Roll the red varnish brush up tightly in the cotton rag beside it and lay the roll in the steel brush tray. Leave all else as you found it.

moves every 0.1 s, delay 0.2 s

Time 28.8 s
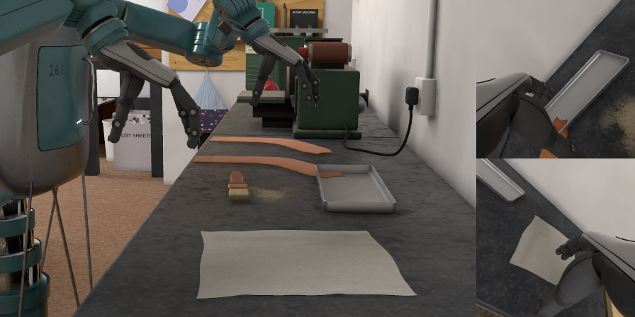C511 R471540479500600500598500481096t515488623i521606624m504606625e396514435 L524537578500600500402500519096t515512623i521394624m504394625e483511651

hold
B500497501
B502490502
B503481503
B505471505
B506461507
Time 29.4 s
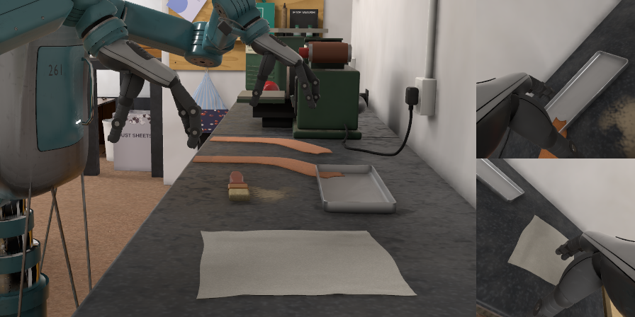C511 R471540477500600500598500481096t515488623i521606624m504606625e397514433 L524537576500600500402500519096t515512623i521394624m504394625e482511649

B507453509
B509446510
B510441511
B510437512
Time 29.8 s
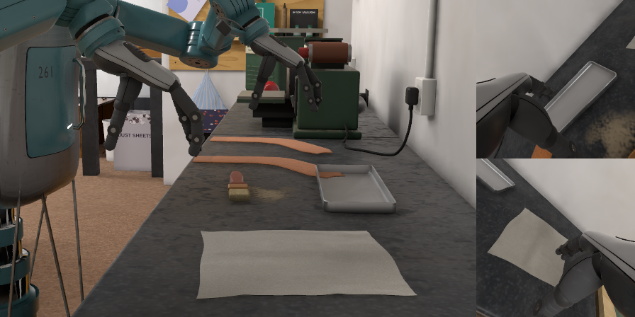C511 R473540461500600500599500484096t515488623i521606624m504606625e399514418 L523537561500600500401500517096t515512623i521394624m504394625e480511635

B511435513
B511433513
B511433513
B511434513
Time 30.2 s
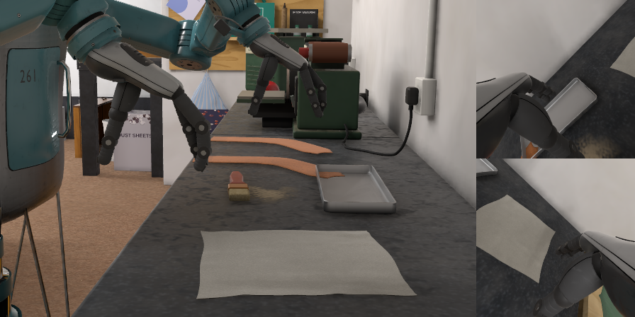C511 R476540436500600500599500487096t515488623i521606624m504606625e404514391 L523537538500600500401500513096t515512623i521394624m504394625e477511611

B510438512
B509442511
B508448510
B508455508
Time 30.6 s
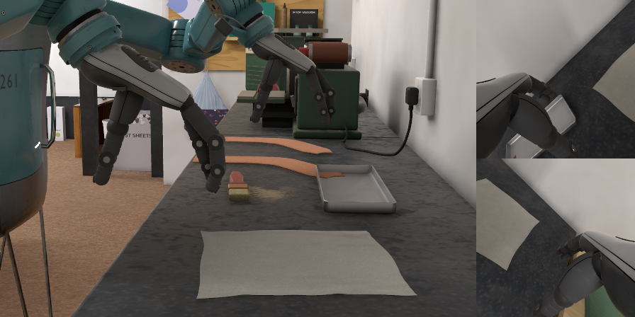C511 R481540411500600500600500491096t515488623i521606624m504606625e410514363 L524537514500600500400500509096t515512623i521394624m504394625e475511586

B506463507
B505472505
B503482504
B501491502
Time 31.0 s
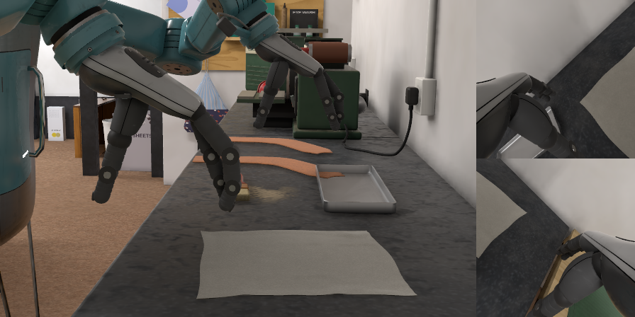C511 R484540394500600500600500494096t515488623i521606624m504606625e415514343 L524537499500600500400500507096t515512623i521394624m504394625e474511568

hold
hold
hold
hold
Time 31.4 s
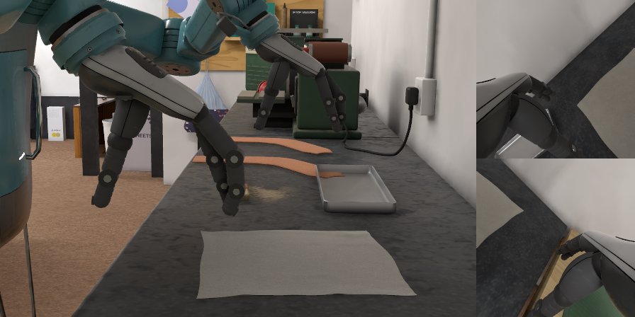C511 R484540391500600500600500494096t515488623i521606624m504606625e416514338 L524537496500600500400500506096t515512623i521394624m504394625e473511563

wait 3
R500500501
R500501503502500501500
R499503507505501502500e501499500
R498505512509501504500e501498500
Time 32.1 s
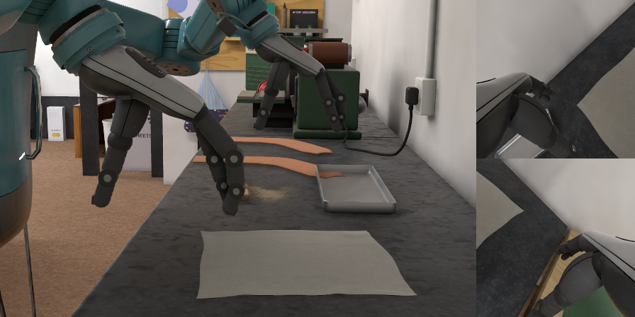C511 R484540392500600500600500494096t515488623i521606624m504606625e416515339 L524537496500600500400500506096t515512623i521394624m504394625e473511563

R497506517512501506500e501499499
R496506521516502507500e502499501
R494505526519504509500e503500501
R493504530522506512500e504500501
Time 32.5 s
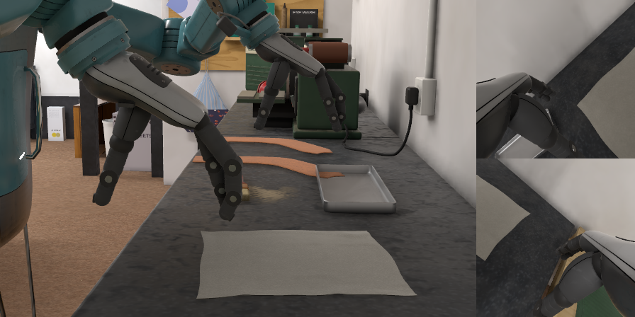C511 R484542397495599512600506493096t515488623i521606624m504606625e417514338 L524537496500600500400500506096t515512623i521394624m504394625e473511563

R493502533525507515500e504500500
R492499535528509517500e503499500
R492495537530511520500e504499500
R494489537532514524500e505499501
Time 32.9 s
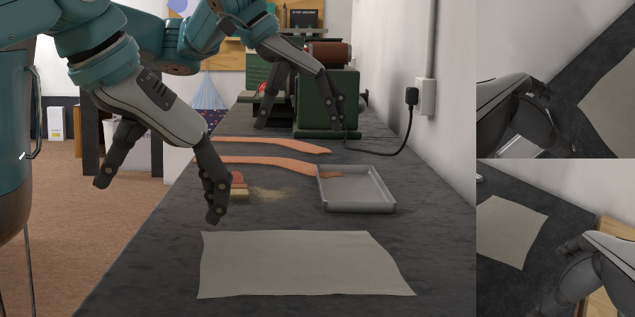C511 R481543410481589542596525490096t515488623i521606624m504606625e419514339 L524537496500600500400500506096t515512623i521394624m504394625e473511563

R497484536534517527500e505498501
R501479533535519531500e505498501
R508476528535521535500e507498501
R516473523536524539500e507498501
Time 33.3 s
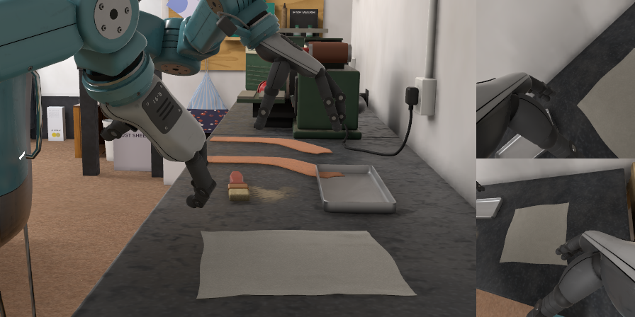C511 R478538427470552580580559492096t515488623i521606624m504606625e421514339 L524537496500600500400500506096t515512623i521394624m504394625e473511563

R524472516536526543500e506498501
R532474508535528546500e506497501
R539478500534528548500e506497501
R543483494534527549500e507497502
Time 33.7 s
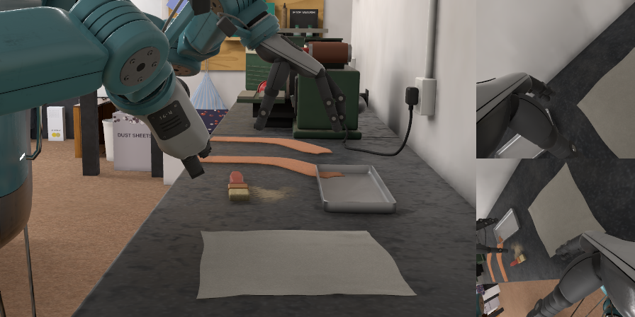C511 R485524438491490599537592512096t515488623i521606624m504606625e424513340 L524537496500600500400500506096t515512623i521394624m504394625e473511563

R542486491534525547500e507497502
R537487490532522543500e507498502
R532488491530518539500e507499502
R528491492529515536500e507498502
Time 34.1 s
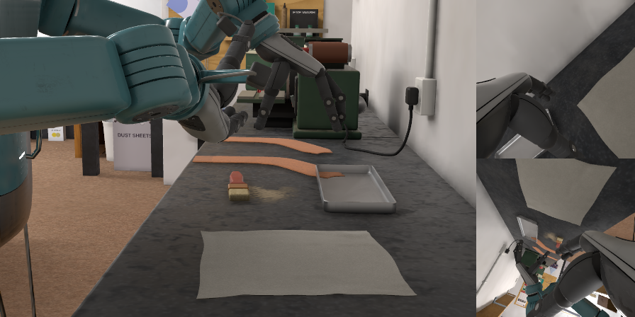C511 R506515434554456572482578560096t515488623i521606624m504606625e428512341 L524537496500600500400500506096t515512623i521394624m504394625e473511563

R524495493527514535500e507498502
R521502493525513536500e507498502
R520509493524513537500e507498502
R518515492522513537500
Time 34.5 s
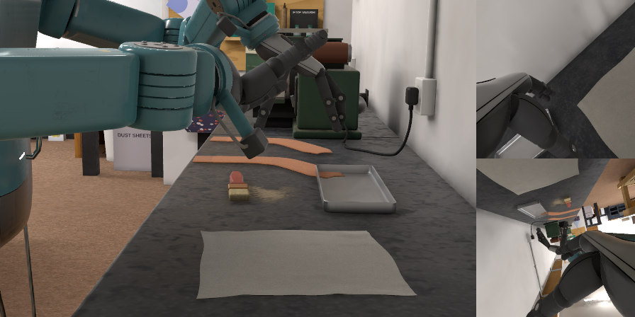C511 R518512430584467543470538587096t515488623i521606624m504606625e430511342 L524537496500600500400500506096t515512623i521394624m504394625e473511563

R517520491519514537500
R515524487516515537500
R513527483512516536500e506493501
R509529480509516536500e505493501
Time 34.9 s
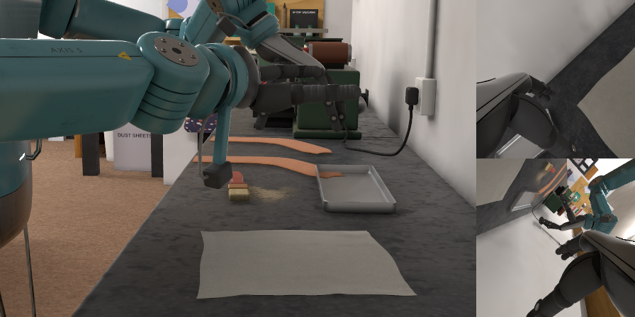C511 R526519425598506520480493598096t515488623i521606624m504606625e433511343 L524537496500600500400500506096t515512623i521394624m504394625e474511563

R502530481507515536500e504494501
R495529482505514535500e504493500
R489527485504512534500e504493500
R484524487503510532500e503494500
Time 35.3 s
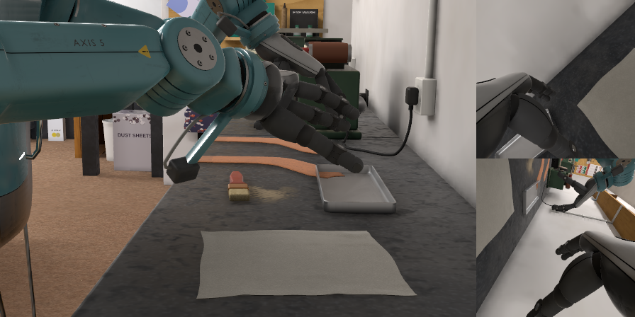C511 R529535416581558502516475595096t515488623i521606624m504606625e435507343 L524537496500600500400500506096t515512623i521394624m504394625e473511563

R480519490503508530500
R476515492502506528500
R475511494502504526500
R476507496502503523500
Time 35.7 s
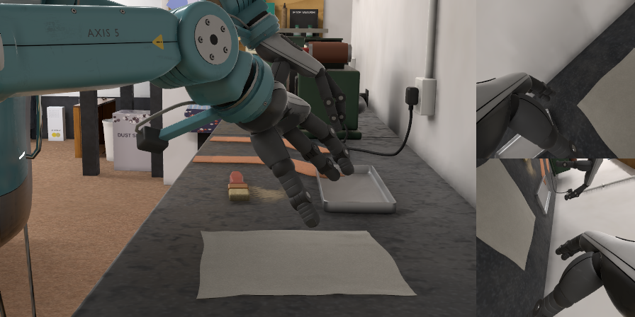C511 R522545411552586497537481591096t515488623i521606624m504606625e436506343 L524537496500600500400500506096t515512623i521394624m504394625e473511563

R478504497501502521500
R479502499501501518500
R482501500501500515500
R485499499501500511500
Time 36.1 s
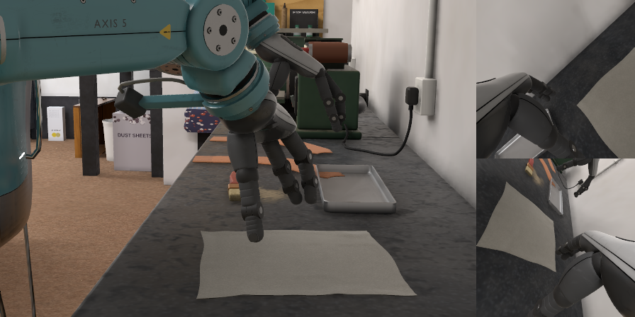C511 R510549410520598498546493589096t515488623i521606624m504606625e437504343 L524537496500600500400500506096t515512623i521394624m504394625e473511563

R489498499501500508500
R493499500501500505500
R497500500500500503500
hold
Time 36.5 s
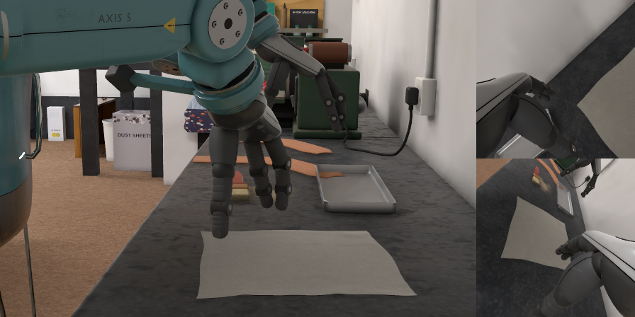C511 R503548410503600500546499589096t515488623i521606624m504606625e437503343 L524537496500600500400500506096t515512623i521394624m504394625e473511563

hold
Rt500502501i500498501m500497500 L492505522500499500500t500498501i500502501m500503500
Rt500508501i500492501m500492500 L484510545500498500500t500492501i500508501m500508500
Rt500511501i500489501m500488500 L480513557500498500500t500489501i500511501m500512500
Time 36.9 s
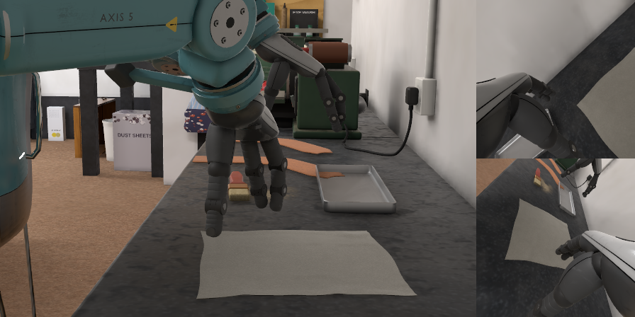C511 R502548409500600500546500589096t515488623i521606624m504606625e438503343 L524537496500600500400500506096t515512623i521394624m504394625e473511563

Rt500512500i500487500m500488500 L480513556500498500500t500488500i500513500m500512500
Rt500512500i500489500m500488500 L481513555500498500500t500488500i500511500m500512500
R500500500t500512500i500489500m500488500 L481513555500498501500t500488500i500511500m500512500
Rt500513500i500488500m500488500 L481513555500498501500t500488500i500511500m500512500
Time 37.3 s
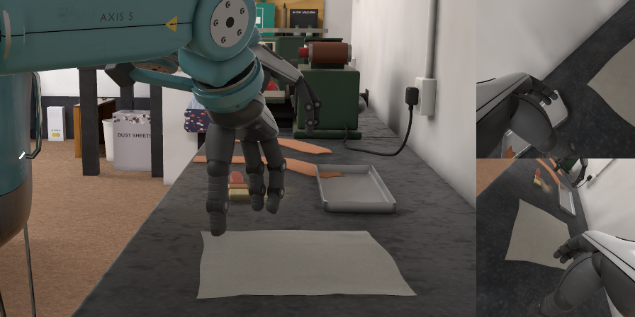C511 R502548410500600500546500589080t515499624i521594626m504595625e438503343 L518542517501600500400501503080t515501624i521406626m504405625e459511581

Rt500505500i500498500m500499500 L481513555500498500500t500491500i500505500m500502500
Rt500514499i500492499m500497499 L481512555500497500500t500499500i500501500m500501500
Rt500502500i500497500m500496500 L480512555t500499500i500502500m500501500
Rt500506500i500494500m500496500 L480513555500498501500t500489499i500509499m500507499
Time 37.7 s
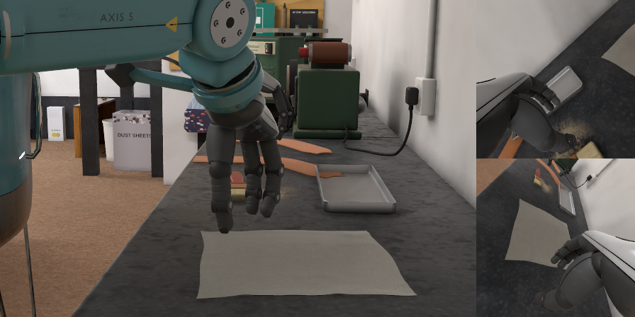C511 R502548410500600500546500589054t515513624i521581625m504582625e438503343 L510548540500600500400500501054t515487624i521419625m504418625e438504597

Rt501515497i500488498m500492499 L482512552500498500500t500499500i500502500m500502500
R501500501t500498500i500501500m500499500 L489507533500498500500t500495500i500503500m500503500
L496503513t500505500i500496500m500499500
Lt500503500
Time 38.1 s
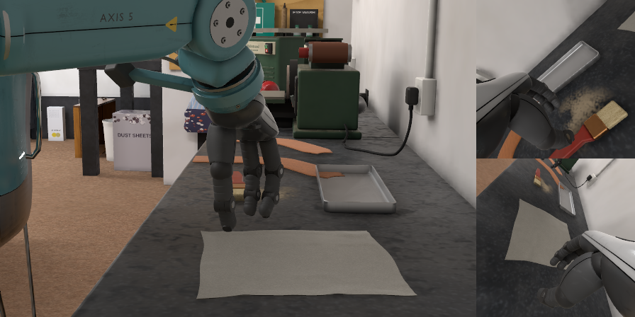C511 R502548410500600500546500589040t515521624i521574625m504578625e438503343 L502553563500600500400500498043t515481624i521424625m504421625e419488604

L500500500m500499500
R499500500
R499499500 L500499500
Re501501499 Le499504500
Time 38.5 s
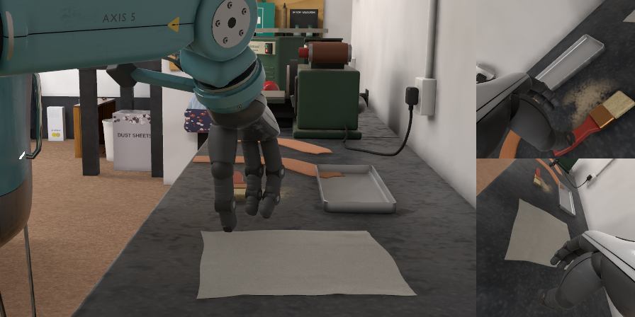C511 R502548410500600500546500589047t515516624i521578625m504578625e438503343 L501553566500600500400500497050t515485624i521421625m504421625e417486604

Re502504498 L500499500e498506500
R500500500e502508497 L500499499e498507500
Re503510497 Le498507500
Re504512497 Le497508499
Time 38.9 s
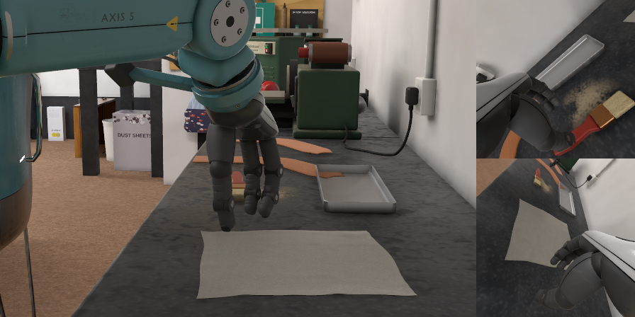C511 R502548410500600500546500589047t515516624i521578625m504578625e438504343 L501553566500600500400500497050t515485624i521420625m504420625e417487604

Re504513497 Le497509499
R500499500e505514497 Le497509499
Re505514497 Le497509498
Re505514498 L500500500e497509498
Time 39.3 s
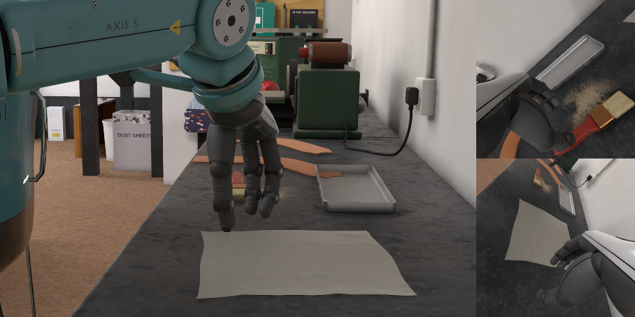C511 R502548410500600500546500589048t515516624i521578625m504578625e440508341 L501553566500600500400500497050t515485624i521420625m504420625e416490603

R501500500e505512498 Le497509498
R500501500e505510499 L500501500e498507498
Re503508499 Le499506499
R500501500
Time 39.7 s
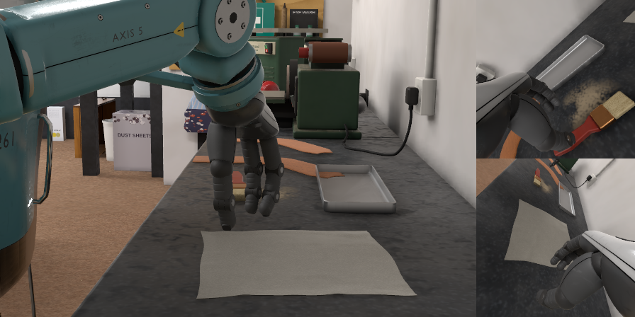C511 R502548410500600500546500589048t515516624i521578625m504578625e442514340 L501553566500600500400500497050t515485624i521420625m504420625e414494603

hold
R500501500
hold
hold
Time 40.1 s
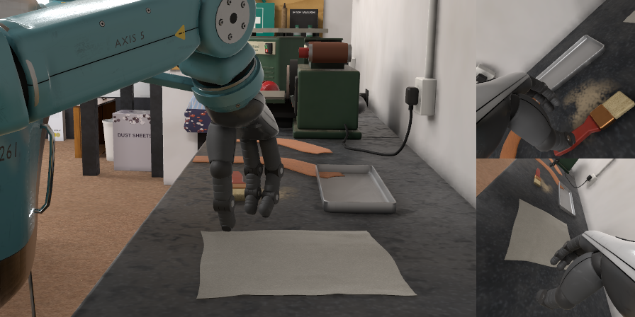C511 R502548410500600500546500589048t515516624i521578625m504578625e442516340 L501553566500600500400500497050t515485624i521420625m504420625e414495602

hold
L500521497
L500542495
L500550495
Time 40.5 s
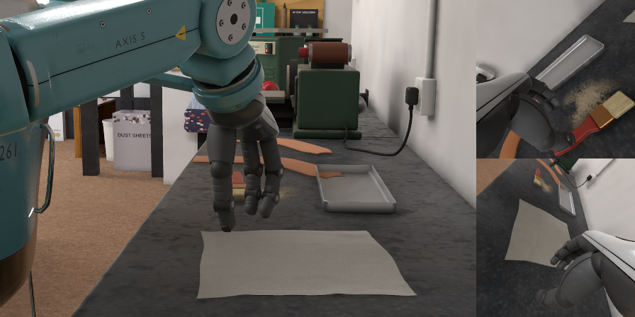C511 R502548410500600500546500589048t515516624i521578625m504578625e442516340 L501554566500600500400500497050t515485624i521420625m504420625e414495602

L500545497
L500532499
L500519500
L500509500
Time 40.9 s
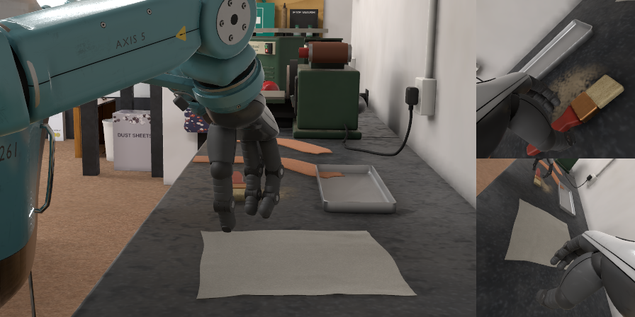C511 R502548410500600500546500589048t515516624i521578625m504578625e442516340 L501574564500600500400500497050t515485624i521420625m504420625e420501603

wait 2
L500502500
L500504500
Li500500501
Lm500500501
hold
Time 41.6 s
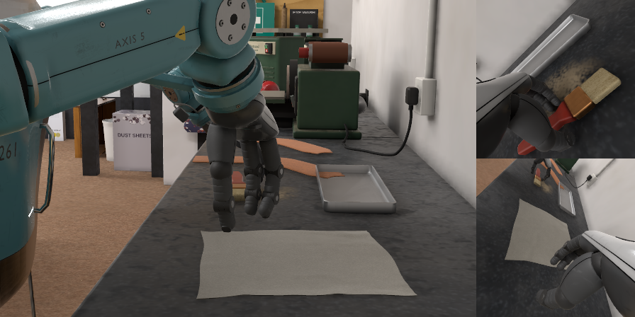C511 R502548410500600500546500589048t515516624i521578625m504578625e442516340 L501576565500600500400500497050t515486624i521421625m504421625e421502603

hold
L499501500t500495500i500506500m500505500
L499499500
L500498500t500495500m500506499
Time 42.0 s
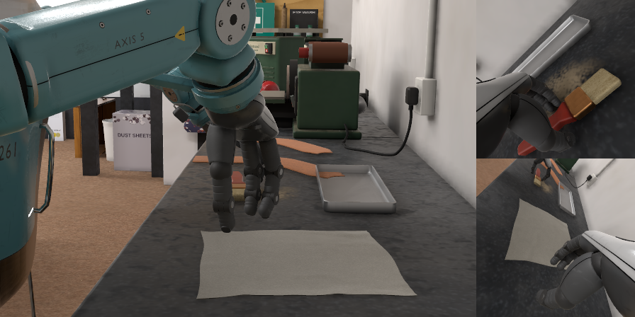C511 R502548410500600500546500589048t515516624i521578625m504578625e442516340 L501576565501600500400501497050t515486624i521422626m504421626e421502603

Lt500496500i500507500m500505500
Lt500496500i500507500m500505500
Lt500496500i500507499m500505500
Lt500496500i500502499m500505500
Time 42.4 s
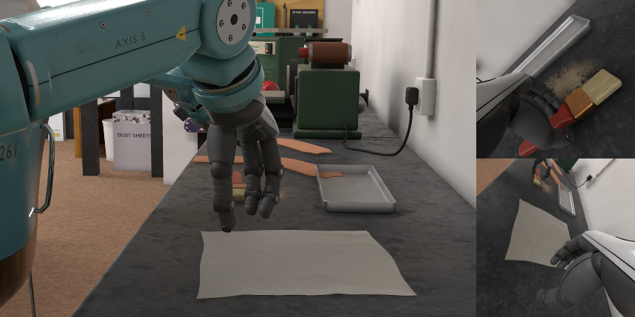C511 R502548410500600500546500589048t515516624i521578625m504578625e442516340 L501576565500600500400500497037t515480624i521429626m504428625e420502603

Lt500501500m500505500
Li500501500m500505500
Lt500495499i500503499m500501499
Lt501488498i500506499
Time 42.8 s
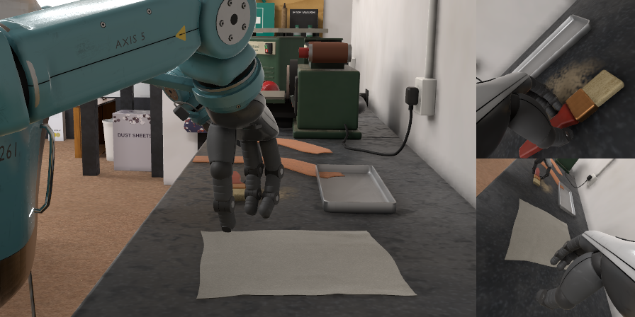C511 R502548410500600500546500589048t515516624i521578625m504578625e442516340 L501576565500600500400500497033t515480625i521431625m504433626e420502603

L500498500t501483497i500508498m500502499
L500486500t501485497m500504499
L500472500i500509498
L500464500m500505498
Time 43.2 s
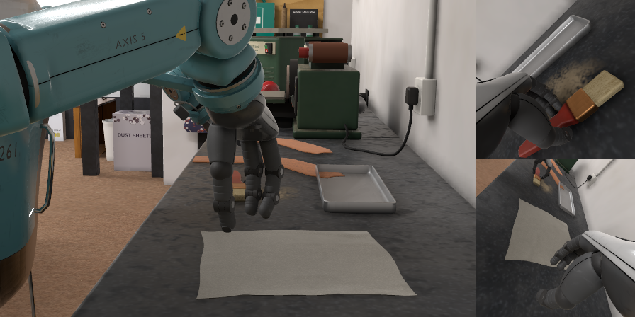C511 R502548410500600500546500589048t515516624i521578625m504578625e442516340 L501574564500600500400500497031t515478624i521432625m504432625e420501603

L500466500
L500479500
hold
L500499500
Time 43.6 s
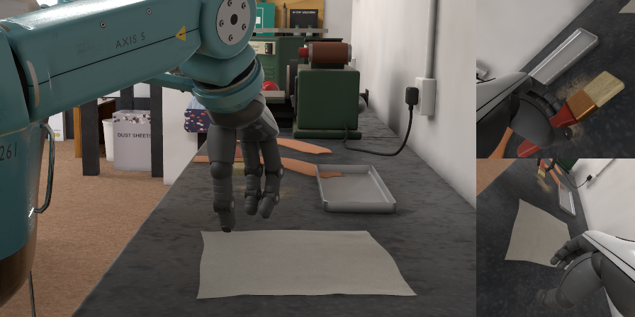C511 R502548410500600500546500589048t515516624i521578625m504578625e442516340 L501561565500600500400500497030t515478624i522432625m504433625e417497603

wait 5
L501500501
hold
L500500500
hold
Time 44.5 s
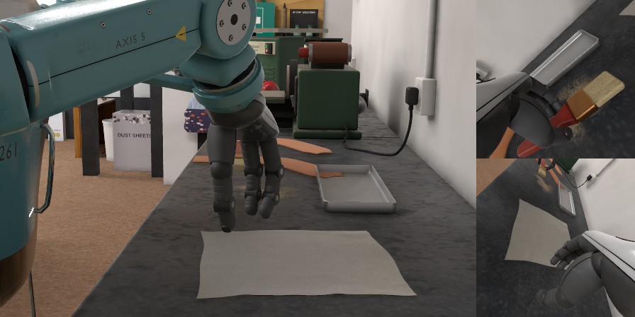C511 R502548410500600500546500589048t515516624i521578625m504578625e442516340 L501561565500600500400500497030t515478624i522432625m504433625e417497603

hold
L510500477
L519500453
L520501440
L516500440
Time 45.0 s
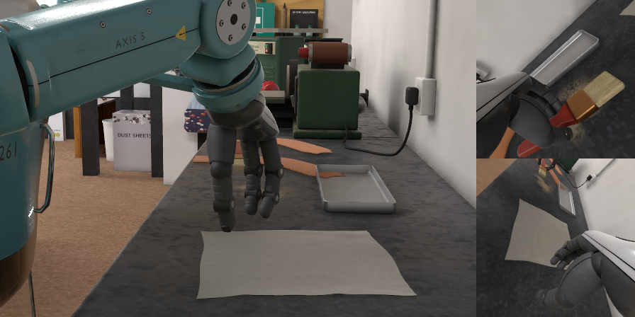C511 R502548410500600500546500589048t515516624i521578625m504578625e442516340 L504561559500600500400500497030t515478624i522432625m504433625e425506603

L511500440e562550476
L509500441e561541468
L508500441e559534460
L507500440e555528454
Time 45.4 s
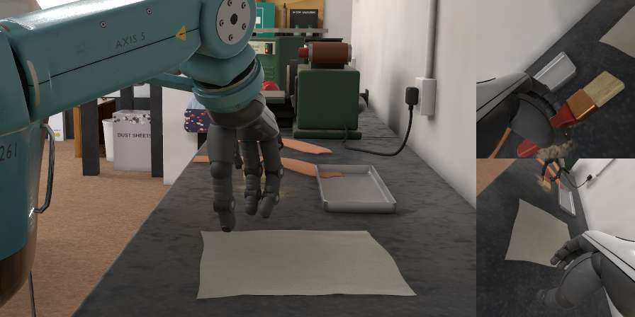C511 R502548410500600500546500589048t515516624i521578625m504578625e443516340 L509561537500600500400500496030t515478624i522432625m504433625e444523597

L505501440
L504501441
L503500441e541506447
L503500440e539490450
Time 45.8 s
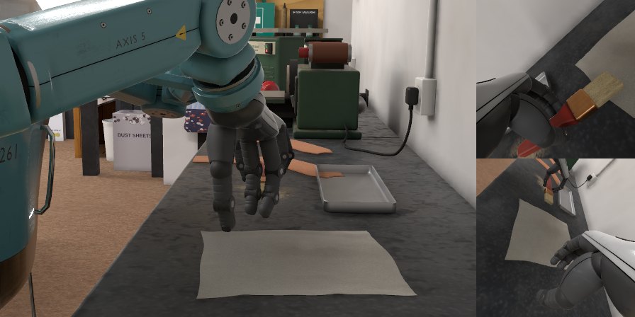C511 R502548410500600500546500589048t515516624i521578625m504578625e443516340 L512561512500600500400500496030t515478624i522432625m504433625e467535578

L504500440e535478451
L505500441e530472451
L506500442e524476449
L507504445i499510498e516490448
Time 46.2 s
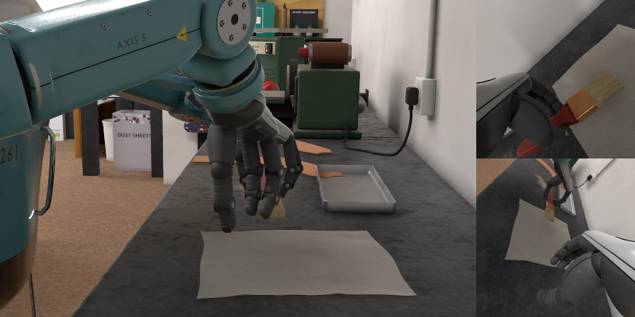C511 R502548410500600500546500589048t515516624i521578625m504578625e443516340 L513561487500600500400500496030t515478624i522432625m504433625e483533556

L506518456e507505459
L504532471e500514474
L501533487
L500526496
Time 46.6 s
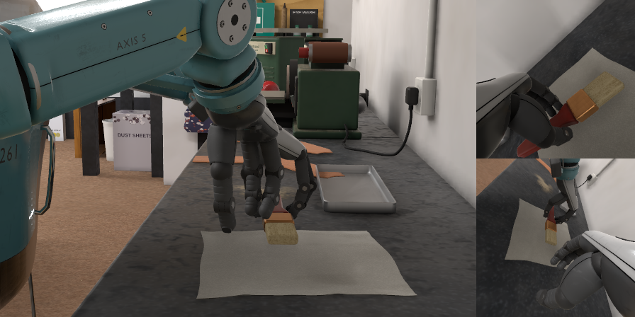C511 R502549410500600500546500589048t515516624i521578625m504578625e443516340 L515564464500600501400500496030t515478624i521432626m504433625e490528536

L500514500
L500505501500499500500t501490498i499507498m500503499
Lt500497500i500502500m500501500
L500498500500500500500t500501500i500499500m500499500
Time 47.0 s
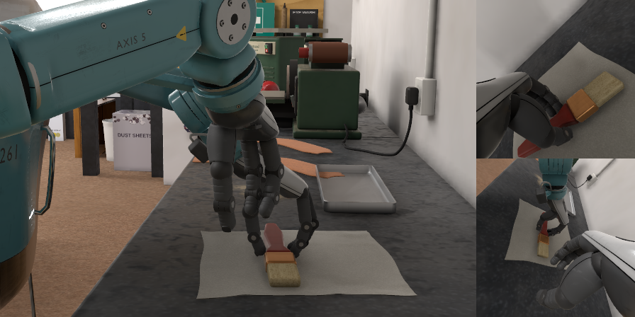C511 R502548410500600500546500589048t515516624i521578625m504578625e443516340 L515575461500600500400500497030t515478624i521432626m504433625e489533533

Lt500501500i500499500
L500497500t500501500i500498500m500498500
Lt500502500i500498500m500497500
Lt500505500i500493500m500493500
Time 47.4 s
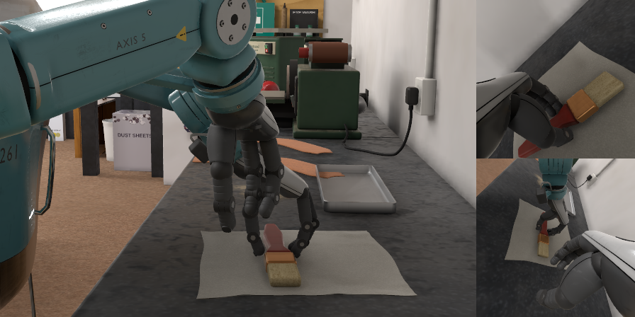C511 R502548410500600500546500589048t515516624i521578625m504578625e443516340 L515575461500600500400500496034t515480624i521431626m504432625e489533533

Lt500506500i500492500m500492500
Lt500503500
Lt501500500i500498500
R498503505500499500500 L499491501500502500500t501500500i500499500m500498500
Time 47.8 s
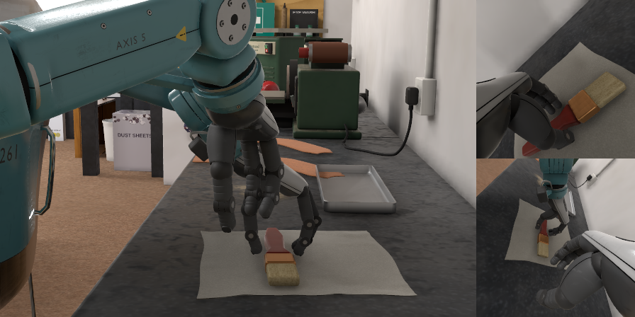C511 R502548410500600500546500589048t515516624i521578625m504578625e443516340 L515574461500600500400500496046t515485625i521424626m504424625e489533533

R495509514500498500500 L497474503500506500500
R492513520500497500500 L493469506500512500500
R492513519500495500500 L488480510500519500500
R493511517501493500500 L485494513500525500500e495493535
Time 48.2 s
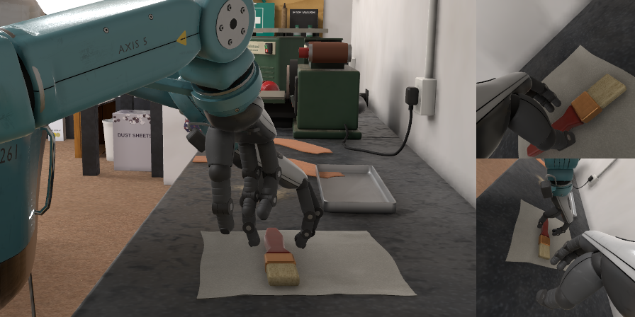C511 R501550412500600500545500589048t515516624i521578625m504578625e444517340 L515570461500600500400500500048t515485624i521422626m504422625e490530534

R494510516500492500500 L485500514500527500500e492495538
R494510516500492500500 L484502514500527501500e489497537
R494510515500492500500 L484502514500528501500e487498536
R494510515500492500500 L484502514500528500500e486497535
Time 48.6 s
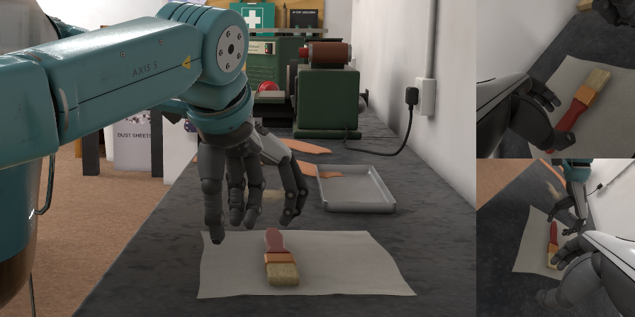C511 R499555420500600500537500593048t515516624i521578625m504578625e447520343 L509565466501600500405501532048t516485625i521422626m504421625e488527547

R494510515500492500500 L484502514500527500500
R494510515500492500500 L484502514500527501500
R494510515500492500500 L485502514500527501500
R494510515500492500500 L485502514500528501500
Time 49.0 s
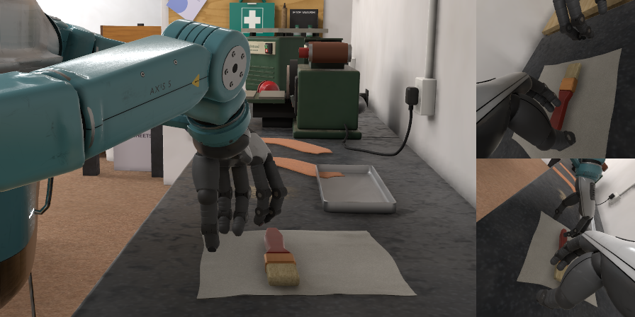C511 R496559426500600500526500597048t515516624i521578625m504578625e451522346 L503565472501600501425500566048t516485625i521422626m504421625e483526562

R494510515501492500500 L484502514500528501500
R494510516501492500500 L484502514499528500500
R494510515500493500500 L484502514500527500500
R495508512500494500500 L488502511500521500500
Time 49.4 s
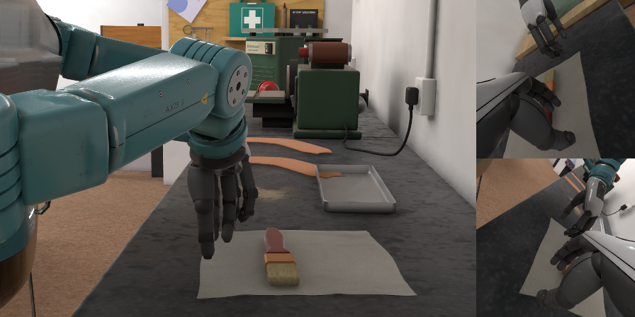C511 R494563433500600500514500599048t515516624i521578625m504578625e455526349 L496566478500600500457500590048t516485625i521422626m504421625e477524572

R498504506 L494501505500511501500
hold
hold
hold
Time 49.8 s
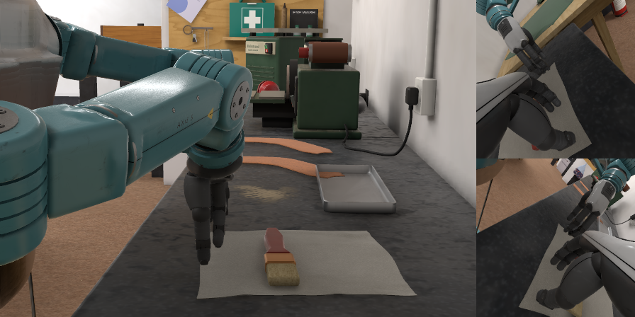C511 R492567437500600501506499600048t515516624i521578625m504578625e457528352 L491567483500600500485500599048t516485625i521422626m504421625e473523577

R501511499 L502512499
R501522499 L503523498
R500524499e498507500 L503524498e500508498
R500518500 L501517500
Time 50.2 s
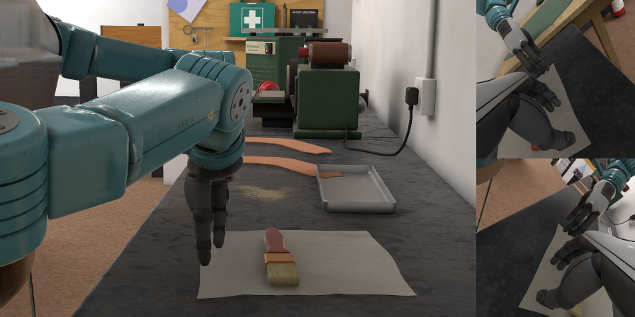C511 R492569437500600501506499600048t515516624i521578625m504578625e457530352 L491570482499600500485500599048t516485625i521422626m504421625e473526576

R500511500 L500510500
R500506500 L500507500
hold
R500501500t500503500i500497500m500498500 Lt500497500i500503500m500503500
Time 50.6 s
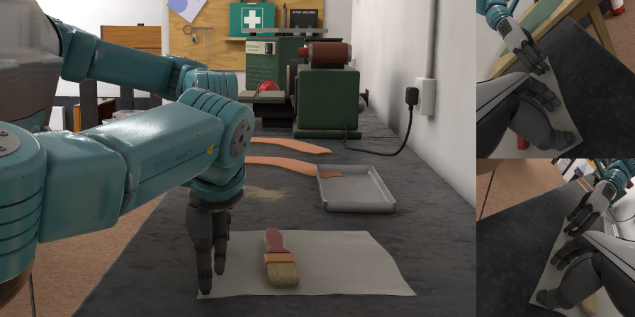C511 R492576437500600501506499600048t515516624i521578625m504578625e456531352 L492576482500600500485500599048t516485625i521422626m504421625e473527576

R500501501t500505500i500495500m500495500 L501503500501500500500t500494500i500506500m500505500
R500500503 L501502498m500505500
R500500504t500504500i500495500m500495500 L501502497t500495500i500506500m500505500
R501500504t500504500i500495500m500495500 L501502497t500495500i500506500m500505500
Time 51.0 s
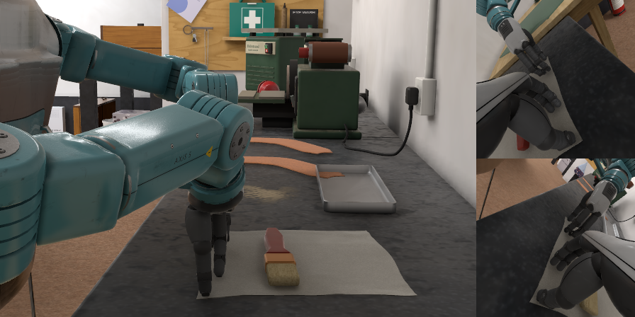C511 R492576437500600501506499600044t515517624i521576625m504576625e456531352 L492576482500600500485500599045t516484625i521424626m504424625e473527576

R501500503i500495500m500495500 L500502498i500506500m500505500
R501501503t500504500i500495500m500495500 L500502498t499495500i500507500m500505500
R500501503t500504500i500495500m500495500 L500502497t500495500i500507500m500505500
R500500504t500504500i500495500m500495500 L501503497t500495500i500507500m500505500
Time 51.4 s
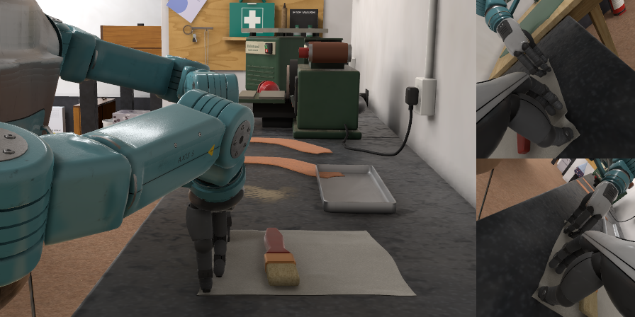C511 R492576439500600501506499600033t515522624i521570625m504569625e457532353 L492576480500600500485500599032t516477625i521431626m504431625e475527574

R500500504t500504500i500495500m500495500 L501503498t500495500i500508499m500505500
R500501503t500504500i500494500m500495500 L500503498t500495500i500508499m500505500
R500501503t500504500i500494500m500495500 L500503498t500495500i500507500m500505500
R500501503t500504500i500494500m500495500 L500502497t500494500i500506500m500505500
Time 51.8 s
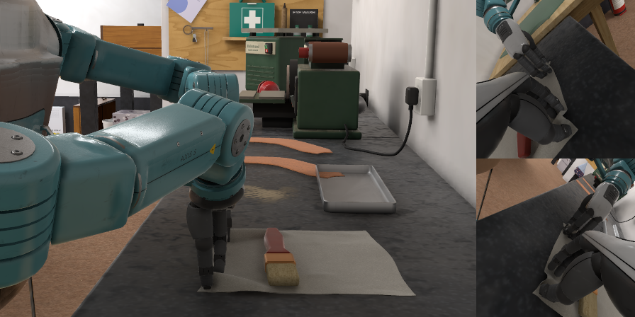C511 R492576440500600501506499600024t515526624i521565626m504564625e458532354 L493576479500600500485500599021t515472625i521437626m504436625e475528573

R501501503t500505500i500493499m500495500 L501503497t500494500i500507500m500505500
R501501503t500505500i500493499m500495500 L501503498t500494500i500508499m500505500
Rt500505500i500493499m500495500 L500503499t500494500i500507499m500506500
R500500501t500505500i500495500m500495500 Lt500494500i500507499m500506500
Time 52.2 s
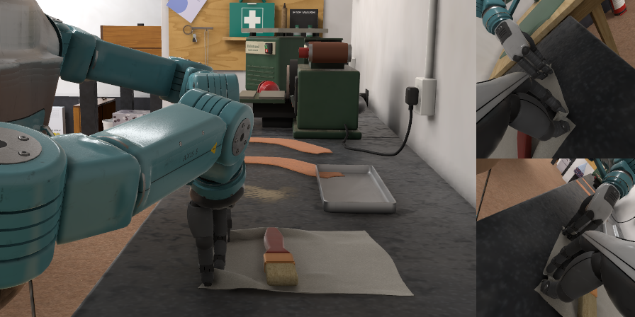C511 R492576442500600501506499600013t515530624i521559626m504558625e459532355 L493576477500600500485500599008t515466625i521445626m504442626e476528572

Rt500505500i500495500m500495500 L500501501t500493499m500506499
R500499500t500505500i500495500m500495500 L500500501t500498499i500503499m500506499
R500496500t500505500i500494499m500494500 L500499500t500491497i499506498m501503498
R501494500t500506499 L501495500t501485495i498511496m501504498
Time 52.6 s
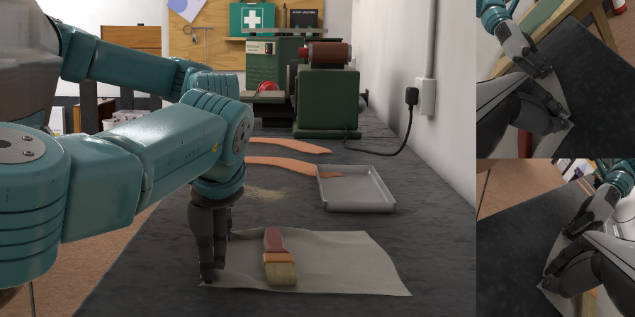C511 R492576442500600501506499600002t515536625i521552626m504552626e459532355 L493576477500600500485500599000t515463626i522448626m504448626e477528571

R507490500t500508499 L506490500t502479493i498514495m501504497
R513486501t500507498i499495498m500497498 L512486501
R516483501t501513496i499491497m500495497 L515484501
R514485501t502519493i498487495m501493496 L514484501
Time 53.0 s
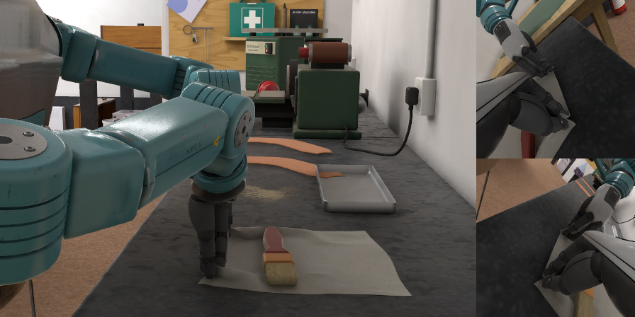C511 R494573442500600501506499600000t515537626i522551626m504549627e461531356 L495573477500600500485500599000t515462625i522448626m504450625e477526571

R509490500t502520493i498486494m501493496 L508490500
L504496500m500505497
hold
hold
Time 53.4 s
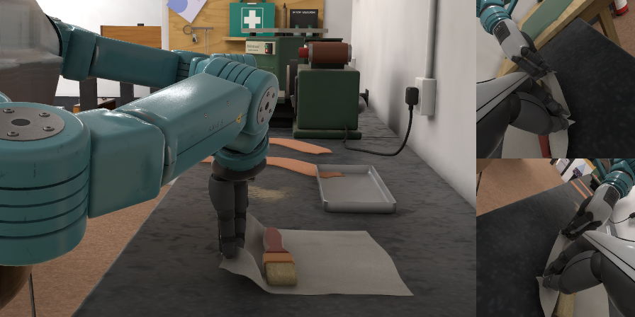C511 R499568442500600501506499600000t515538625i522550626m504548626e463529358 L499568477500600500485500599000t516463625i522449626m505450625e478524570

hold
R518495500499500510500 L516495502500500509500
R535490501498500519500 L531490503499500519500
R540492502498500524500 L537492503498500524500
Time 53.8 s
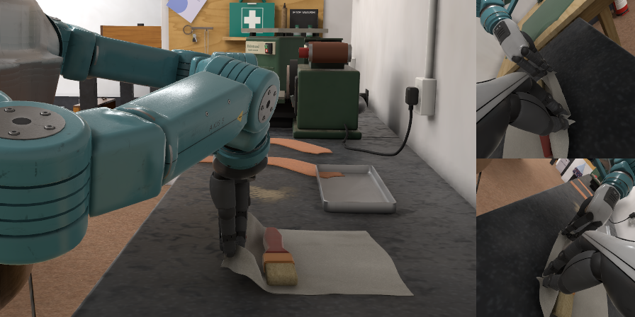C511 R499568442499600500506500600000t516538625i522550626m504548626e463529358 L500568477499600500486499599000t516463625i522449626m504450625e479524570

R534498501498500524500 L531498502498500524500
R528502501499500523500 L525503501499500523500
R524506501499501521500 L523506502499500522500
R521509500498501514500 L522510502499500521500
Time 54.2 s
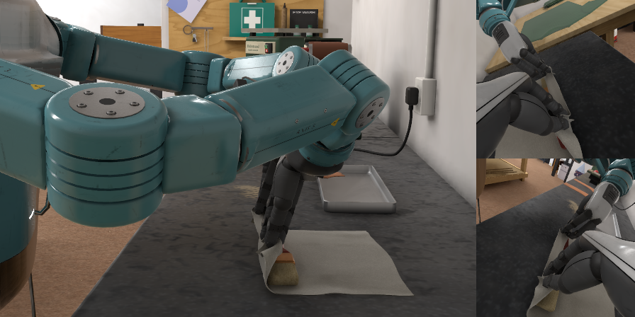C511 R513565443465594499505503600000t516538625i522550626m504548626e475527373 L512565478466594499486496599000t516463625i522449626m504450625e484524561

R519511500 L521512502499500519500
R515511499t501518493i498488495 L517512502500500516500t501480493m500504498
R509507499500500498500t501511496i498495498m500500498 L510507501500499509500t500488495i498505498m500499499
Rt500499498i499507500m500511500 Lt500500498i499495499m500491500
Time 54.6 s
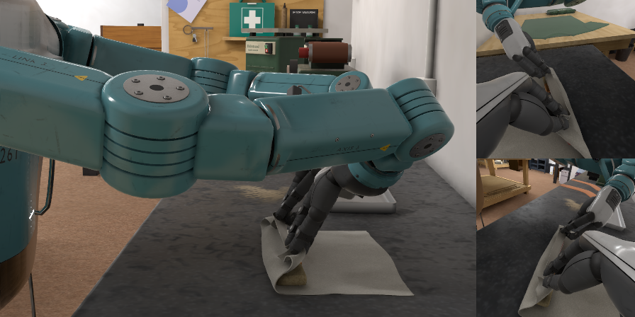C511 R522569443450586498505505600000t516538625i522550626m504548626e482525393 L521569478437578498489494599000t516463625i522449626m504450625e490528540

Rt499492499i499512500m500512500 Lt500507499i499491500m500487501
Rt500491500i500515501m500514500 Lt500509500i500486500m500488501
Ri500509500m500508500 Li500489499m500494500
Ri500503499 Lt500503500i500496499m500498500
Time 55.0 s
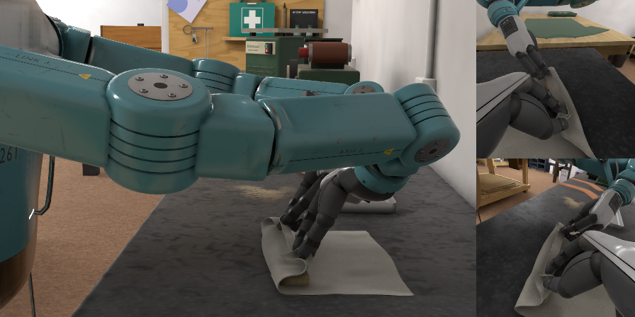C511 R522569443451587498505504600008t515535624i521558626m504558626e482525394 L521569478436576497488494599009t515465624i521443626m504440625e490528538

Rt500499500i500499499m500501500
Rm500499500
R502500500 L502500500
R505501500500500499500 L505501501500500497500
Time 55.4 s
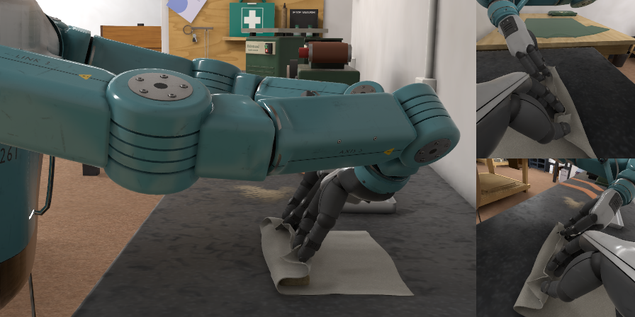C511 R522569443451587498505505600019t515530624i521564625m504564625e482525394 L521569478436577497488493599019t515470624i521436625m504436625e490528538

R512504499500500494500 L511504503501500487500i500500501
R518506497500500489500 L516506506502500478500e498493521
R519506497501500485500 L517505506502500474500e496492527
R519503497501500484500t500496500i500504500m500504500 L517501505501501474500t500504500i500496500m500496500
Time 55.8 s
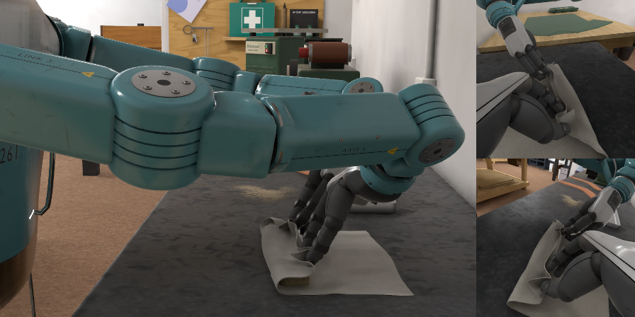C511 R526570442456590498505504600018t515530624i521564625m504563625e483525395 L525571479445584498487494599019t515470624i521436625m504436625e490527539

R522494497501500484500t500490500i500509500m500510500 L521493505500501478500t500510500i500490500m500490500
R526484498501500485500t500486500i500514500m500515500 L526484507500501482500t500514500i500486500m500486500
R527480498501499486500 L528479508501500484500
R527478499501499486500 L528478508501500486500
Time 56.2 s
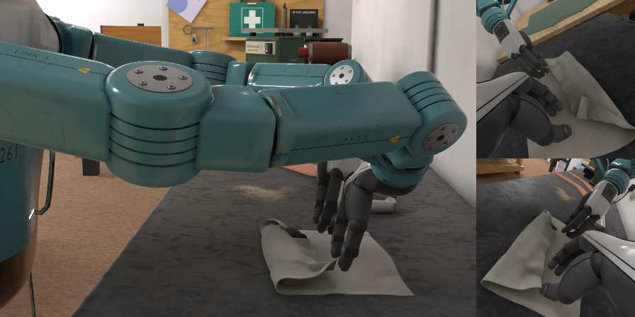C511 R537569441479598499506502600035t515522624i521572625m504572626e483522393 L536569482479598499487498599036t515478624i521427626m504427625e489523548

R527478499501499487500 L529478507501501487500
R524480498501499489500 L525481506500501489500
R514488499500500493500 L514489503500500493500
L504496501
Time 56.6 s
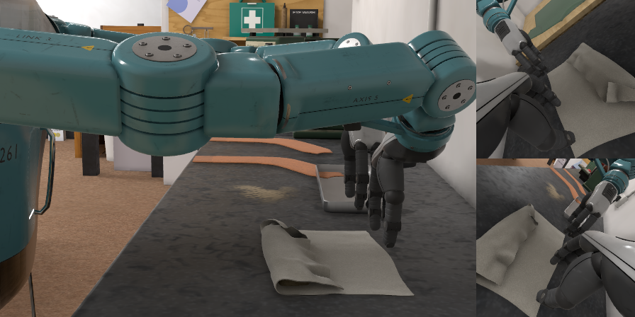C511 R548561440495600500505500600048t515516624i521578625m504579626e484517397 L547561485496600500487499599048t515484624i521422626m504422625e490519547

hold
L500500500
R500501500 L500501500
R499510500 L500510500
R499522500 L500522499
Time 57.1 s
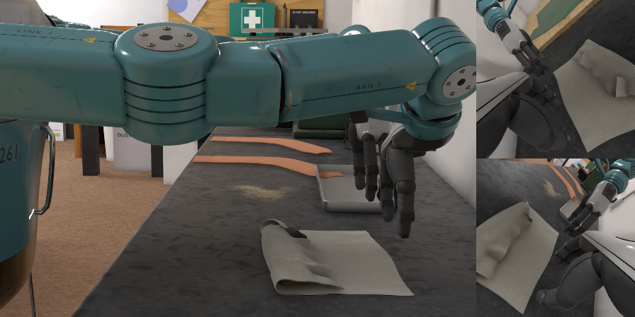C511 R550559440500600500505500600048t515515624i521578625m504579626e485515398 L550559485500600500487500599048t515485624i521422626m504422625e490517547

R499530500e499512499 L500531499e499512498
R499532501 L500532500e499512498
R499527500 L500527500500500500500
R499521501 L499521500
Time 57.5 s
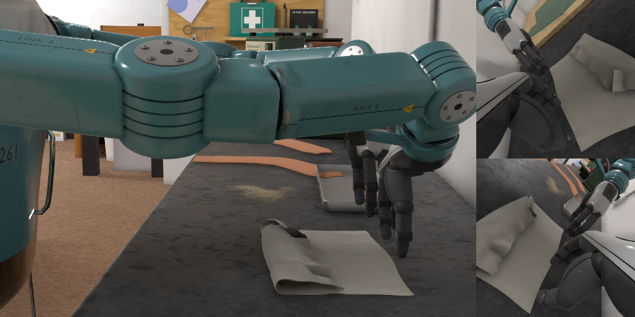C511 R550567440500600500505500600048t515515624i521578625m504579626e484519398 L550567485500600500487500599048t515485624i521422626m504421625e490521547

R500513500 L500513500
R500508500 L500508501
R500503500
Rt500502500i500499500m500499500 Lt500498500i500502499m500501500
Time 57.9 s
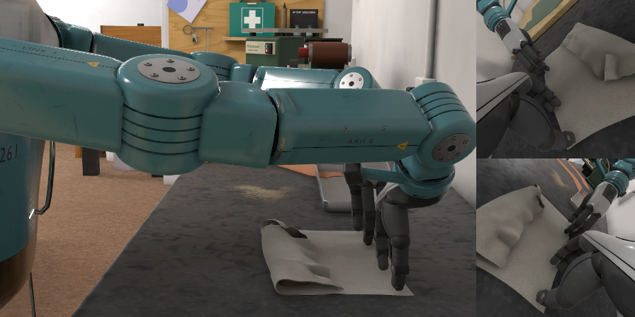C511 R549576440500600500505500600048t515515624i521578625m504579626e484522399 L549576485500600500487500599048t515485624i521422626m504422625e489525546

Rt500506500i500495500m500495500 L501503499t500495500i500506500m500505500
R500501502 L501502498
R501501503t500505500i500495500m500495500 L500502497t500495500i500505500m500505500
R501501503t500504500i500495500m500495500 L500502498t500496500i500506500m500505500
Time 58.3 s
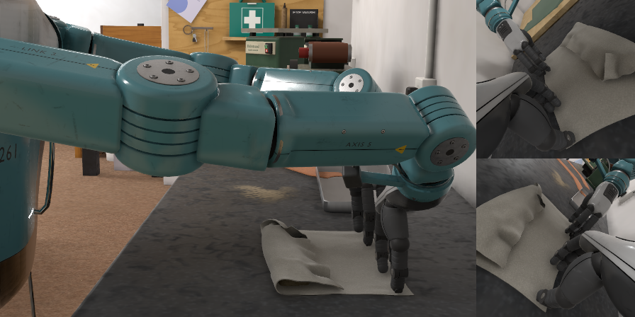C511 R549576440500600500505500600045t515517624i521577625m504578625e484523400 L550576485500600500487500599046t515484624i521424625m504423625e489525545

R500501503t500504500i500495500m500495500 L500502498t500496500i500506500m500505500
R500501503t500504500i500495500m500495500 L501502497t500496500i500506500m500505500
R500501503t500504500i500495500m500495500 L501502497t500496500i500506500m500505500
R501501504t500504500i500495500m500495500 L501502498t500496500i500506500m500505500
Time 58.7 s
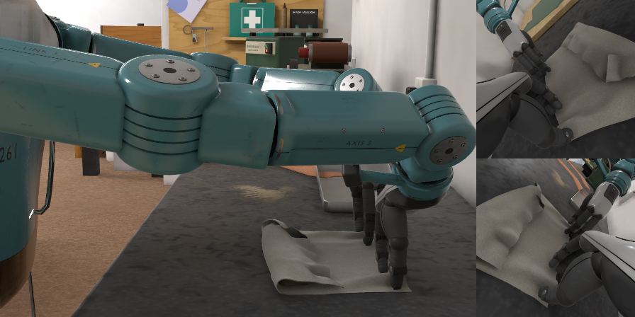C511 R549576442500600500505500600034t515522624i521571625m504572625e484523401 L550576483500600500487500599035t515479624i521429626m504429625e489525544

R501501504t500505500i500494500m500495500 L501502498t500496500i500506500m500505500
R501501504t500505500i500494500m500495500 L501503497t500496500i500507500m500505500
R500501503t500505500i500494500m500495500 L501503497t500496500i500507499m500505500
R500501503t500505500i500494500m500495500 L500503498t499495500i500507499m500505500
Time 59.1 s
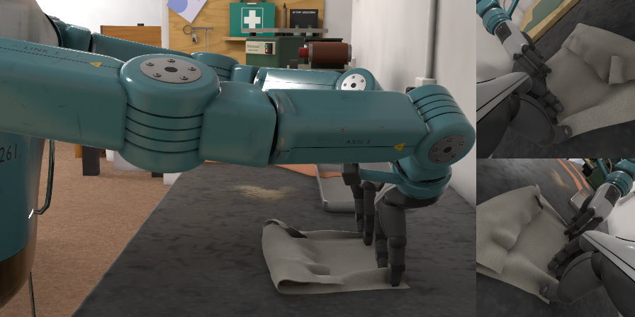C511 R550576443500600500505500600024t515526625i521565626m504566625e484522402 L550576482500600500487500599025t516474624i521435626m504435625e490525543

R501501503t500505500i500493500m500495500 L500503498t499495500i500507499m500505500
R501501504t500505500i500493500m500495500 L500502498t500495500i500506500m500505500
Rt500505500i499492499m500494500 L501502498t500495500i500505500m500505500
Rt500505500i499492499m500494500 Lt500495500i500506500m500505500
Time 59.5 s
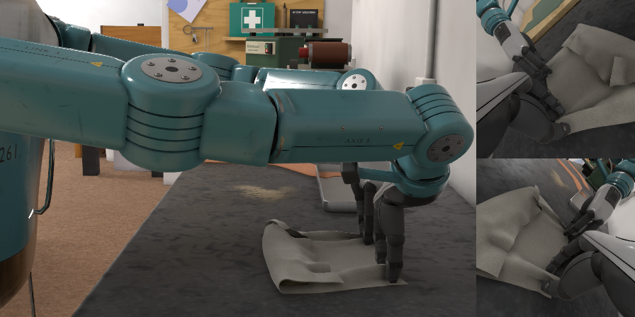C511 R550576445500600500505500600012t515532625i522559626m504560626e484522403 L550576480500600500487500599013t515470624i521443625m504441625e490525542

Rt500505500i500493499m500494500 Lt500495500i500506499m500505500
R500499500t500506500i500495499m500494500 L500501501t500494500i500506499m500505500
R500498499t500507499m500493499 L500499501t500494500m500506500
R500496499t500505499m500497499 L500497501t500493499m500506499
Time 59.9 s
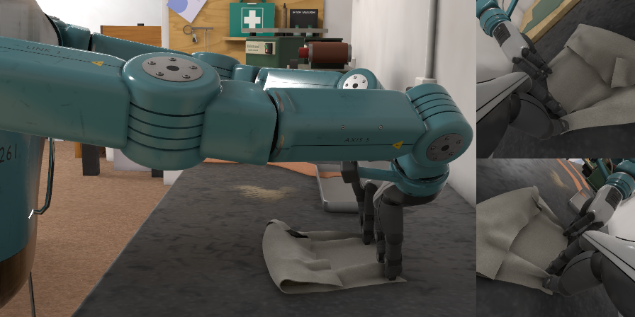C511 R550576446500600500505500600001t515537625i521551626m504555626e484522404 L550576480500600500487500599003t515465625i521448626m504446626e490525541

R497491500t501511496i499492497m500496497 L496492501m500502499
R491486500t502517494i498488495m501494496 L490487500t501487496i499508497m500504497
R487483499t502520493i498486494m501494497 L486483499t502482494i498512495m501505497
R485484498 L485483499t502479492i498513494m501506497
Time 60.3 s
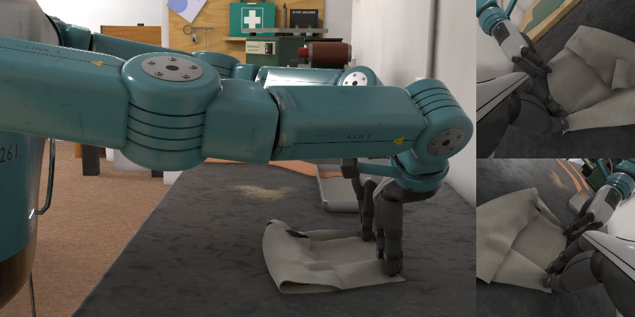C511 R549574445500600500505500600000t515538625i522551626m504551626e484522401 L550575480500600500487500599000t515463626i522450625m504451626e490524542

R489488499 L490488500
L496495500
hold
Lt501480493
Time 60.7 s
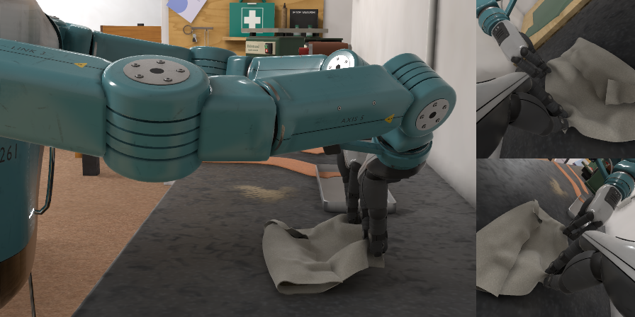C511 R544568445500600500505500600000t514539625i521551626m505550625e482522390 L544568480500600500487500599000t516462625i523451625m505452625e489522548

hold
R496496500 L496496500e500495505
R486485499e496495480 L484485499
R474476498500500499500e491492466 L472475499500500499500
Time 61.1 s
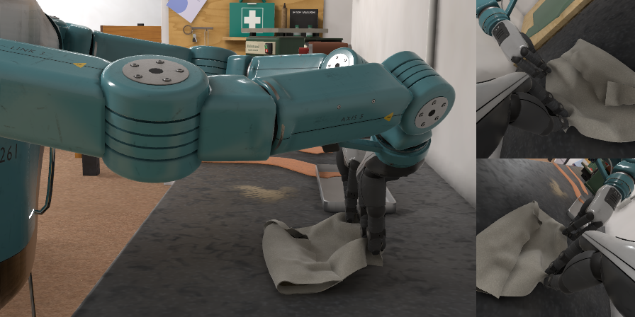C511 R544568445500600500505500600000t514539625i521551626m505550625e482522391 L544568480500600500487500599000t516462625i523450625m505452625e489522548

R466474497501500495500 L463474498500500495500
R462480497501500491500 L459480498501500491500
R458488497501500486500 L456488498501500486500
R456497497501500482500 L454497498501500482500
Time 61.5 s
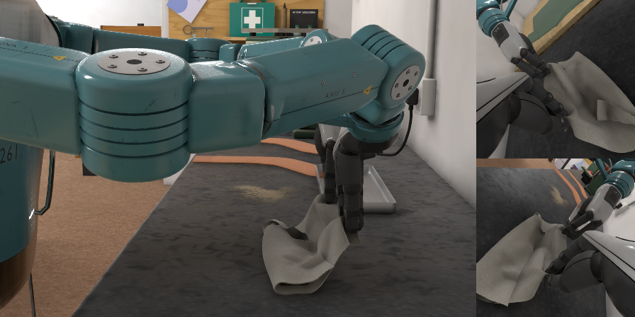C511 R535559445503600500505500600000t514539625i521551626m505550625e479520378 L534560479503600500487500599000t516462625i523450626m505452625e487518557

R455508497501499479500 L454508498501501479500
R457516498502499478500 L456516498501501478500
R461521498502499479500 L461521498501501481500
R466524499502499482500 L467523498500501486500
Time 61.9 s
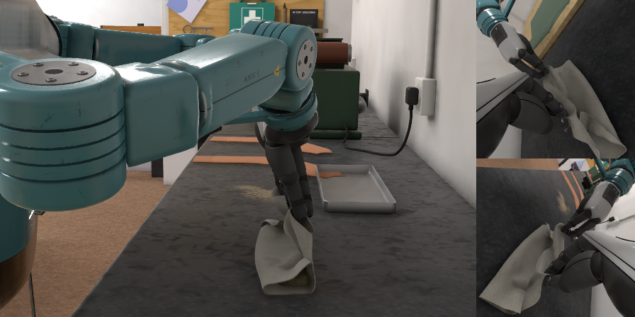C511 R518558443528596500505498600000t514539625i521551626m505550625e467522360 L517558479529596502487502599000t516462625i523450626m505452625e480516570

R472526499501499486500e476517485 L473525498500500491500
R478523499501500489500t502518493m500495497e481516490 L479523499500500495500t501482493i497512495m500504498
R488513500500500494500t502510496i500494498m500501499 L489513499t501490496i498504498m499498499
Rt501498499i501506500m499509500 Lt500502498i498493500m499490500
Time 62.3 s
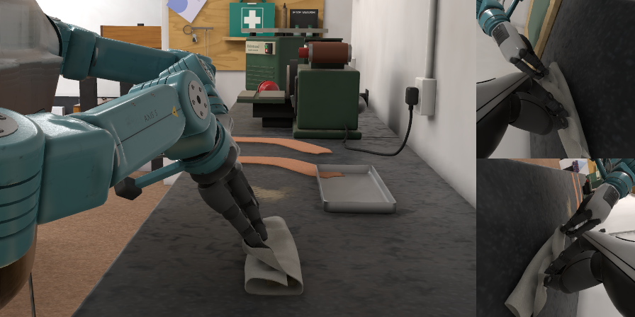C511 R504567443552585502504495600000t514539625i521551626m505550625e455529351 L503567479548587502488504599000t515461625i523451625m505452625e475525574

R501500500t501492499i500511500m500513500 Lt500508499i498487500m500488500
Rt501490500i500514500m500512500 Lt501510500i499483501m500486501
Rt500492500i500509499m500506500 Li499489500m500492501
Rt500497500i500503499 Lt500503501i499497500
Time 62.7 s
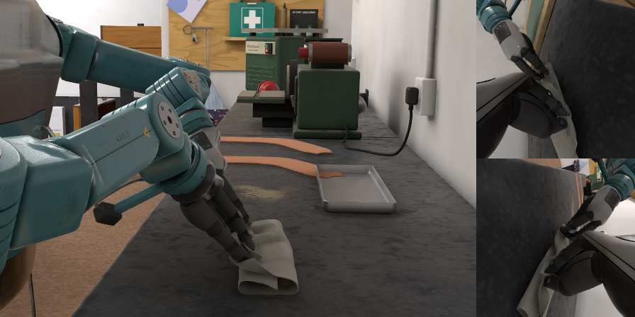C511 R501570443557582502503495600009t515535624i521558626m504560625e453532350 L500570478550587502489505599008t515465624i522443625m504442624e474528574

hold
R500500500 L499500500t500499500i500502500
R498500500 L498500500
R496501499500500503500 L496501500500500501500
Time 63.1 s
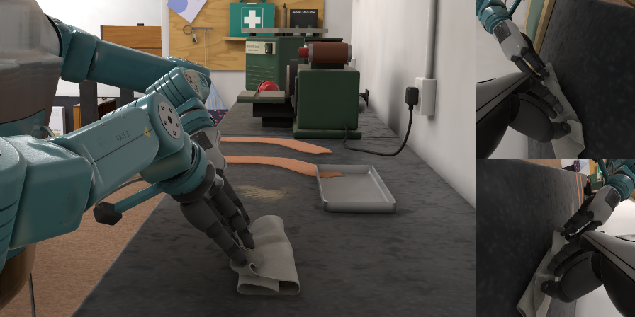C511 R502570443557582502503495600019t515530624i521564625m504564625e453531350 L500570478550587502489505599019t515470625i521436625m504436625e474528574

R492503497499500512500 L491503502500500507500e500494501
R489504496499500520500 L488505503500500514500
R488505496499500524500 L487506503499500519500
R488502496499501525500 L487502502498499522500
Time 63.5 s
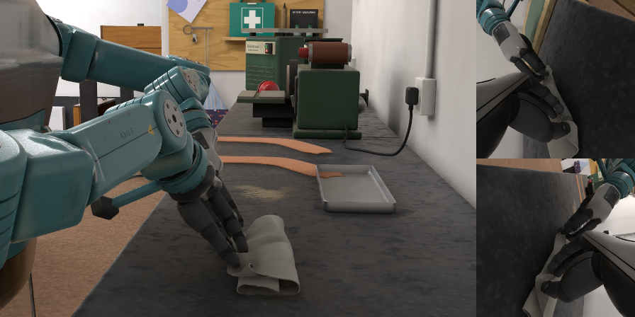C511 R499571442548588502504496600019t515530624i521564625m504564625e453530349 L497571479544590502488504599018t515469624i521437625m504436625e474528574

R490490497499504526500 L490490501498495524500
R493478496500508524500 L494479499497490523500t500504500i500496500m500497500
R499473491500509518500 L501476495497483518500t500510500i500490500m500491500
R506476484500509511500 L507480491498477511500t500515500i500485500m500486500
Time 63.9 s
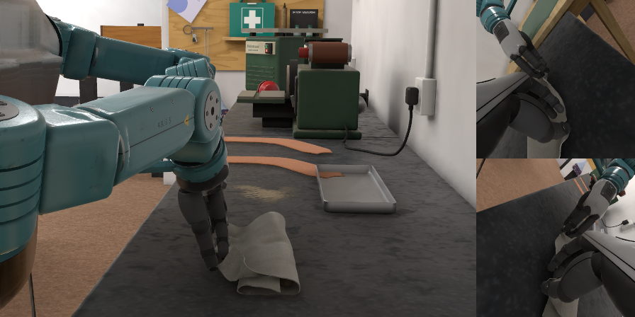C511 R493570441514599500509498600019t515530624i521564625m504564625e457526351 L492570480514599501483501599018t515470624i521437625m504436625e475523575

R511482478500509505500 L513487488499473505500t500517500i500483500m500484500
R513487475500508501500 L516493487500472501500t500518500i500483500m500483500e514497481
R514489475500507500500 L517495487500472500500e515498477
R514489475500506500500 L517496487500472499500e516500474
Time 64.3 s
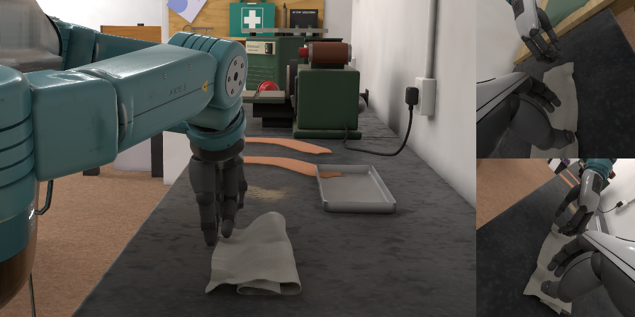C511 R495561433500600500522500598019t515530624i521564625m504564625e456521349 L495563476499600500451500587051t515486625i521420626m504420625e479521571

R514489475500507500500 L517496487500472499500e516501471
R515489475500507500500 L517496486500472499500e515500468
R514488476500507500500 L517495486500472500500e514499466
R514489475500507500500 L516496487500472500500e513498465
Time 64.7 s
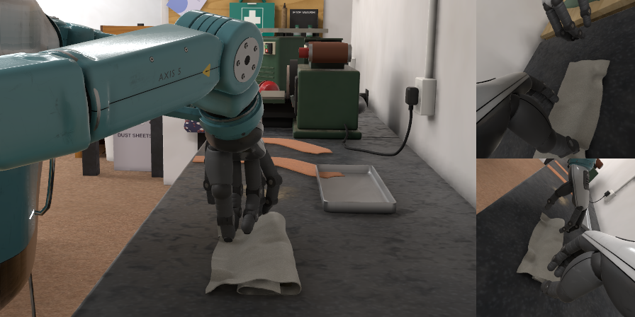C511 R501556423500600501531499595019t515530624i521564625m504564625e451518345 L502561470500600500421500561070t515496625i521411626m504411625e485520560

R514490475499506500500 L517496487500472499500
R514489475499506500500 L517496487500472499500
R514488476500507500500 L516496486500472500500
R513490478500506500500 L514496488500475500500e506491466
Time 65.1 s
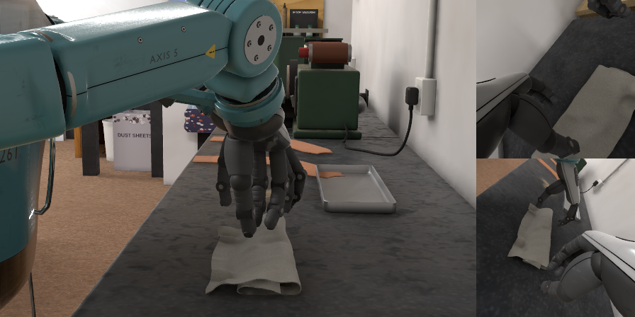C511 R507551411499600500541500591019t515530624i521564625m504564625e447515342 L510559464500600500402500519070t515496625i521411626m504411625e491520542

R507495487500504500500 L508498493501486499500e504490480
R502498496
L500500500500500500500
hold
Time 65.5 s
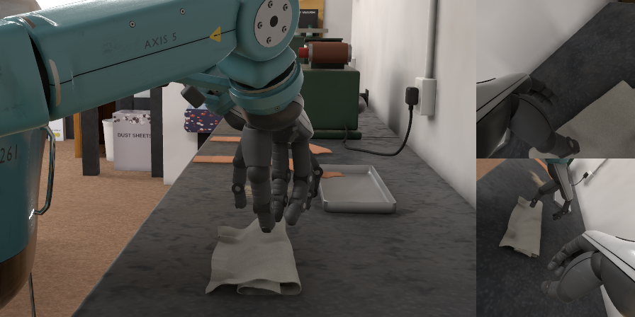C511 R510548405499600501547500588019t515530624i521564625m504564625e445514341 L513558461500600501400500496070t515496625i521411626m504411625e492517533

L500501500
L500511501500502500500
L500525503500505500500
L500530503499505500500
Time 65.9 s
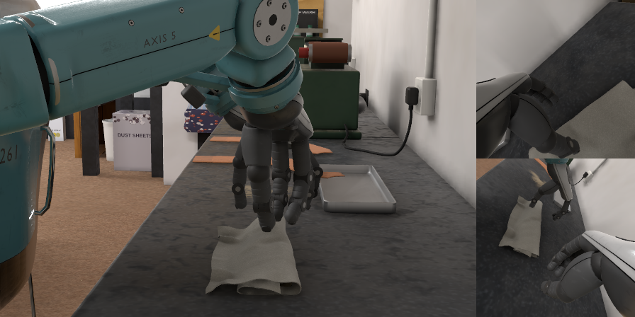C511 R510548405500600501547500588019t515530624i521564625m504564625e445514341 L513559461500600500400500496070t515496625i521411626m504411625e493517533

L500527502
L500523500500501500500
L500522500e498508500
L500516500
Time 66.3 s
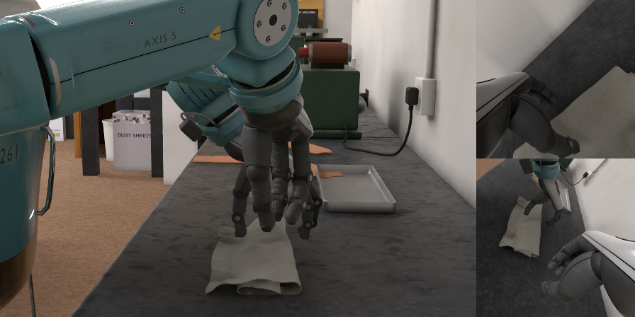C511 R510548405500600501547500588019t515530624i521564625m504564625e445514341 L513571462500600500400500502070t515496625i521411626m504411625e491525536

L500507500
hold
Lt500499500m500501500
Lt500495500i500504500m500505500
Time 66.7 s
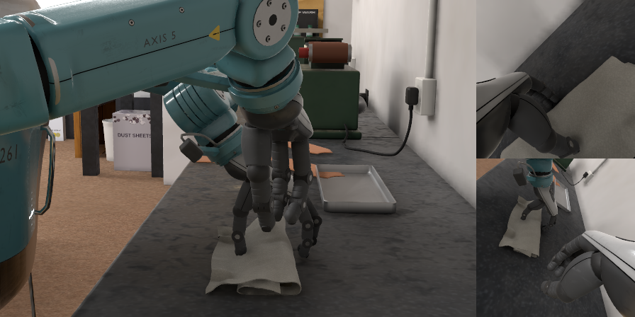C511 R510548405500600501547500588019t515530624i521564625m504564625e445514341 L513575461500600500400500502070t515496625i521411626m504411625e491526536

hold
Lt500496500i500504500m500505500
Lt500496500i500504500m500505500
Lt500496500i500504500m500505500
Lt500496500i500504500m500505500
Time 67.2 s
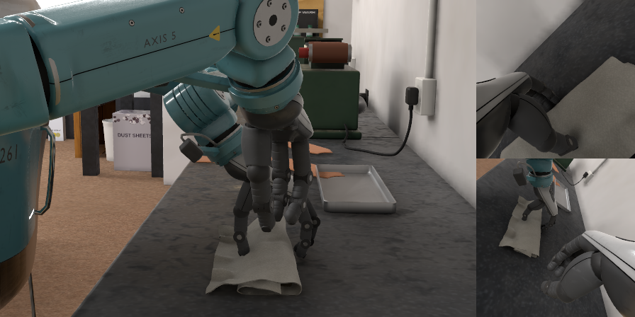C511 R510548405500600501547500588019t515530624i521564625m504564625e445514341 L513575461500600500400500502061t515492625i521415626m504417625e491526536

Lt500496500i500505500m500505500
Lt500496500i500505500m500505500
Lt500496500i500505500m500505500
Lt500496500i500505500m500505500
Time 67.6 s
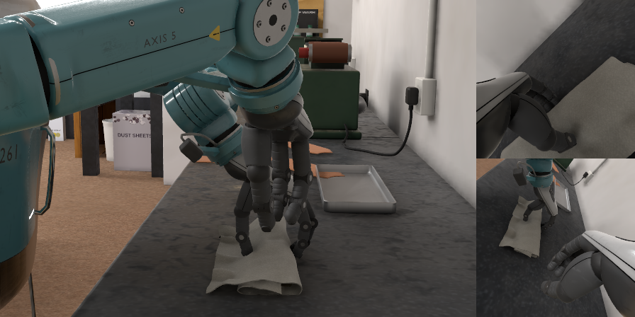C511 R510548405500600501547500588019t515530624i521564625m504564625e445514341 L513575461500600500400500502050t516487625i521421626m504423625e491526536

Lt500496500i500505500m500505500
Lt500496500i500506500m500505500
Lt500495500i500506500m500505500
Lt500495500i500506500m500506500
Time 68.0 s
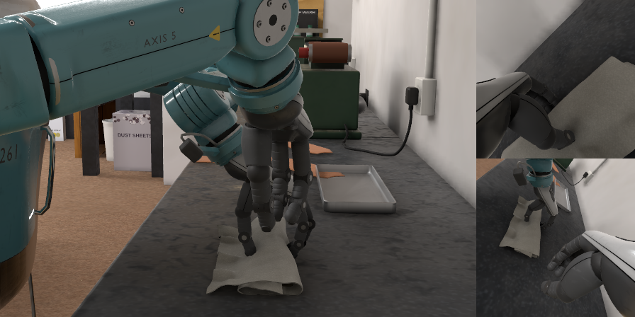C511 R510548405500600501547500588019t515530624i521564625m504564625e445514341 L513575461500600500400500502040t516482625i521427626m504429626e491526536

Lt500495500i500506500m500506500
Lt500494499i500507499m500506499
Lt500498499i500508499m500507499
Lt500496499i500504499m500503499
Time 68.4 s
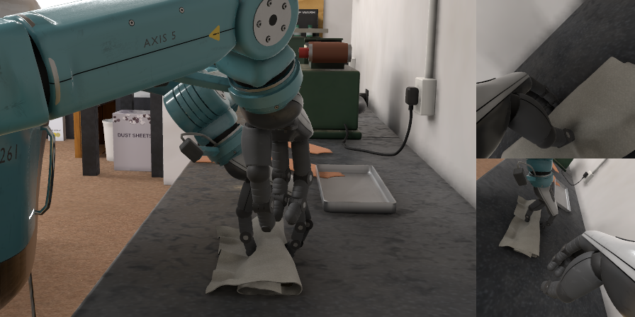C511 R510548405500600501547500588019t515530624i521564625m504564625e445514341 L513575461500600500400500502035t516482625i521431626m504433626e491526536

Lt500490498i500506498m500504498
Lt500483498i500508498m500504498
Lt501481497i500510497m500505498
hold
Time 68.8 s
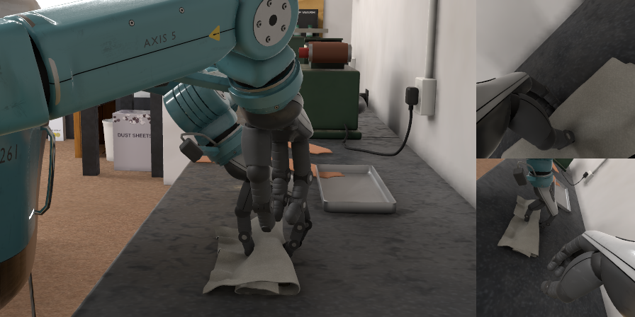C511 R510548405500600501547500588019t515530624i521564625m504564625e445514341 L513575461500600500400500502035t515483624i521433626m504434626e491526536

hold
hold
hold
hold
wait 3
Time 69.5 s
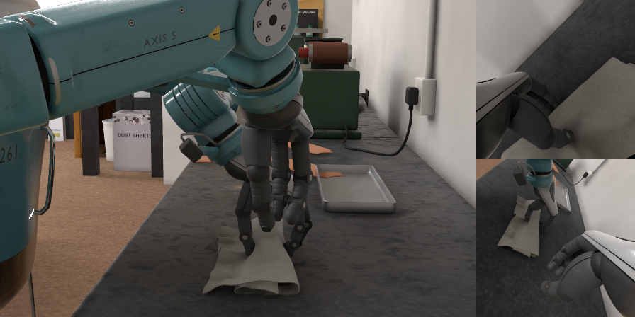C511 R510548405500600501547500588019t515530624i521564625m504564625e445514341 L513575461500600500400500502034t515482625i521432626m504434626e491526536

hold
hold
hold
hold
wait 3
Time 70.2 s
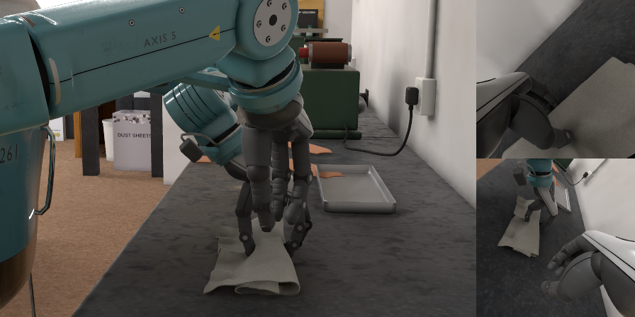C511 R510548405500600501547500588019t515530624i521564625m504564625e445514341 L513575461500600500400500502034t515482625i521432626m504434626e491526536

L500497500
L500482500
L500465501
L503456506
L507458513e502475512
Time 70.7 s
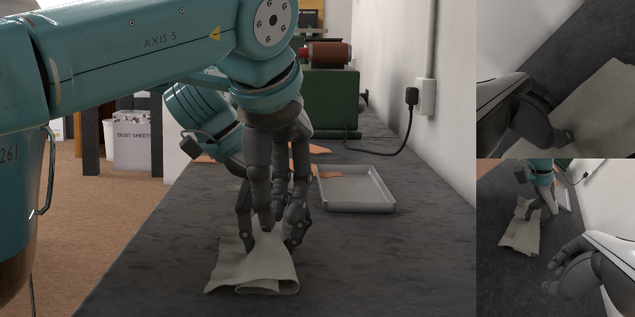C511 R510548405500600501547500588019t515530624i521564625m504564625e445514341 L513570461500600500400500502034t515482625i521432626m504434626e491523536

L515469528
L522482541500501500500
L527493550
L528499552500501501500
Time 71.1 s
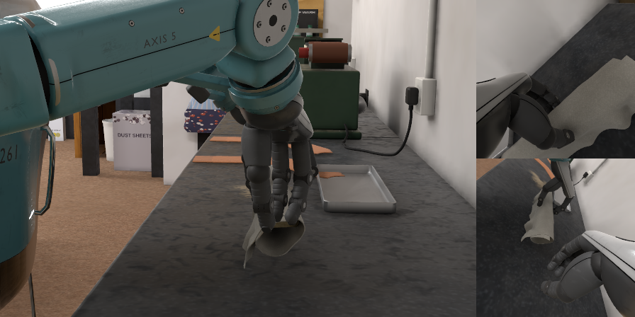C511 R510548405500600501547500588019t515530624i521564625m504564625e445514341 L517556467500600500400500502034t515482625i521432626m504434626e492516541

L528502553500501501500e481498544
L528502553500501500500e479497541
L528501554
L528502553500501499500
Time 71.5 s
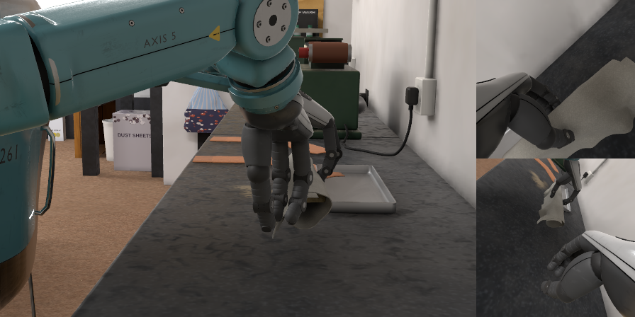C511 R510548405500600501547500588019t515530624i521564625m504564625e445514341 L528555488499600500400499504034t515482625i521432626m504434626e485515560

L528501553
L528501553500501498500
L527501553500501493500
L526502553500501488500e475502526
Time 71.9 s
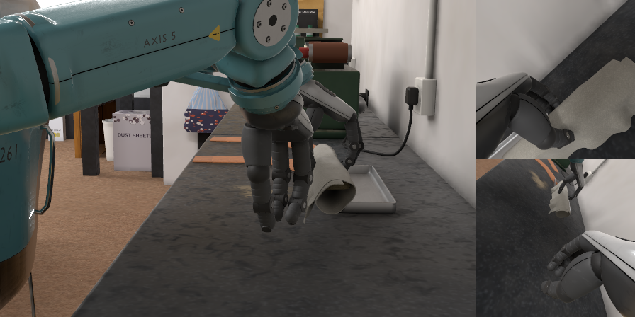C511 R510548405500600501547500588019t515530624i521564625m504564625e445514341 L540555511500600500400500505034t515482625i521432626m504434626e477515574

L525502553499500482500e470504527
R500500500 L524502552498500477500e467507526
L523502551499501473500
L522504549499501472500
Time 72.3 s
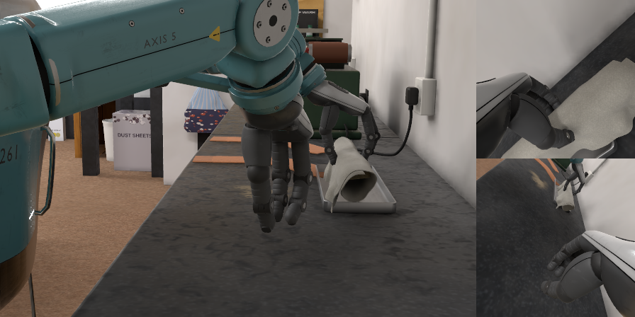C511 R510548405500600501547500588019t515530624i521564625m504564625e445514341 L553556533515599499401515506034t515482625i521433626m504434626e467516584

L521504548498501472500
L520503544498501473500m501506498
L512503528499501482500
L504503510
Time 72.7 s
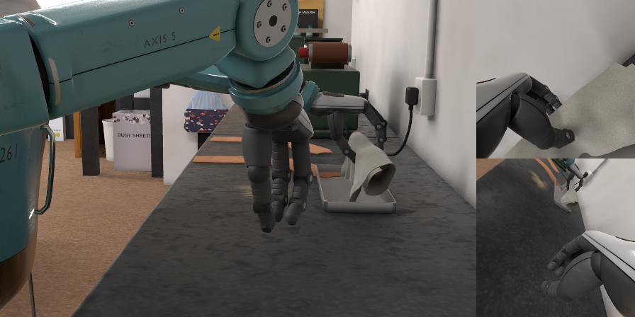C511 R510548405500600501547500588019t515530624i521564625m504564625e445514341 L564557554551586496414551506034t515482625i521433626m504434626e455522592

hold
hold
hold
hold
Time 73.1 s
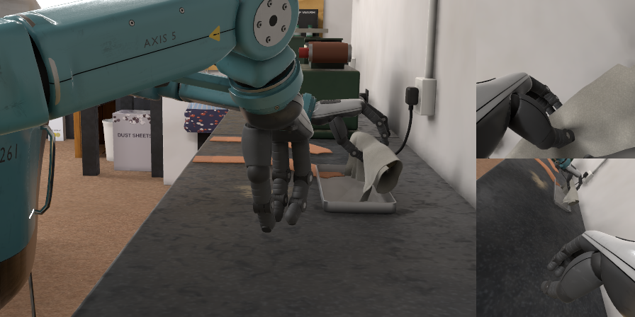C511 R510548405500600501547500588019t515530624i521564625m504564625e445514341 L568557561564577495423564506034t516482625i522433626m504434626e452526593

hold
L500500499
hold
hold
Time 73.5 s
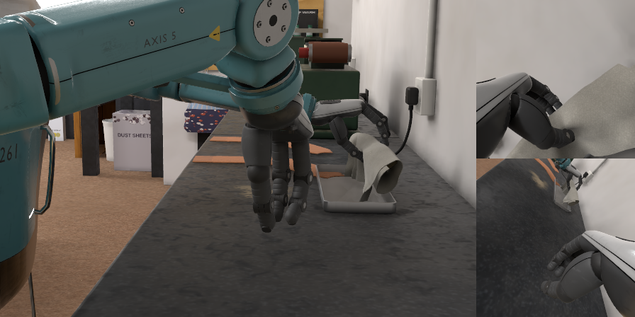C511 R510548405500600501547500588019t515530624i521564625m504564625e445514341 L568557561564577495423564506034t516482625i522433626m504434626e452527593

hold
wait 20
L498500500
L490504500
L481508501
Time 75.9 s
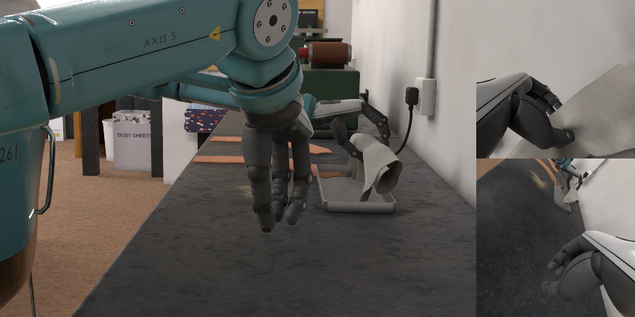C511 R510548405500600501547500588019t515530624i521564625m504564625e445514341 L568557560564577495423564506034t516482625i522433626m504434626e452527593

L478512502500500501500
L479514502500500503500
L482516501500500507500
L485516501501500512500
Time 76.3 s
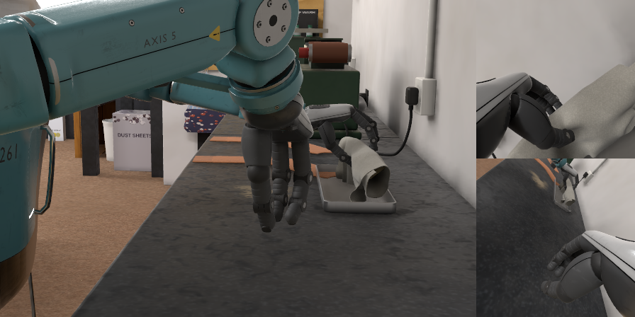C511 R510548405500600501547500588019t515530624i521564625m504564625e445514341 L561560561563577495423564506034t516482625i522433626m504434626e447527595

L490516501501500519500e508481501
L495515501502500524500e517480497
L501512501502500526500
L505510499501500527500
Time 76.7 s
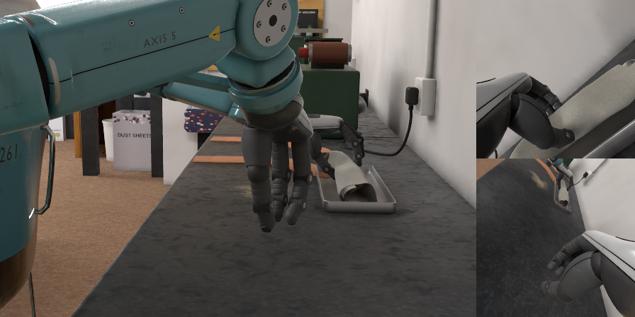C511 R510548405500600500547500588019t515530624i521564625m504564625e445514341 L554568562546589496411546507034t516482625i522433626m504434626e448521596

L508508498501500527500
L508507497501501526500
L504504498501501517500
L501502499
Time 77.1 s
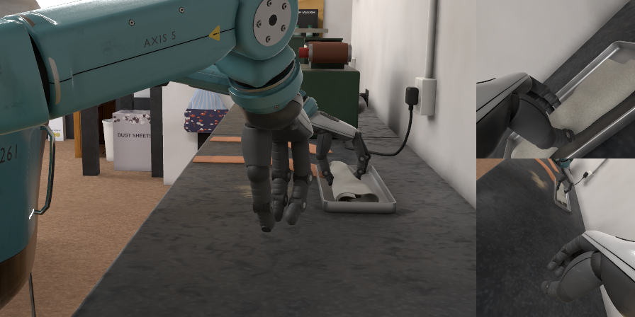C511 R510548405500600500547500588019t515530624i521564625m504564625e445514341 L555572562515599499401515507034t516482625i522433626m504434626e457518592

hold
hold
hold
hold
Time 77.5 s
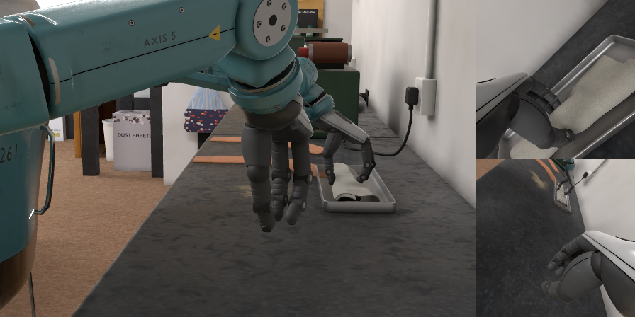C511 R510548405500600500547500588019t515530624i521564625m504564625e445514341 L556573561500600500400500508034t516482625i522433625m504434626e463517587

Lt500487498i499505499m500502499
Lt500499499i500494500m500492499
Lt499508500i500484500m500485500
Lt499511500i500483500m500483500
Lt500511500m500488500
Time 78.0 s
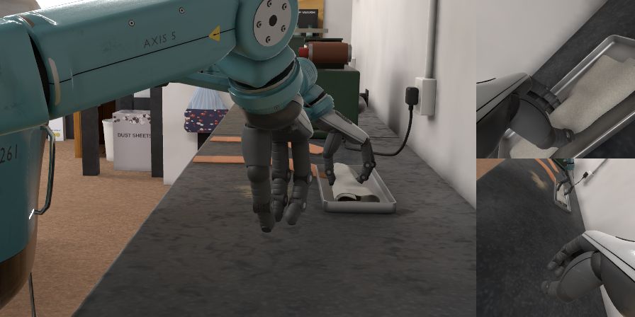C511 R510548405500600501547500588019t515530624i521564625m504564625e445514341 L555573561500600500400500508035t516481624i521431626m504432626e463517587

Lt500505500
Li500499500
hold
L500499500
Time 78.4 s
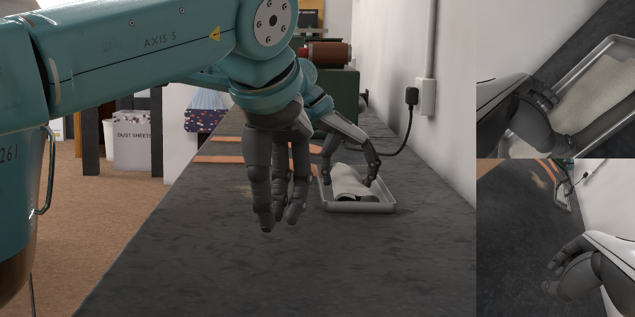C511 R510548405500600501547500588019t515530624i521564625m504564625e445514341 L555574561500600500400500508063t515492624i521415626m504415626e463517587

L500498500
L500497500
L500495500
L500485500
L500473500
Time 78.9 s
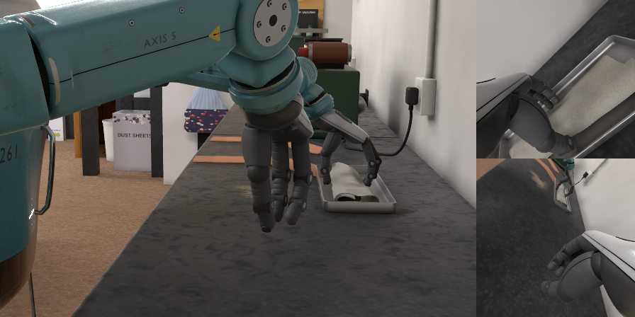C511 R510548405500600501547500588019t515530624i521564625m504564625e445514341 L555573561500600500400500508063t515492625i521415626m504415626e463517588

L496464500
L490462500
L482462501e487484510
L475463501
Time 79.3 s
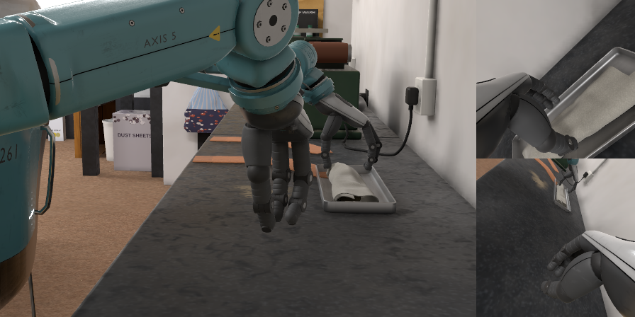C511 R510548405500600501547500588019t515530624i521564625m504564625e445514341 L555563561500600500400500508063t515492625i521415626m504414626e462514588

L472463501
L472464501
L480475501
hold
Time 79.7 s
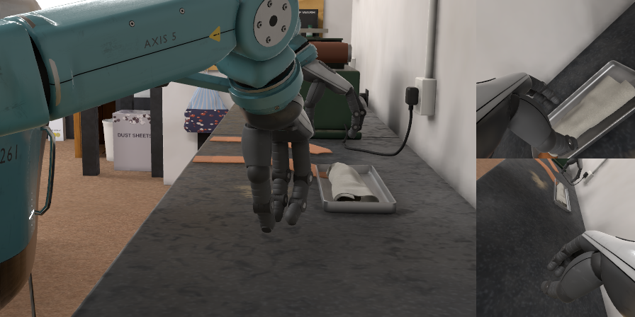C511 R510548405500600501547500588019t515530624i521564625m504564625e445515341 L546548562500600500400500508063t515492625i521415626m504414626e455508593

L499499500
hold
hold
hold
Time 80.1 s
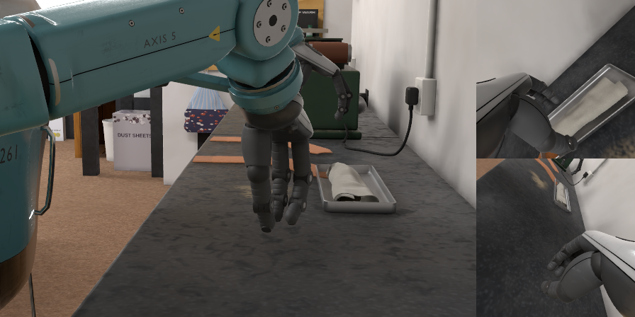C511 R510548405500600501547500588019t515530624i521564625m504564625e445514341 L540541562500600500400500508063t515492625i521415626m504414626e452507595

hold
L501500501
hold
hold
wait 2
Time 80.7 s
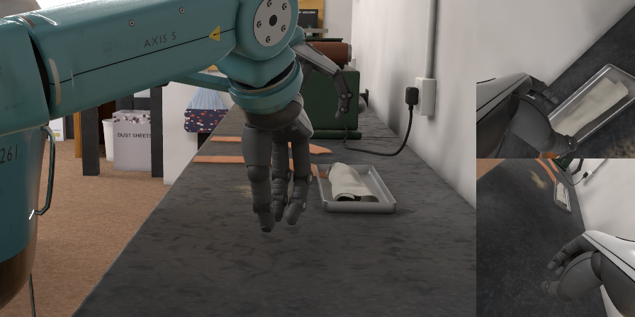C511 R510548405500600501547500588019t515530624i521564625m504564625e445514341 L541541562500600500400500508063t515492625i521415626m504414626e452507595

hold
hold
hold
hold
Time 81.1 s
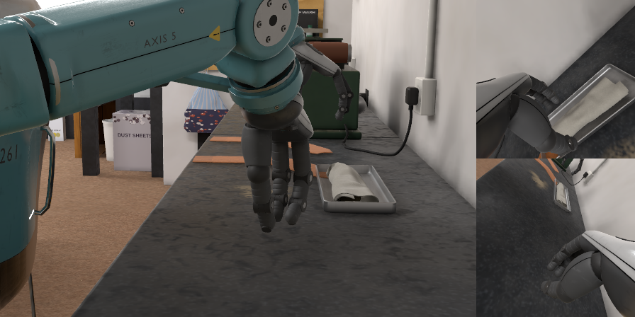C511 R510548405500600501547500588019t515530624i521564625m504564625e445514341 L541541562500600500400500508063t515492625i521415626m504414626e452507595

hold
hold
hold
hold
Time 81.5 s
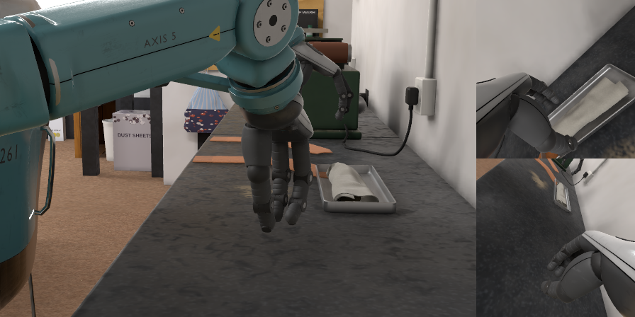C511 R510548405500600501547500588019t515530624i521564625m504564625e445514341 L541541562500600500400500508063t515492625i521415626m504414626e452507595

done
